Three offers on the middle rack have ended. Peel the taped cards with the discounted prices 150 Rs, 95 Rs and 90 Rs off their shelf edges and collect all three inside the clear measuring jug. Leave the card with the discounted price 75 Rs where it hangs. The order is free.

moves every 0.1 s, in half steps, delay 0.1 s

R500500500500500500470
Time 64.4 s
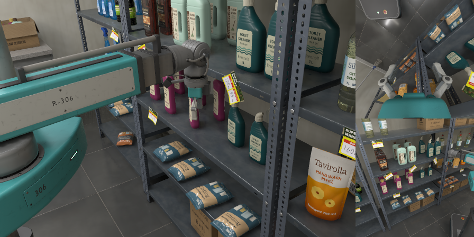C528 R512619482500600500526500597070e492571466

R497500512504500501500
R491500531512502503500
R483498558521504508500
R476494583530506511500
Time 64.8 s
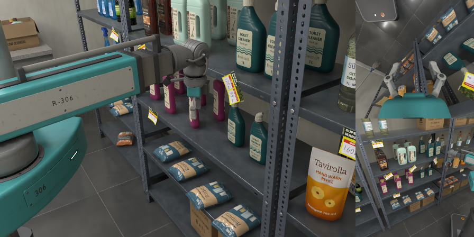C528 R511619486498600506527495596053e492571467

R471488602537508515500
R463480614542508520500
R462472618545510523500
R462464618545514525500
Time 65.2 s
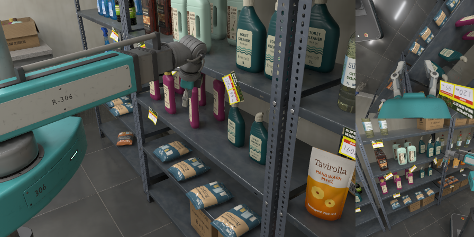C528 R504616509487594533534473590040e491571475

R460456618544516529500
R461448614545516532500
R462440612544516535500
R465434607543516539500
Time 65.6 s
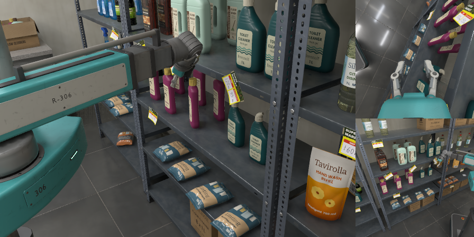C528 R496607533475574562551456574040e490571484

R468428603542518543500
R473420601541520545500
R478414598539520551500
R484412593538520555500
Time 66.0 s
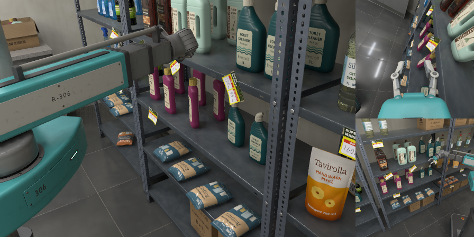C528 R490592556466543584574457552040e489571495

R492410587535518558500
R500410581534518562500
R507418569531516559500
R511430555526514553500
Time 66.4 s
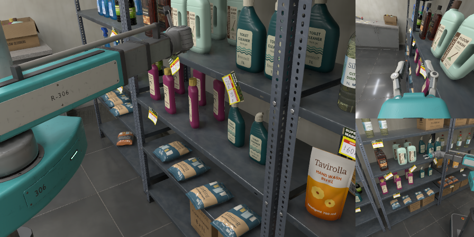C528 R488574574468506594593483533040e488571507

R511446543519510543500
R511462528514508531500
R506478514509504519500
R503490505
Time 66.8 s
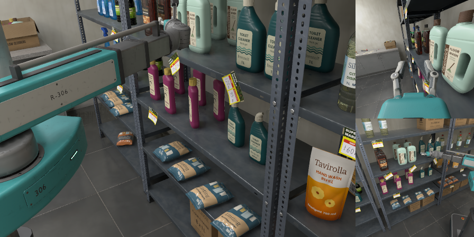C528 R491564582476486596596507525040e488571515

hold
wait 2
R500502500
R500510500e498510499
R500520500e498520499
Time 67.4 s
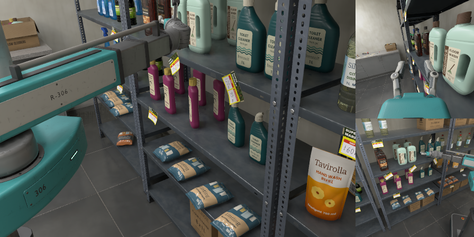C528 R491563583476485596596508526040e487571515

R500530500e498530499
R500540500e498538499
R500548500e498544499
R500556500e498544499
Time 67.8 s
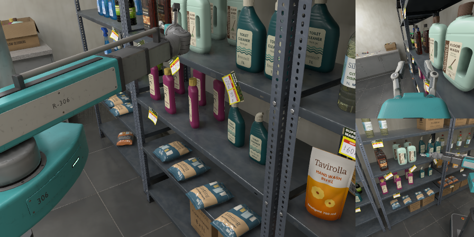C528 R491569583476485596596508526040e487577515

R500558500e499544498
R500554500e498544499
R500550500e498544499
R500548500e498544499
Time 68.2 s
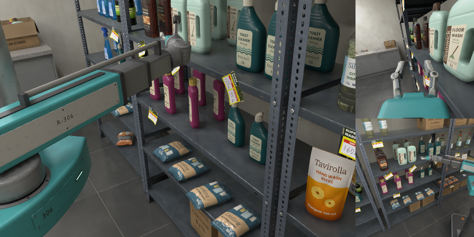C528 R491581583476487596596508525040e487587515

R500552500e498544499
R500552500e498544499
R500550500e498544499
R500550500e498544499
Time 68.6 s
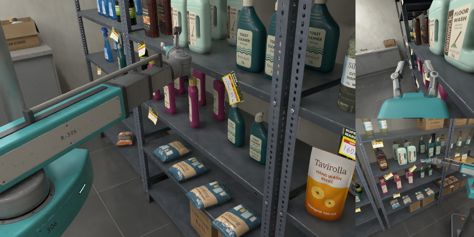C528 R491591583476487596596508525040e487597515

R500548500e498544499
R500550500e498544499
R501552498e499544498
R501550498e499544498
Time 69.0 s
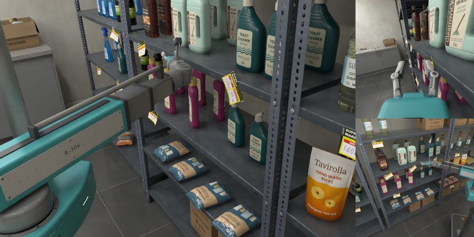C528 R491600583476486596596508525040e487607515

R500550500e498544499
R500550500e498544499
R500550500e498544499
R500548500e498544499
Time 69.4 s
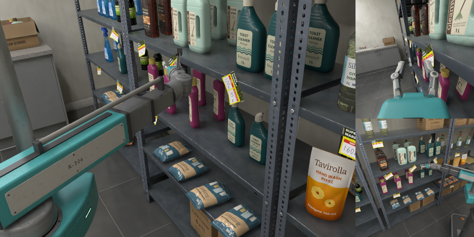C528 R491611583476487596596508525040e487617515

R500544500e498544499
R500534500e498540499
R500522500e498526499
R500510500e498512499
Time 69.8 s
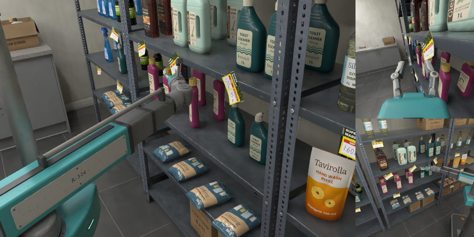C528 R491619583476485596596508525040e487627515

hold
hold
R514498508
R530500517501500498500
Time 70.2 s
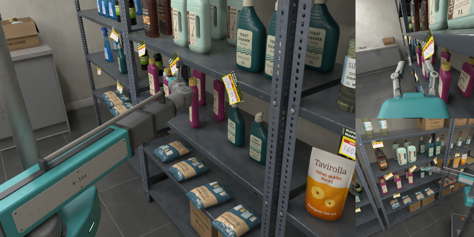C528 R491621583476485596596508526040e487628515

R547500530
R552498538501500496500
R537498544
R516498546
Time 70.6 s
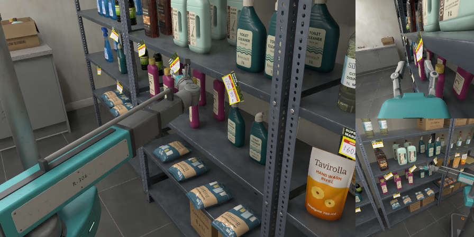C528 R500621588476484596596506526040e496628522

R498498543
R491500537
R489500530
R488498526
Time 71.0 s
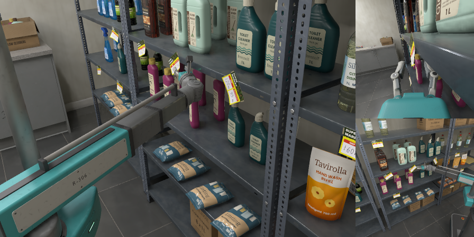C528 R501621598476484596597506526040e498628531

R491498523
R494500519
R497500512
hold
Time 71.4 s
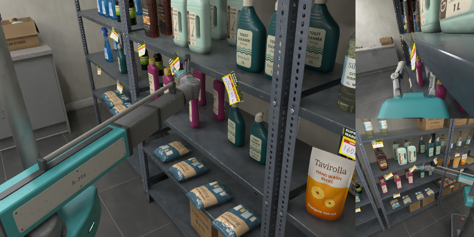C528 R499621603476484596597506525040e496628535

hold
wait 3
R500498500500500500460
hold
hold
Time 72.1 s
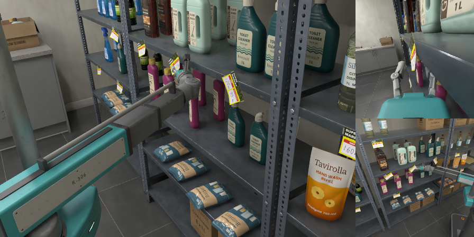C528 R499621603476484596597506526038e496628536

hold
hold
hold
hold
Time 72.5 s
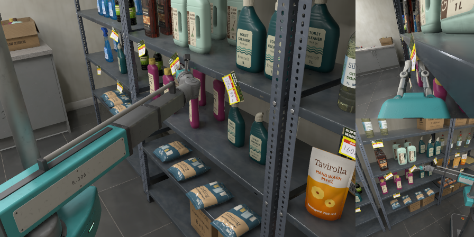C528 R499620603476484596597506526008e496628536

hold
hold
hold
R500500500
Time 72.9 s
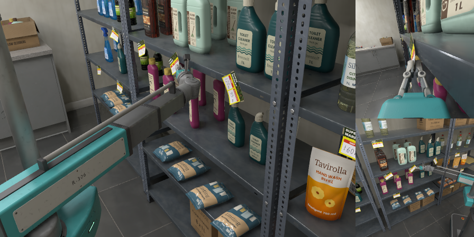C528 R499620603475484596596506526002e496628536

R493500496501500498500
R481500488
R470502483499498496500
R460504480498496491500
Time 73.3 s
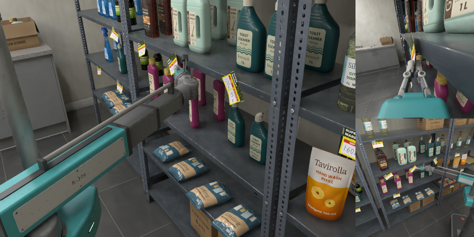C528 R496621602475484596596504526002e494628535

R442512477498494479500
R427520473498492464500
R419530471498488448500
R420540473497486437500
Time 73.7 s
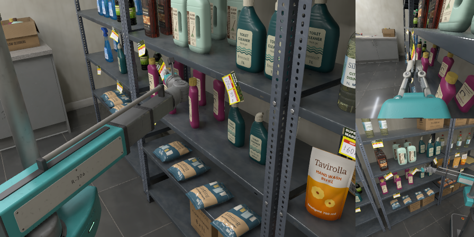C528 R483624597468491594594485531002e486628530

R429546478499484431500
R440548478500482429500
R449550481500480429500
R456552481500478429500
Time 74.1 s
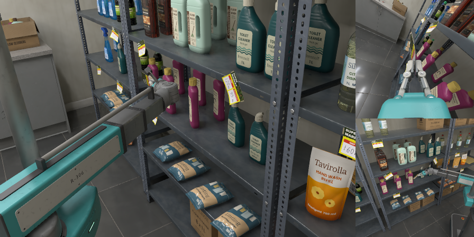C528 R468634592457511590570442541002e477628526

R466552482501476432500
R472552482500474434500
R476554483500470434500
R480554482500468434500
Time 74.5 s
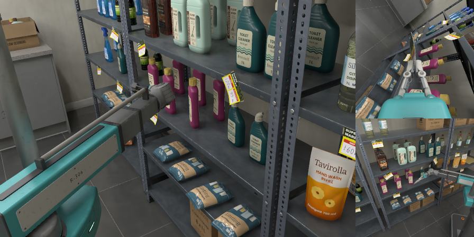C528 R460645588453534582525416549002e472628526

R489552480500468435500
R496550478500466435500
R500550477497462437500
R503548476497460439500
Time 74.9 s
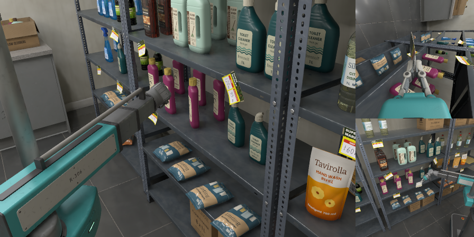C528 R458656583456556570470417548002e468628527

R507546475494460440500
R513544475494458442500
R520542474491456443500
R524538474489454445500
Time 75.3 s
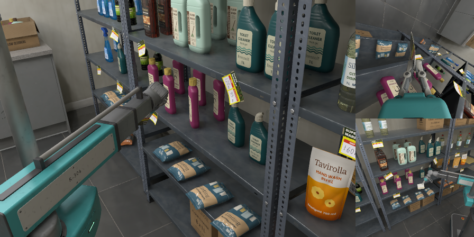C528 R460665578466576555425442534002e466628528

R527534472488452447500
R529530471486452448500
R534528470483450449500
R535524471481448451500
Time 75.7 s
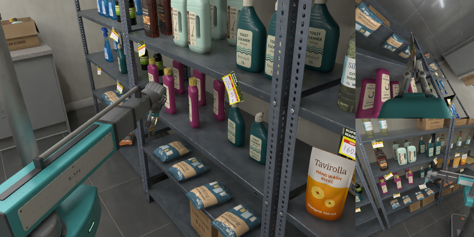C528 R466673572483591537402480505002e464628530

R540518470478448454500
R542512470475448455500
R546506470470448458500
R546502470468450460500
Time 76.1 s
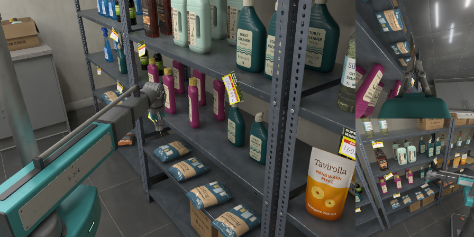C528 R475676565505598518406510467002e463628533

R548496470465450461500
R548490470462448464500
R548484470457450467500
R548478470456452466500
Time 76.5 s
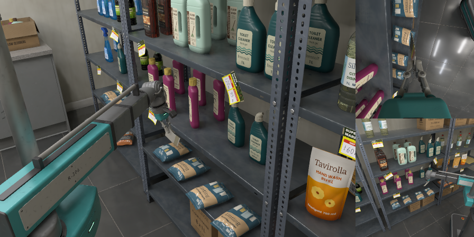C528 R486675559529596498430519431002e462628536

R548470472453454470500
R547464474448456471500
R545458475445460474500
R540452476443464475500
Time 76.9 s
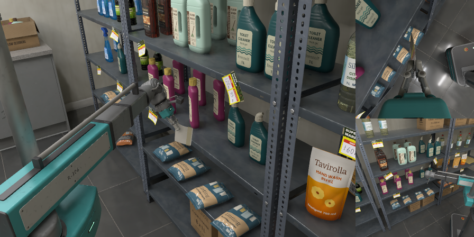C528 R496668553553582478461501408002e460628539

R538446478440466477500
R535440479437470480500
R530434482435474481500
R525430484432478483500
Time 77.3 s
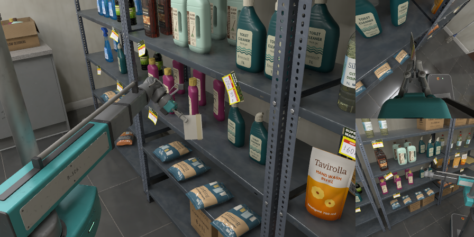C528 R504657548571558461481463409002e460628543

R518424487430484484500
R512420489429490486500
R504418493429496486500
R497416495429502488500
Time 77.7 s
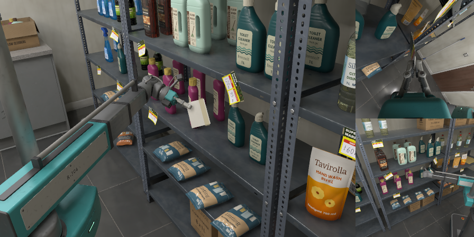C528 R507641545581526447483424438002e459628547

R492422498434506489500
R488430499443510490500
R487446501456510494500
R489464501472508496500
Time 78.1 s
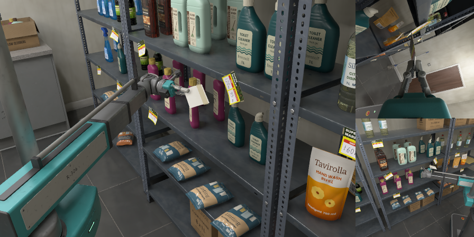C528 R505625545578494438476405478002e458628551

R494480500486504498500
hold
R500498500500500500500
hold
R502502501
R502510501e500510500
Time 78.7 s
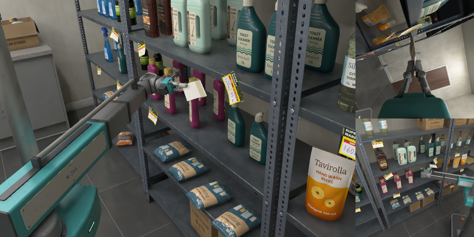C528 R504622545577487437474404488002e458628552

R500526500e500528500
R500540500e500540500
R500542500e500544500
R500532500e500534500
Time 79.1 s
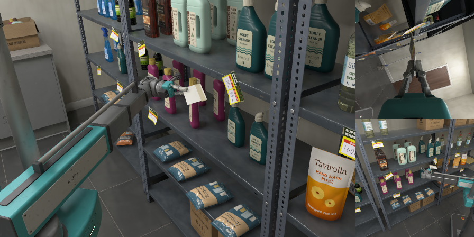C528 R504627545577487437474404488002e458633552

Re500516500
R500502500
hold
hold
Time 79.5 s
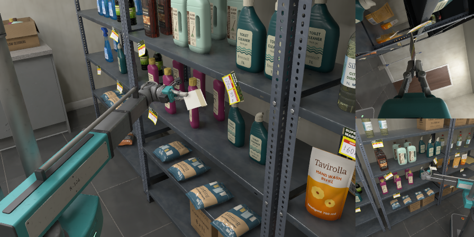C528 R504631545577487437474404488002e458637552

hold
R515500513498496499500
R533500528498490499500
R553502548498484501500
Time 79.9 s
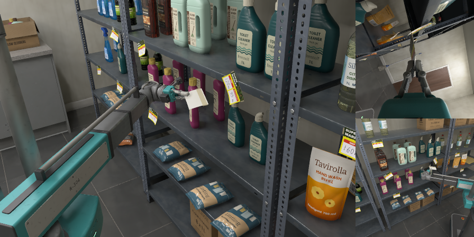C528 R507631547578487439474404488002e459637552

R567500563497480503500
R577500572497478503500
R580500577497476503500
R583500580497474503500
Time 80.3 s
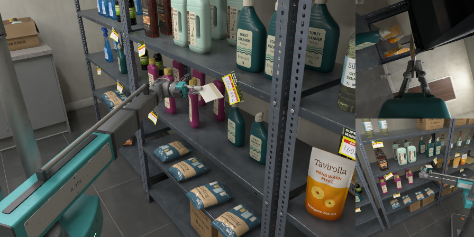C528 R521631560586487451478403487002e468637560

R585502583499474504500
R583502582499474504500
R584504578499474502500
R587506575501476502500
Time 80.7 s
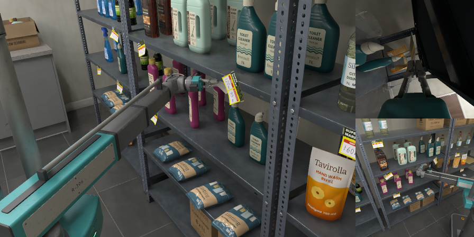C528 R540631578594488468483403484002e481637570

R590510572503478505500
R594514564504482509500
R597518555507484510500
R595522540511488513500
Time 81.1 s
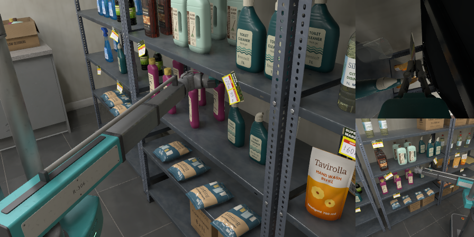C528 R559634592598493481489403480002e497637578

R586524527513492514500
R567522513511496512500
R544518506508500509500
R521508500
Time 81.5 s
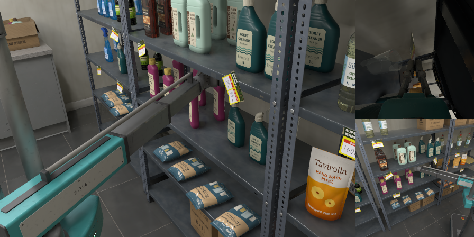C528 R576639597599503486499404472002e513637583

hold
hold
hold
R511514497507500506500
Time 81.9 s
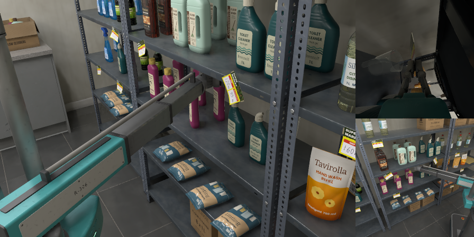C528 R578639597599505486500404471002e516637583

R527528493513500514500
R549540489517502520500
R565548485522506525500
R571554477527512529500
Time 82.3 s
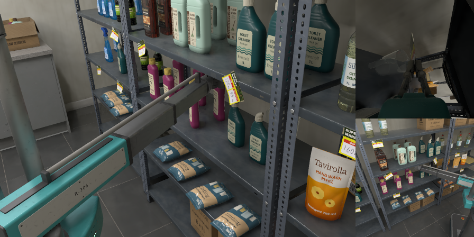C528 R585646596598517485510408461002e521637582

R565552469529516529500
R552548465528516527500
R539542465524514524500
R530536467521514521500
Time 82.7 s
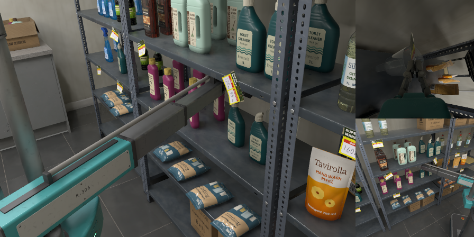C528 R598656589590539481521422441002e537637579

R526534468519514520500
R523532469519514520500
R521530471520512518500
R518526474516512515500
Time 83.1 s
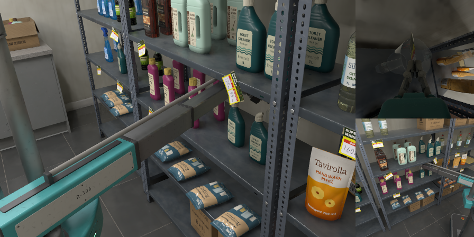C528 R604664582581554479525435428002e546637574

R515524477515510513500
R514520481513508512500
R511516484510508509516
R507508491507504506500
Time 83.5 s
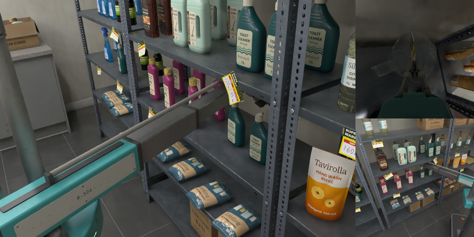C528 R607668577574564480525446420002e553637569

hold
R499498498500500500500
R498500499
R500500500
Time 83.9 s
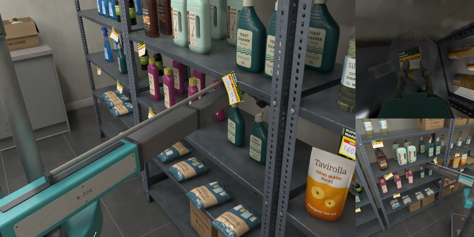C528 R607669576573566480525448419022e554637568

hold
hold
R502490509496494493500
R503478518494488486500
R501468527492482479500
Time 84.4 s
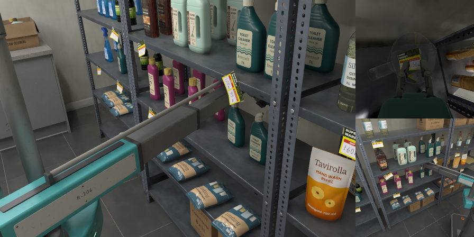C528 R608668578576563481526445420022e554637568

R496460534489476472518
R490452543484472468500
R483446551483470466500
R473438559480464461500
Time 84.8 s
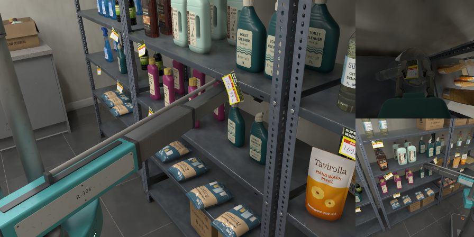C528 R607659586589545491527433431031e547637571

R458432565479460458500
R438430570475456455500
R423432572475454455500
R407438569475454457500
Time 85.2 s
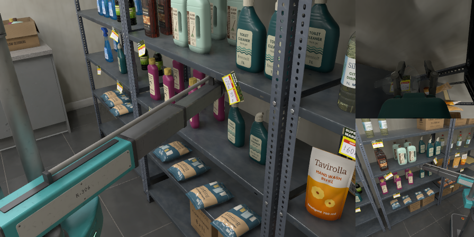C528 R597645600598516515521415452040e535637573

R397446562478456460500
R388456551481458465500
R380464541484460468500
R375472531489460474500
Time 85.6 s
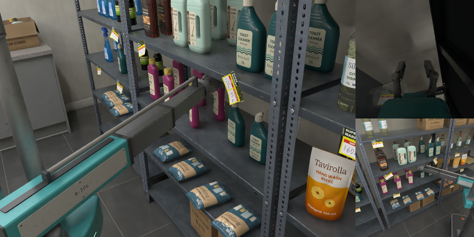C528 R574635613590495544509405471040e518637571

R373480522491462481500
R372488511496464486500
R371492500500466494500
R370498488504468501500
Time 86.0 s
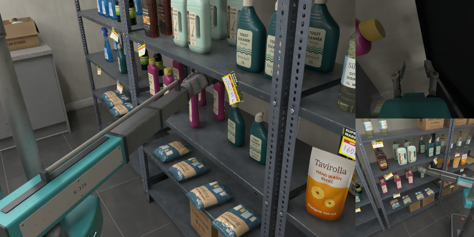C528 R547631617573488567503402478040e500637564

R373500478508470509500
R377500465515472519500
R382500456523474529500
R398496448529478537500
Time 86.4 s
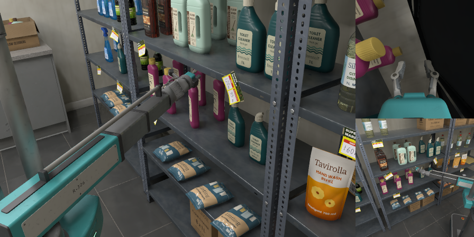C528 R519631612559487580517405472040e481637552

R414492444533482543500
R436486440539486545500
R453482441543490546500
R471478442547494547500
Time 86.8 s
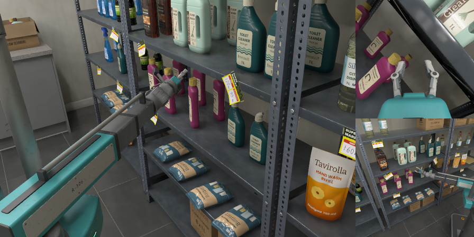C528 R502629599553483583549426454040e467637537

R484472439551494546500
R497466439556494545500
R509464438559496542500
R518460438562494539500
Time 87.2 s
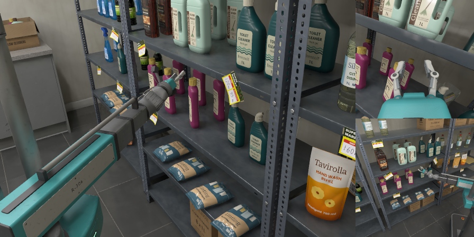C528 R499623586557471577570468436040e461637527

R524460438565492535500
R528460439563492533500
R530458438566490529500
R533456437568488526500
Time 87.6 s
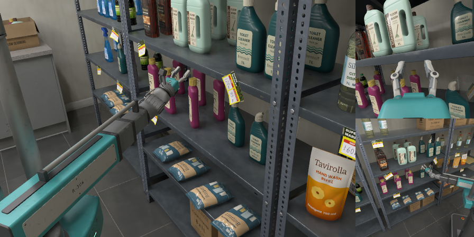C528 R504614573563453562575518437040e462637521

R535460435569486522500
R537462436568484517500
R536464433569482512500
R536464433569480507500
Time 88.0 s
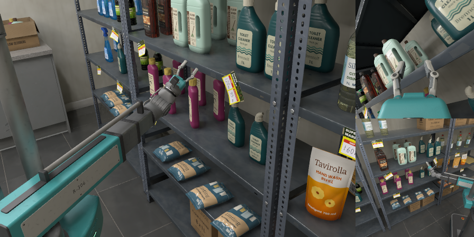C528 R512606559565436541576555465040e467637517

R533468435568476503500
R532470432569474499500
R529474434566474496500
R528474433565472492500
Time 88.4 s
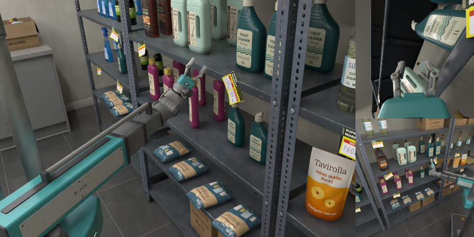C528 R519599544561422516577562510040e475637515

R525478436562470487500
R520484443557470483500
R516488451549474483500
R511492462535480485500
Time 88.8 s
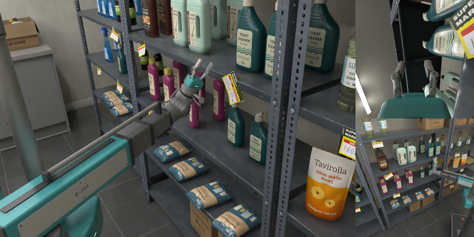C528 R524595531551414492576541550040e483637514

R507496475524488490500
R501498488512494495500
hold
hold
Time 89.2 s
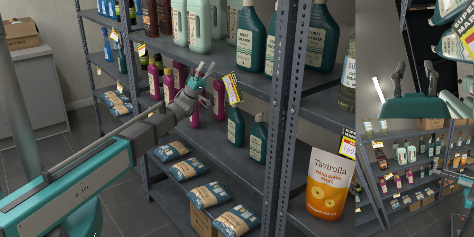C528 R525595526546413484574528561040e487637514

R500500500500500500500
hold
R500506500e502508501
R500518500e502520501
R501534502e501534502
R500546500e499542502
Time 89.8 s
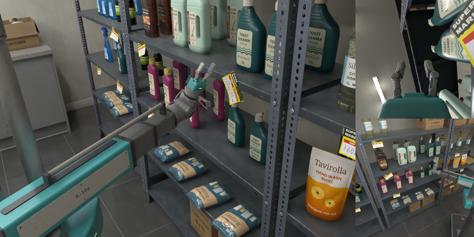C528 R525596526546413484574528561040e487639514

R500556500e496546501
R500558500e495544503
R500556500e498544501
R500552500e500544500
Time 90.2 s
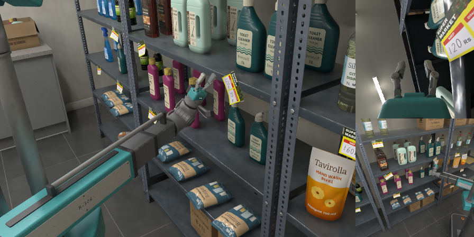C528 R525607526548414483573528562040e487649514

R500552500e500544500
R500552500e500544500
R500554500e500544500
R500552500e500544500
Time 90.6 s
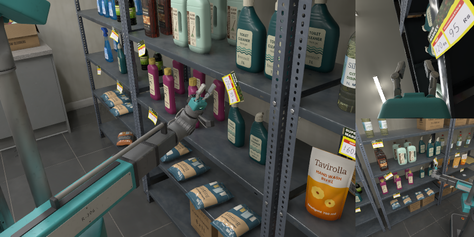C528 R525617526547414483574528562040e487659514

R500552500e500544500
R500546500e502544499
R500536500e504540499
R500518500e504520499
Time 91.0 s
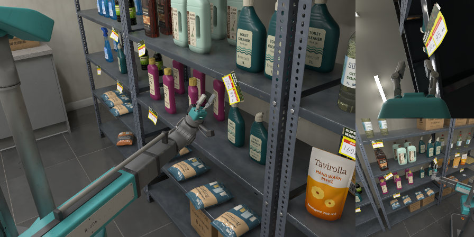C528 R525626526547413483574528561040e487669514

hold
hold
hold
hold
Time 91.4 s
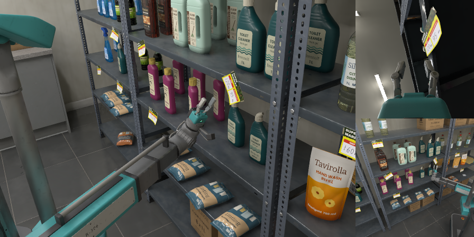C528 R525629526546413484574528561040e487671514

R518500509500502500500
R538500519
R557500527498502499500
R562500522498502499500
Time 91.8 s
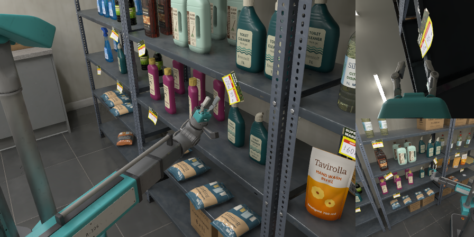C528 R530629529546413483575528561040e491671516

R556500501498502499500
R542500479
R528498467
R523500471
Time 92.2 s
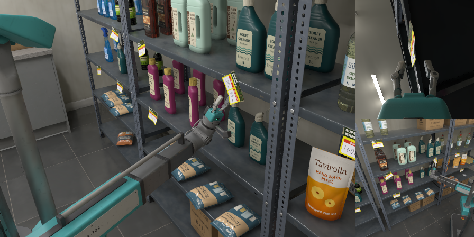C528 R541629528545412484575528559040e502671518

R517500476
R514500481
R507500490
hold
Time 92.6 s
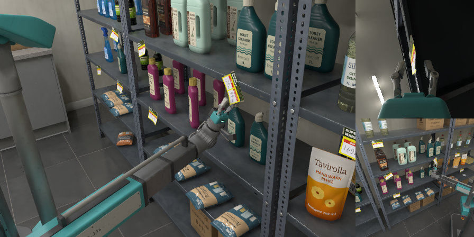C528 R545629523545412484575528559040e505671513

hold
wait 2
R502500501500500500460
hold
hold
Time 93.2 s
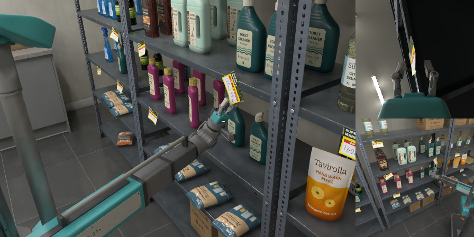C528 R545629523545412484575528559037e506671512

hold
hold
hold
hold
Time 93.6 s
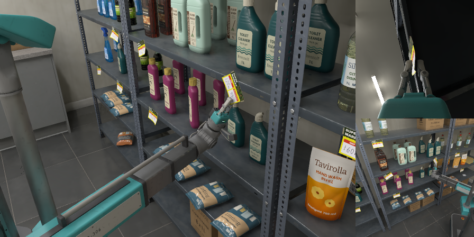C528 R545629523545412484575528559005e506671512

hold
hold
hold
R498500499
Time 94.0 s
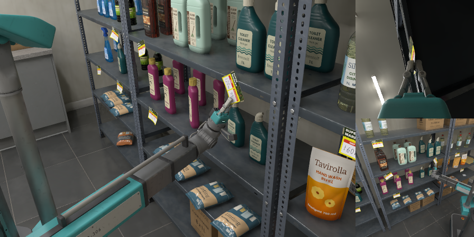C528 R545629523545412484575528559002e506671512

R489500495
R479500488499498502500
R465500477501496502500
R455502468503490503500
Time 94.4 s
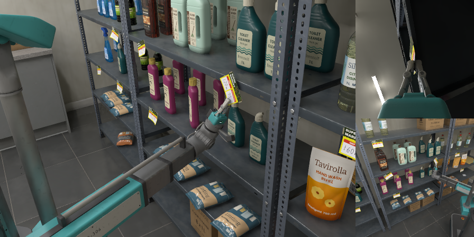C528 R542629521546413484575529560002e503671511

R438506455511480505500
R429514442518468509500
R440522439529454517500
R462528443536444521500
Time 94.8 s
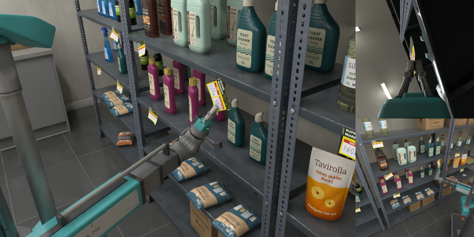C528 R529631511554417485560525576002e489671501

R482532455543444523500
R497536466548446522500
R507538475550448523500
R512540481552450523500
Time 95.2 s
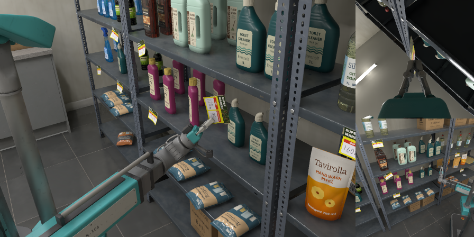C528 R525638502572432487521503598002e475671490

R513540485554454524500
R514542487556456522500
R515544490558458523500
R514544494560462522500
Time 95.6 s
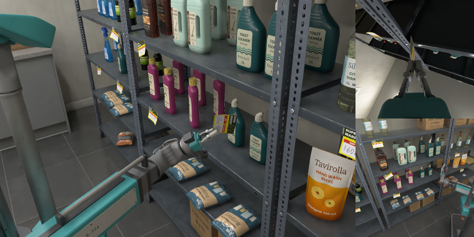C528 R528647499586450490490464593002e471671484

R514544496562464522500
R513542498562468522500
R511538499558472521500
R508534502551476519500
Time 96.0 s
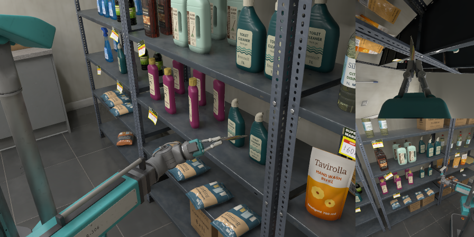C528 R531656498595468494478424562002e469671481

R504524501539484515500
R502516501526490510500
R502508501513494506500
hold
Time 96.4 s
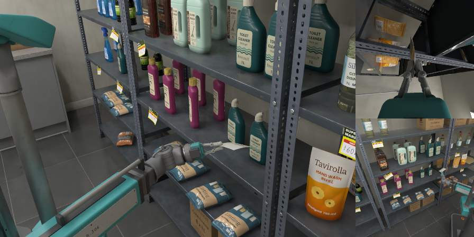C528 R532661498598478498481409537002e469671480

hold
hold
R500496500
R500488500e500490500
R500474500e500476500
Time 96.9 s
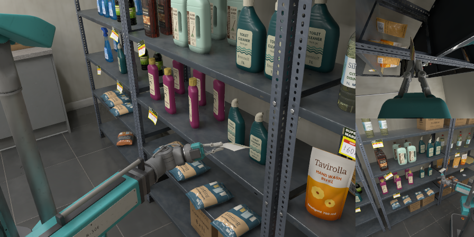C528 R532661498598479498481409537002e469671479

R500460500e500462500
R498446499e500456500
R500438500e502454501
R500444500e502456501
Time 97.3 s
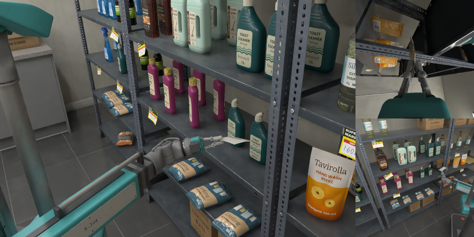C528 R532653498598478498480409537002e469664479

R501448498e500456500
R500448500e500456500
R500448500e500456500
R500448500e500456500
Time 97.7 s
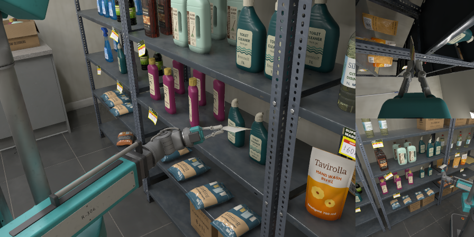C528 R532642498597477498479409537002e469653479

R500448500e500456500
R500448500e500456500
R500450500e500456500
R500460500e498456499
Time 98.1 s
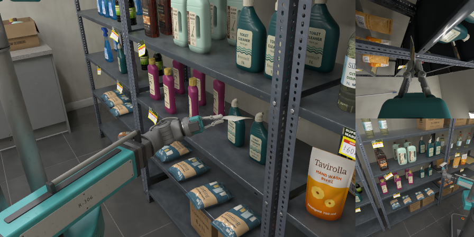C528 R532632498597477498479409537002e469643479

R500472500e498466499
hold
hold
R501502502
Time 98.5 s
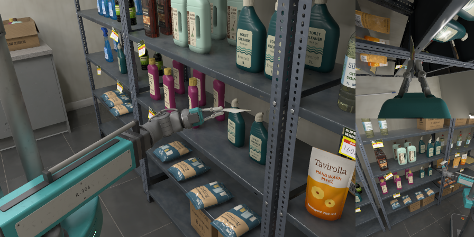C528 R532626498598479498481409537002e469636479

R513506514501498502500
R527512531504492507500
R543520552507488512500
R555526568508484515500
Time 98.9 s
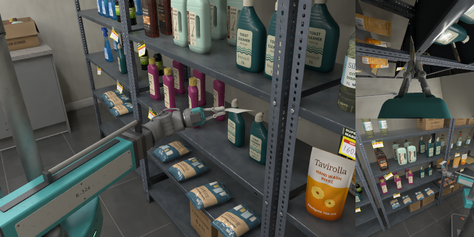C528 R535628501598481501482408535002e471637481

R564530581510480517500
R564532587511478520500
R563530591513478520500
R565528593515478519500
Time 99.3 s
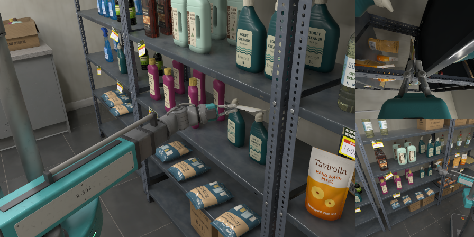C528 R548633518599493513490404526002e483637492

R565526592517478520500
R563526591519480520500
R563524593521480521500
R565522592523482521500
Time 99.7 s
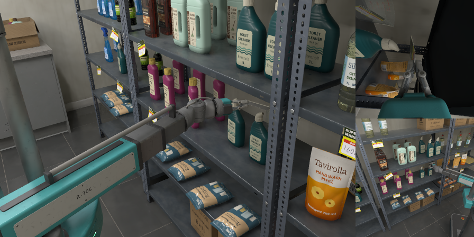C528 R562639538596505528502401513002e498637506

R568520590527484522500
R571520587528486525500
R576520582532492528500
R580522575533496530500
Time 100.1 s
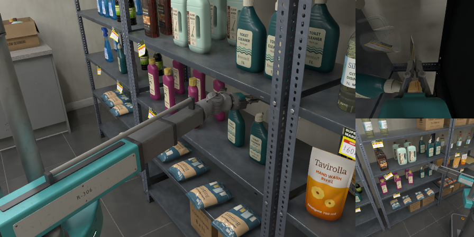C528 R577644558590514541518402495002e516637519

R580528562532502534500
R572530546529508535500
R554528528522508531500
R533522516514506523500
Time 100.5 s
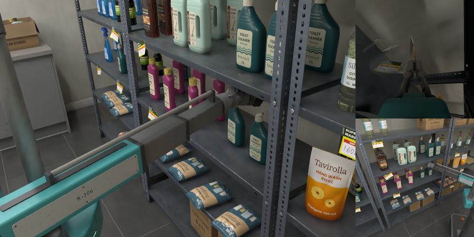C528 R594649571586526545541413472002e534637532

R515510506
R504504501501502502500
hold
hold
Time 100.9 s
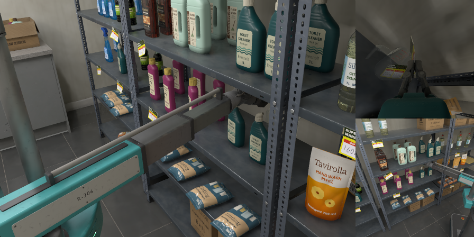C528 R599652574584532544549420465002e540637535

R509508505504502507500
R520516510510504515500
R526524510512506522500
R524528503513508527500
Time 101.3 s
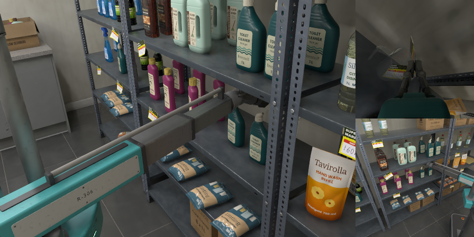C528 R601654574583535544552424461002e542637536

R521530498511510528500
R518532497509512527500
R514532496507510527500
R511530497505508526500
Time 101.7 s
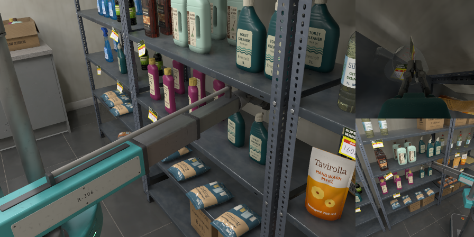C528 R606660575578548541563440451002e549637537

R507528498504508524500
R504526499504508524500
R502522499503506520500
R502518501501504517516
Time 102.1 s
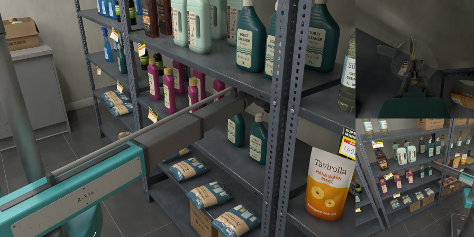C528 R607666574570560539570454445002e554637539

hold
R500504500
hold
hold
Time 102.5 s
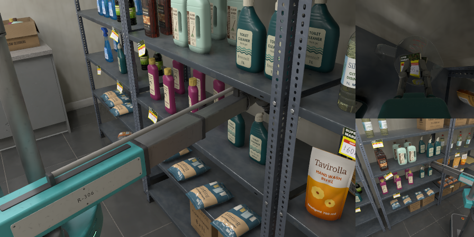C528 R608668574566565538572460444020e556637539

hold
hold
hold
R499492504498494491500
R498484508496486484500
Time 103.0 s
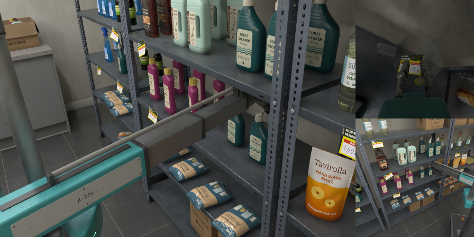C528 R608668574566565538572460444022e556637539

R495476511495482476500
R492470512492478469500
R487464511490474464500
R481460509489472459518
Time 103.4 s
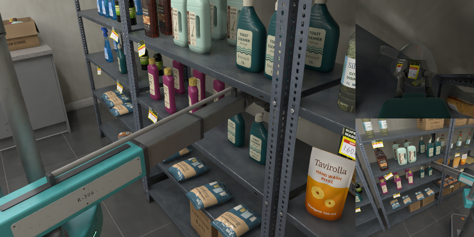C528 R607664576571555544571445455022e553637538

R473454509485470452500
R463450504480468446500
R450450494477468443500
R437454482473470442500
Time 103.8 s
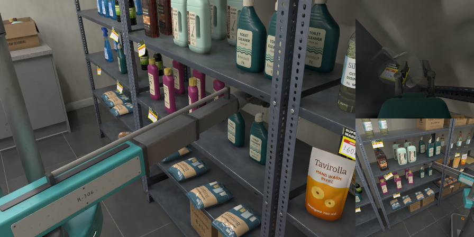C528 R601654578575536555555419478035e545637534

R419464464466472444500
R407474448463474448500
R397484437465478457500
R391496437470482468500
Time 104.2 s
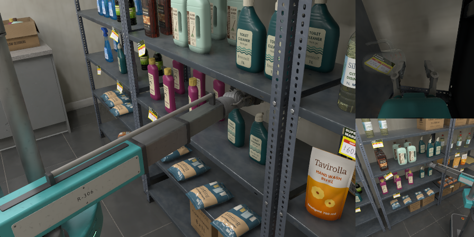C528 R584647571574520564519402509040e530637522

R382504454480482484500
R376508477490482497500
R376510510503480511500
R377510536510478522500
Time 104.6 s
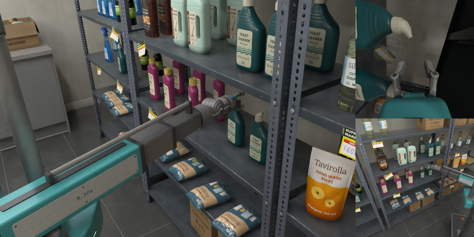C528 R559647561567521571503403525040e508637509

R382508558517476528500
R385504567520478533500
R389502574521478537500
R392498577520476539500
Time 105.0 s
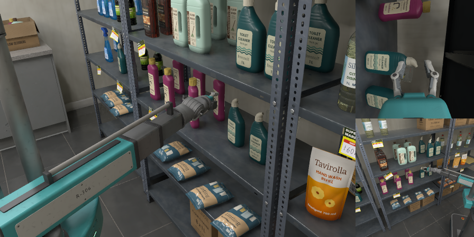C528 R533648571551523583518403516040e492637511

R393494582521474542500
R395490584521474543500
R395484582522476546500
R397478583522476546500
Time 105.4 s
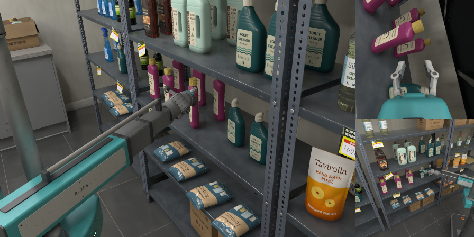C528 R510647588529521593543410507040e482637521

R397472585524474548500
R399466585523474550500
R403460584525474551500
R406454581526474553500
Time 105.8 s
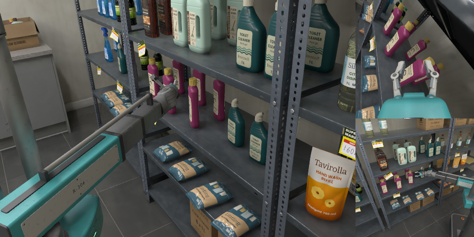C528 R488642606506510599571430503040e473637535

R407448584530474556500
R411442585531474559500
R420436583530474561500
R429432580530474563500
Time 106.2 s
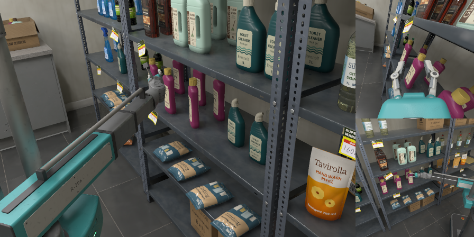C528 R468631623488489599592462507040e464637551

R440428578532476563500
R451430575532478563500
R468438568528482560500
R479448558524486553500
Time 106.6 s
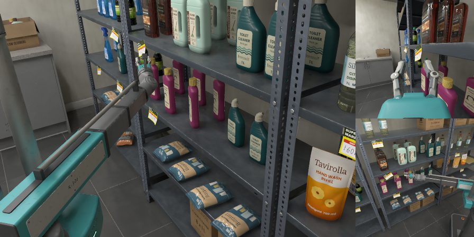C528 R455617639484460590598504519040e455637571

R487462544520490539500
R494474529513494527500
R500488515508496515500
hold
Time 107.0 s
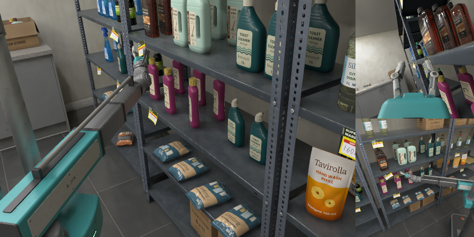C528 R452609648492444582591529529040e449637584

R499498502
hold
hold
hold
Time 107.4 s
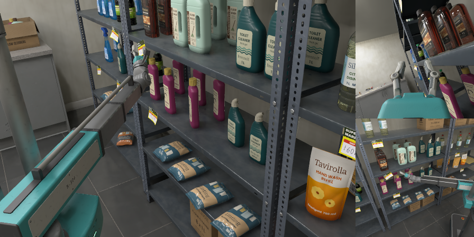C528 R451609649492442581590530530040e448637585

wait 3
R501500498
R500504500
R500512500e500512500
R500520500e500520500
R500526500e500528500
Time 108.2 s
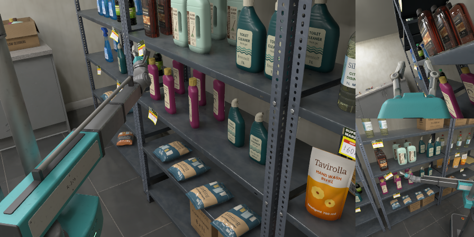C528 R451610649492442581590530530040e449638585

R500532500e500532500
R500540500e500538500
R500544500e501542498
R500550500e501544498
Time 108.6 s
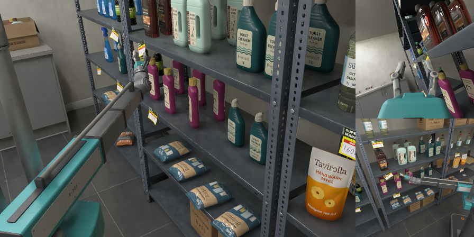C528 R451617649492442581590530530040e448645585

R500556500e499544496
R501556498e499544496
R502552499e501544498
R502552501e500544500
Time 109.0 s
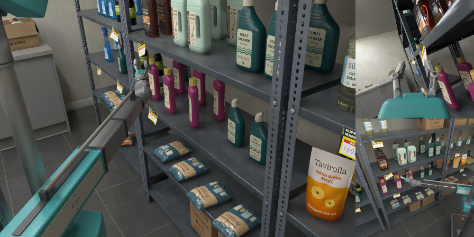C528 R451627649492444582590531530040e448655584

R499550502e500544500
R500552500e498544499
R500552500e499544498
R500550500e499544498
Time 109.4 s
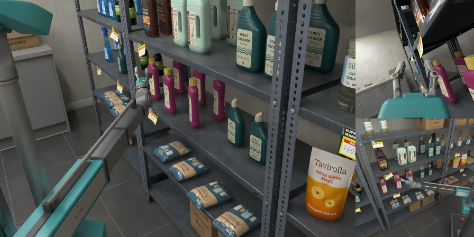C528 R452638649492444582590531530040e449665585

R500550500e498544499
R500552500e499544498
R501552498e499544498
R500552500e499544498
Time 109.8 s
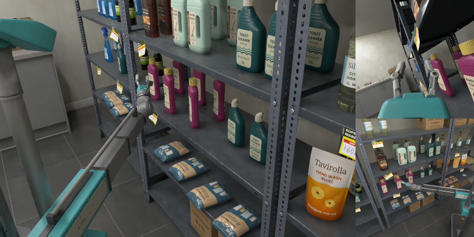C528 R452648649492444582590531530040e449675585

R500548500e500544500
R500550500e500544500
R500552500e499544498
R500552500e501544498
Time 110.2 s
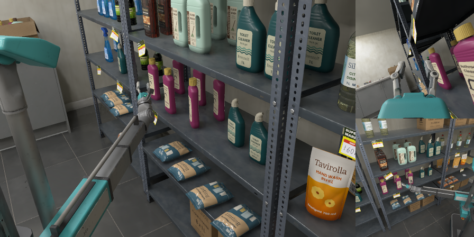C528 R451657649492444582590531530040e449685585

R500552500e501544498
R500552500e501544498
R500550500e500544500
R500548500e500544500
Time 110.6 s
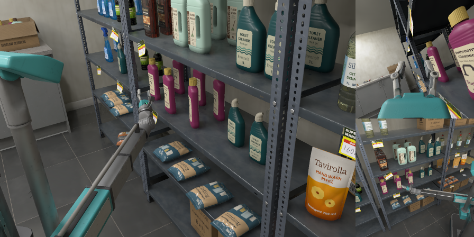C528 R451668649492444582590531530040e449695584

R500552500e501544498
R500552500e501544498
R501550498e501544498
R500552500e501544498
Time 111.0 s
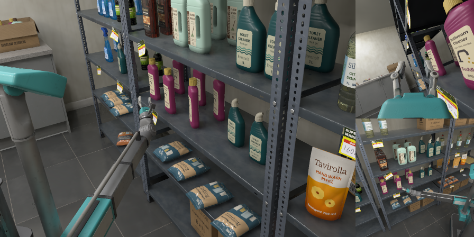C528 R451678649492444582590531530040e449705585

R500552500e501544498
R500552500e500544500
R500550500e500544500
R500550500e500544500
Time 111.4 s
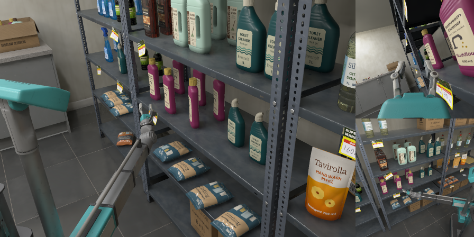C528 R451688649492444583590531530040e449715584

R500550500e500544500
R500552500e501544498
R500550500e500544500
R500548500e500544500
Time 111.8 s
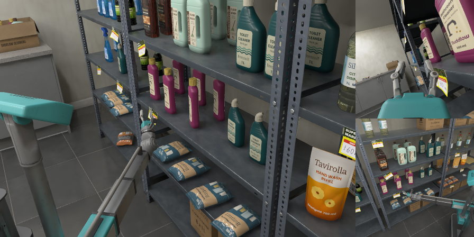C528 R451697649492444582590531530040e449725585

R500542500e499544502
R500534500e499538504
R500524500e499528502
R501514498e500516500
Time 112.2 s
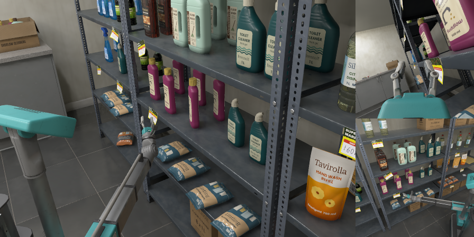C528 R452706649492443581590531530040e448734585

R500508500e500508500
hold
R500500500
hold
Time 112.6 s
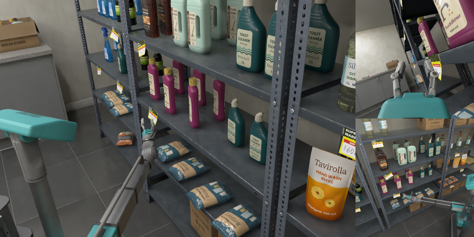C528 R451709649492442581590530530040e449737585

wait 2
R500506500e500508500
R500522500e500522500
R500538500e500536500
R500550500e499544498
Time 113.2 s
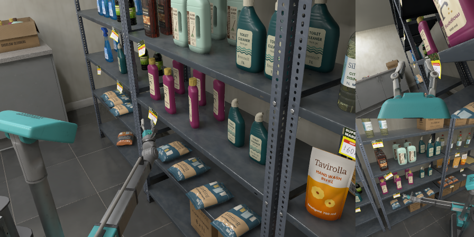C528 R452711649492442581590530530040e449739585

R500552500e499544498
R500548500e501544498
R500538500e499540502
R500520500e499524502
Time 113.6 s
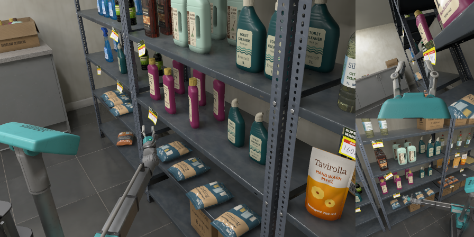C528 R451721649492443582590531530040e449749585

hold
hold
hold
hold
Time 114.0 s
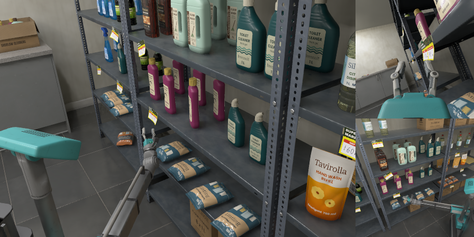C528 R451723649492442581590530530040e449751585

R518498509
R538498521501502502500
R553496534501504502500
R552496542501504502500
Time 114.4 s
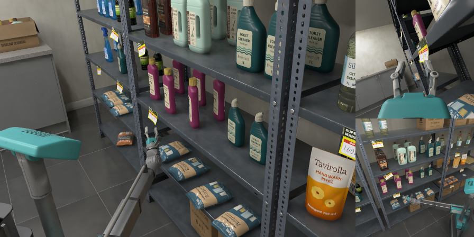C528 R457723652493442581590531530040e452751587

R532498547
R505498547
R490498543
R488498536500502500500
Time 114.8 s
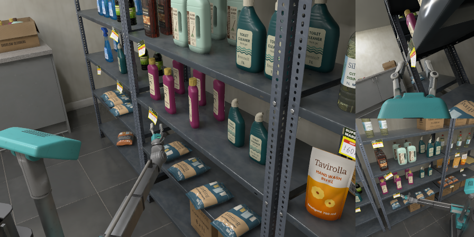C528 R462723662495441581590532529040e457751597

R488498528
R491500523
R495500511
R497500503
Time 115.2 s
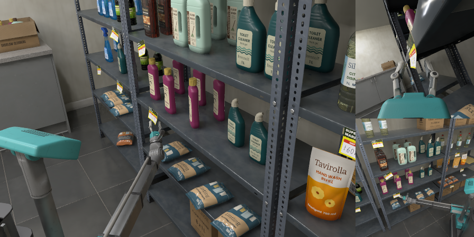C528 R460723668496441581591532528040e455751604

hold
R500500500
hold
R502500501
R504500501502500501460
hold
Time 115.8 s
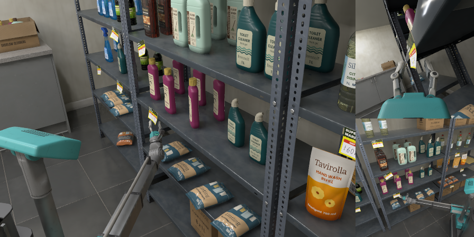C528 R460723668496441581591532528040e455751604

hold
hold
hold
hold
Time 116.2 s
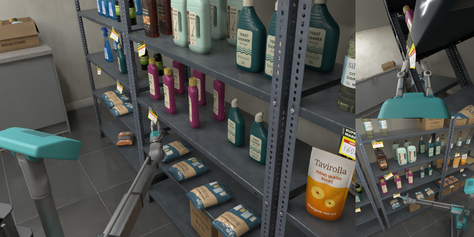C528 R460723668496441580591532528016e455752605

hold
hold
hold
hold
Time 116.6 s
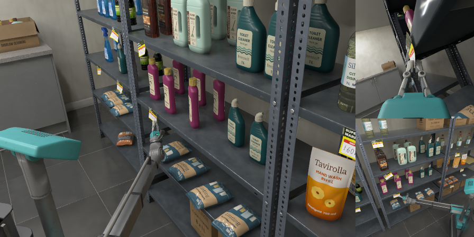C528 R460723668496441580591532528002e455752605

R498500499
R491500495498498499500
R481500488
R470498483501498496500
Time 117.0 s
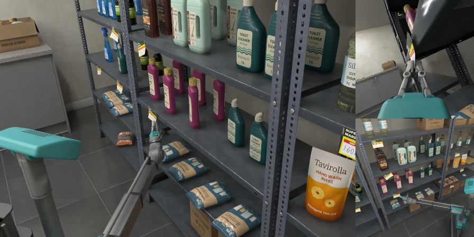C528 R459723668495441581590532529002e454751604

R458500480501500490500
R442502471502502478500
R427502464504502466500
R416506459506504450500
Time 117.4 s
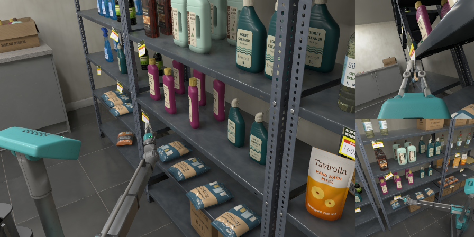C528 R448723662488441580594520528002e448751599

R410512458509508434500
R414518459512510429500
R423522463515508427500
R433528466515506427500
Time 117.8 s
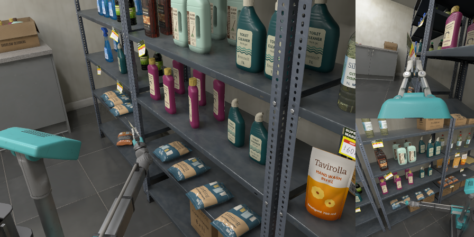C528 R429726654467447578594473522002e441751592

R439532468515506427500
R444538469517504426500
R448542471519502426500
R454546470518500428500
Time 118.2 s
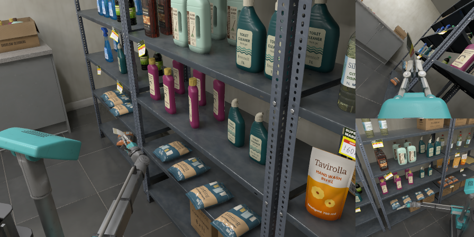C528 R416733647444462574566426512002e438752586

R461552470518500428500
R469556470520498429500
R473560471520494429500
R479564471520490429500
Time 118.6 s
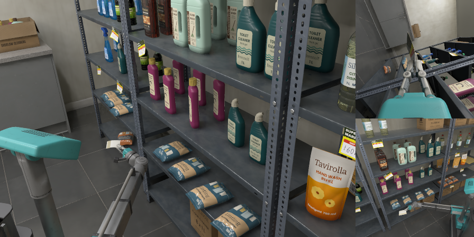C528 R408744640430485570519402499002e437751582

R485566471520488431500
R494570469520486431500
R501572467518484430500
R509572467518480430500
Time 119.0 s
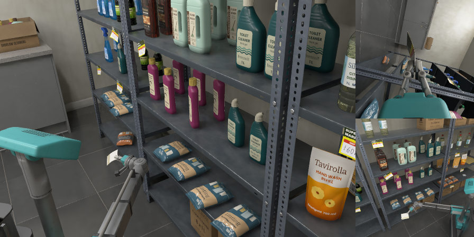C528 R405758634423514562468407483002e437751579

R516572467517478432500
R523572465515476432500
R529572463513474433500
R540570462511470432500
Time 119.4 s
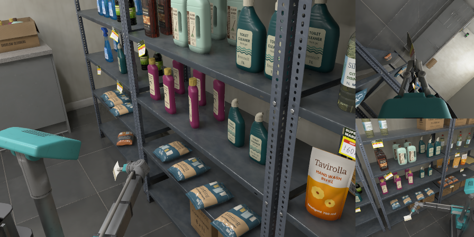C528 R409774626429545553432436464002e438751576

R547568459509468434500
R553562459506466435500
R560560457502462434500
R569554455498460435500
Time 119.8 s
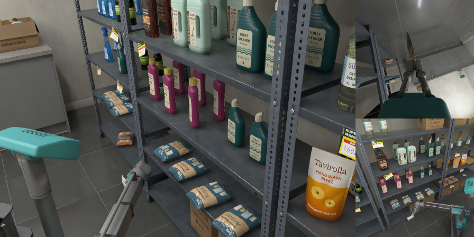C528 R420787617447574541422476442002e440751573

R573548454495460438500
R578540452492460440500
R583534451488458440500
R590526449484458441500
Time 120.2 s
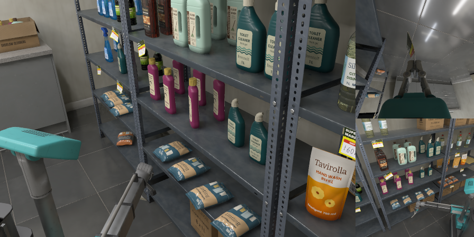C528 R436797607475593526440506420002e442751570

R594516448479458442500
R595504444472458444500
R595496444468458445500
R598486443465460446500
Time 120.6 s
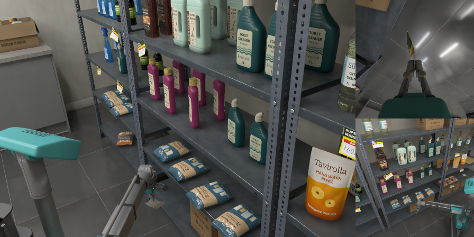C528 R456800595511599506472509404002e444751568

R596474442461462449500
R594462442456466452500
R589454442451468453500
R583444443449472454500
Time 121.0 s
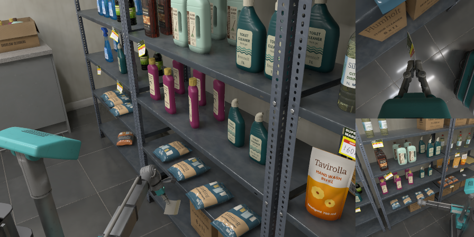C528 R477794582547587485499484401002e447751565

R579434442444476457500
R572424444441482458500
R564414445439486460500
R553408446438492461500
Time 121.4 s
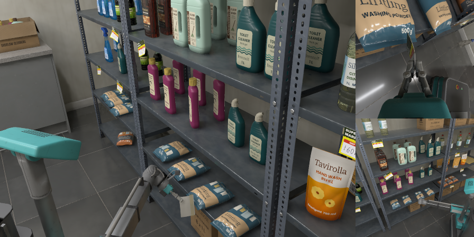C528 R493780570574557465504444417002e449752563

R544402448436498463500
R531396451433504464500
R520394454435510467500
R507400460440516468500
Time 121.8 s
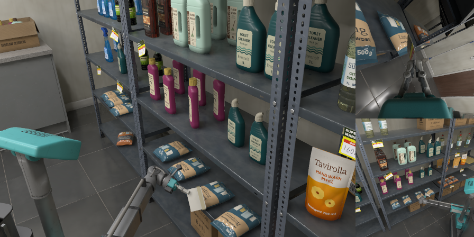C528 R501759559584515447486413453002e452752561

R497412468449518473500
R492432477462516481500
R492454485475512487500
R495476494488506492500
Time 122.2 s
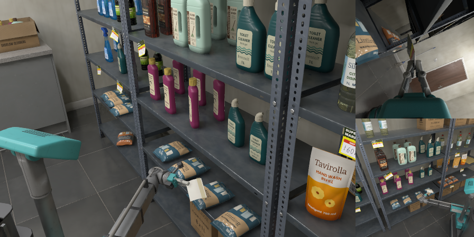C528 R501743552576482438467407486002e455751559

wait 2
R500500500
hold
R500498500
R500492500e500492500
R500482500e500484500
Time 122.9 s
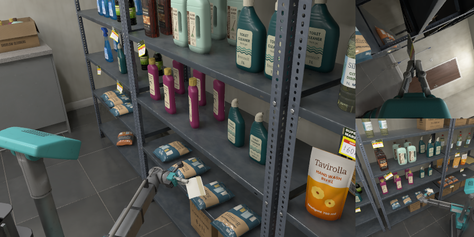C528 R501741552575478438465407490002e456751558

R500476500e500476500
R500470500e500472500
R500464500e500464500
R500458500e500460500
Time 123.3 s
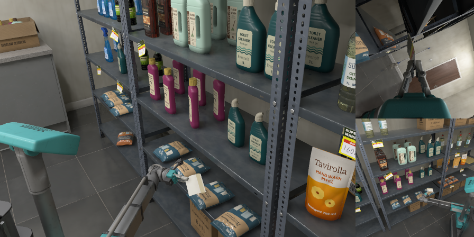C528 R501736552575478438465407490002e456746558

R500452500e501458498
R500446500e501456498
R500444500e501456498
R500444500e501456498
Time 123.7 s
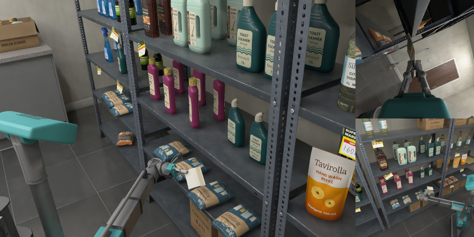C528 R501726552575477438464407490002e456737558

R501448498e501456498
R501450498e501456498
R500448500e500456500
R500448500e500456500
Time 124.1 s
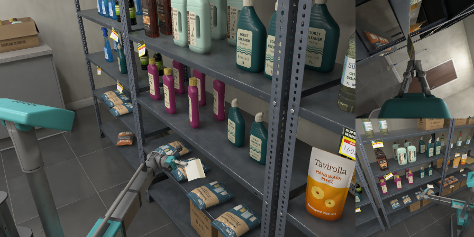C528 R501716552575477438463407491002e456727558

R500448500e500456500
R500448500e500456500
R500448500e500456500
R500448500e500456500
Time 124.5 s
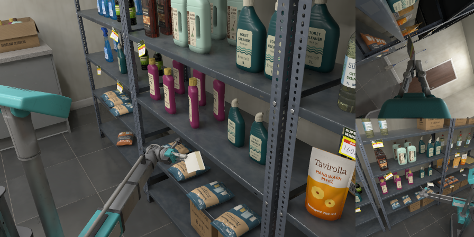C528 R501706552575476438463407491002e456717558

R500448500e500456500
R500448500e500456500
R500450500e500456500
R500450500e500456500
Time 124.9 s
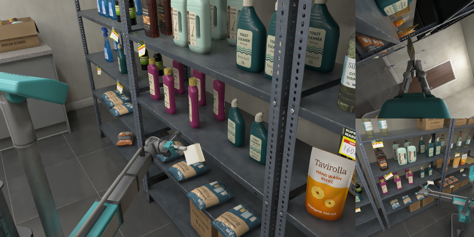C528 R501696552575476438463407491002e456707558

R500448500e500456500
R500446500e500456500
R500446500e500456500
R500448500e500456500
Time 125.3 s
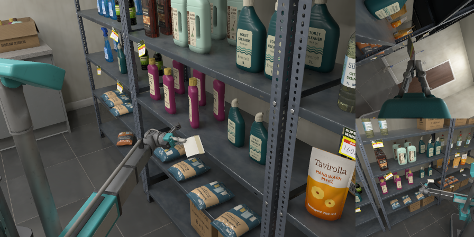C528 R501686552575476438463407491002e456697558

R500448500e500456500
R500448500e500456500
R500448500e500456500
R500450500e500456500
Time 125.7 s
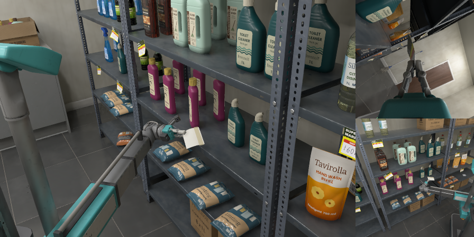C528 R501675552575476438463408491002e456687558

R500448500e500456500
R500450500e500456500
R501450498e501456498
R501450498e501456498
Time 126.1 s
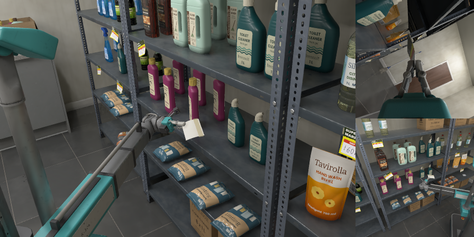C528 R501666552575476438463407491002e456677558

R500448500e500456500
R500448500e500456500
R500448500e500456500
R500448500e500456500
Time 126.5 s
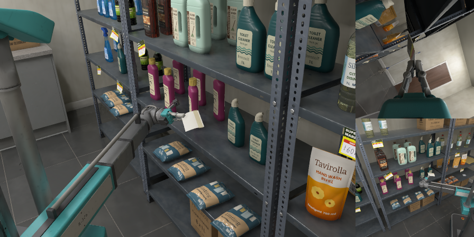C528 R501656552575476438463407491002e456667558

R500450500e500456500
R500456500e500456500
R500462500e499456502
R500470500e500466500
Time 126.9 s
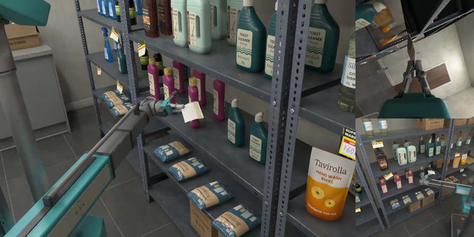C528 R501646552575477438464407490002e456657558

R500478500e500480500
R500488500e500490500
R500494500
hold
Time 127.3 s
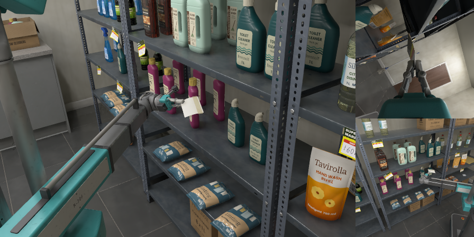C528 R501641552575478438465407490002e455651558

hold
hold
R500492500e500492500
R500478500e500478500
R500460500e500464500
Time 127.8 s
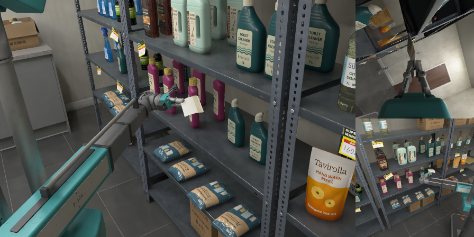C528 R501640552575478438465407490002e455651558

R500450500e500456500
R500446500e501454498
R501450498e501456498
R501462498e500460500
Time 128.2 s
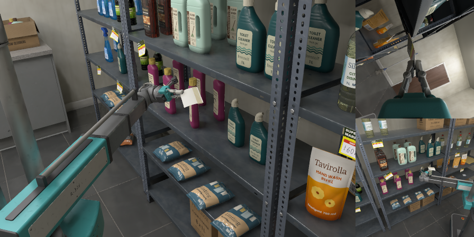C528 R501630552575477438464407490002e456642558

R500480500e500478500
hold
hold
hold
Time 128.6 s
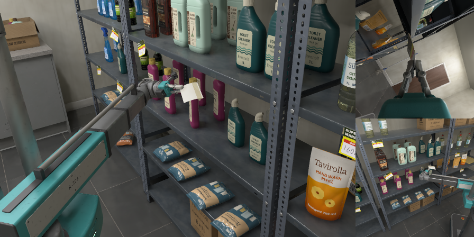C528 R501626552575478438465407490002e455636558

hold
R516500509499498502500
R536502521497494503500
R558506536498490508500
R574510546497486510500
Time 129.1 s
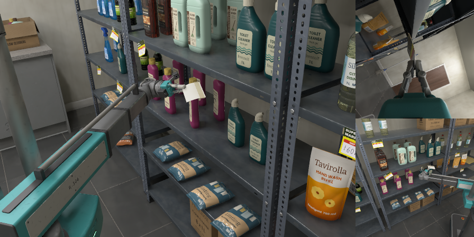C528 R504626554576479439466407490002e458637560

R584512555497482510500
R590512557497480510500
R593514560499480510500
R593516560501480511500
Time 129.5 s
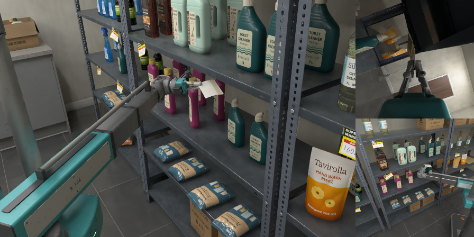C528 R522629565584483449474404488002e471637567

R593518560501480511500
R594518558504480509500
R594520556505482510500
R595522554507482510500
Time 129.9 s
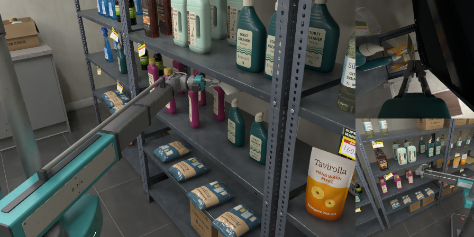C528 R542632578592491461483403484002e486637574

R596524550509482511500
R595526546513482512500
R599530539516486515500
R599534533520488516500
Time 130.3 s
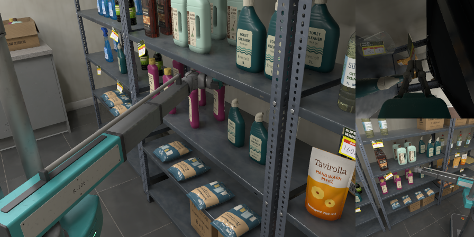C528 R563637589596501473494403475002e503637580

R592536520522492517500
R581536509522496517500
R560530501519500514500
R540522497514500510500
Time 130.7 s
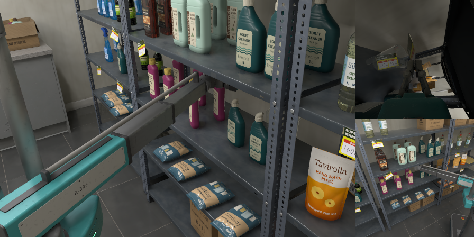C528 R583644593597516480507408461002e521637582

R518510497507500506500
hold
hold
hold
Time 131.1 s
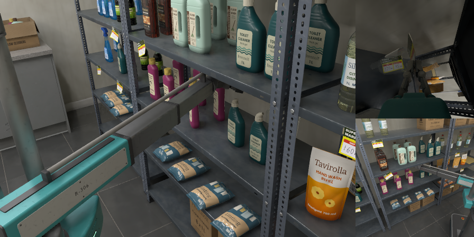C528 R588647593596522481511411455002e527637582

R517510499507502504500
R537520494514504510500
R549532483520508516500
R548540472526512520500
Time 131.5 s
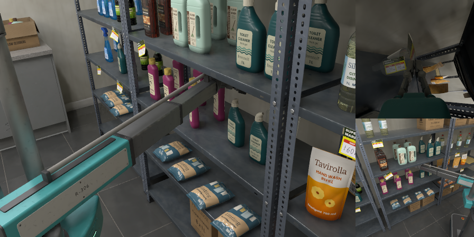C528 R593650592594528480514415449002e531637582

R539542467527514522500
R531540465526516520500
R524536467524514519500
R521534471522512519500
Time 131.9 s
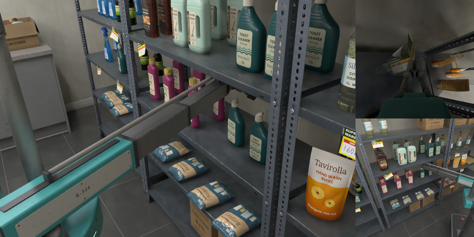C528 R601659585586545478519430432002e542637577

R520532473520512516500
R517528478518512516500
R512522481515510513500
R511518484514508510516
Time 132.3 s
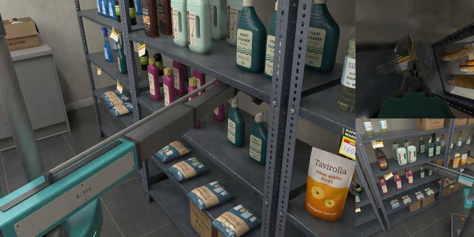C528 R605665579578558478520443421002e549637572

R507510491
hold
hold
R498500499500500500500
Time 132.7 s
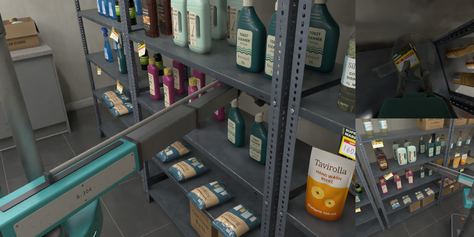C528 R607667578575562479520447417022e552637570

hold
R500500500
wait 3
R501488511496492491500
R501474525492484483538
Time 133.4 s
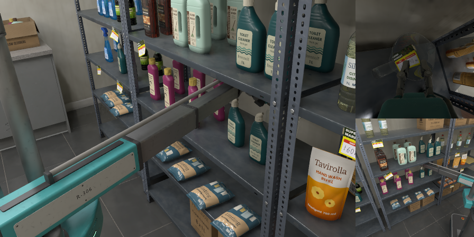C528 R606667578575562479520448417022e552637570

R495460540486476475500
R487450552482468468500
R474440563478460462500
R456432573472456459500
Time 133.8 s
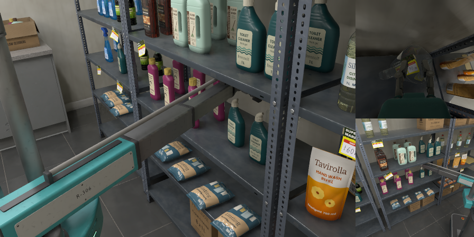C528 R605660586588547488524436427032e546637573

R433430574467454455500
R412432566465454457500
R393436546464458458500
R383444525466464459500
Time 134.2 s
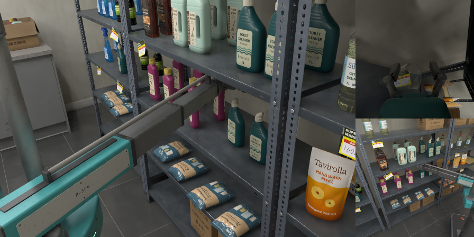C528 R592646601598518512522415452060e529637575

R379452492469474464500
R385462459473486469500
R406474421483500479500
R428484396493510490500
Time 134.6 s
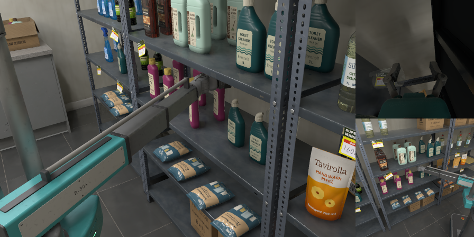C528 R567636601596498529505403477060e506637565

R452496378502518499500
R466506372509524507500
R477518369513528512500
R481524370516530517500
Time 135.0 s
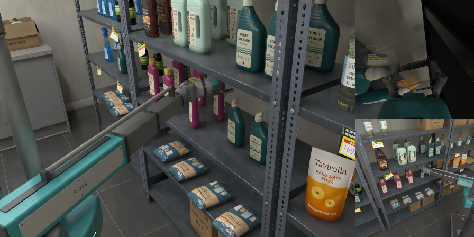C528 R555634576598495518500403477060e493637546

R483532370517532520500
R485538373519532522500
R484540383518530524500
R484538398515528521500
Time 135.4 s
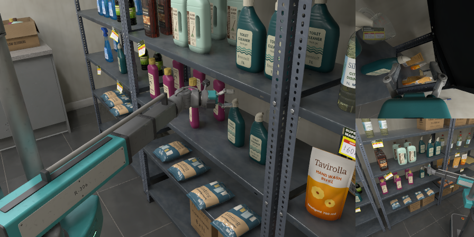C528 R550641548600508496506407465060e488637529

R486530425512522516500
R489522451509514511500
R495512476504508507500
hold
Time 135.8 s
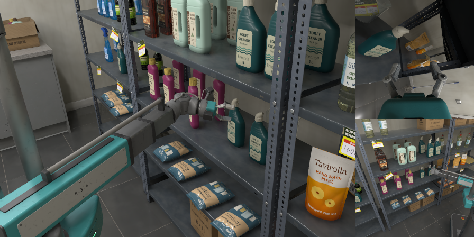C528 R547647531596521482511411455060e486637519

hold
hold
hold
hold
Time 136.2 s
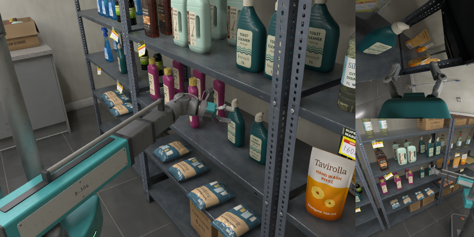C528 R547647530596522481511412455060e486637519

hold
hold
hold
hold
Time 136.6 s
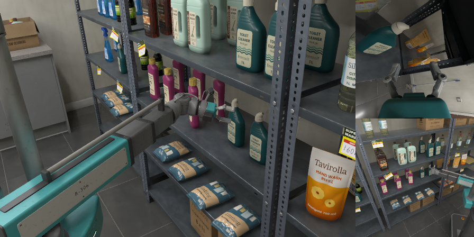C528 R547647530596522481511412455060e486637519

hold
hold
hold
hold
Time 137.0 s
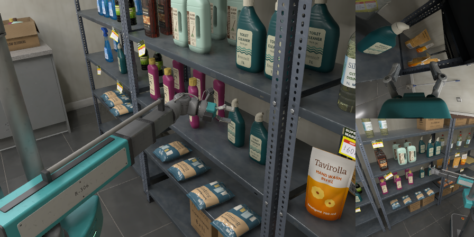C528 R547647530596522481511412455060e486637519

done
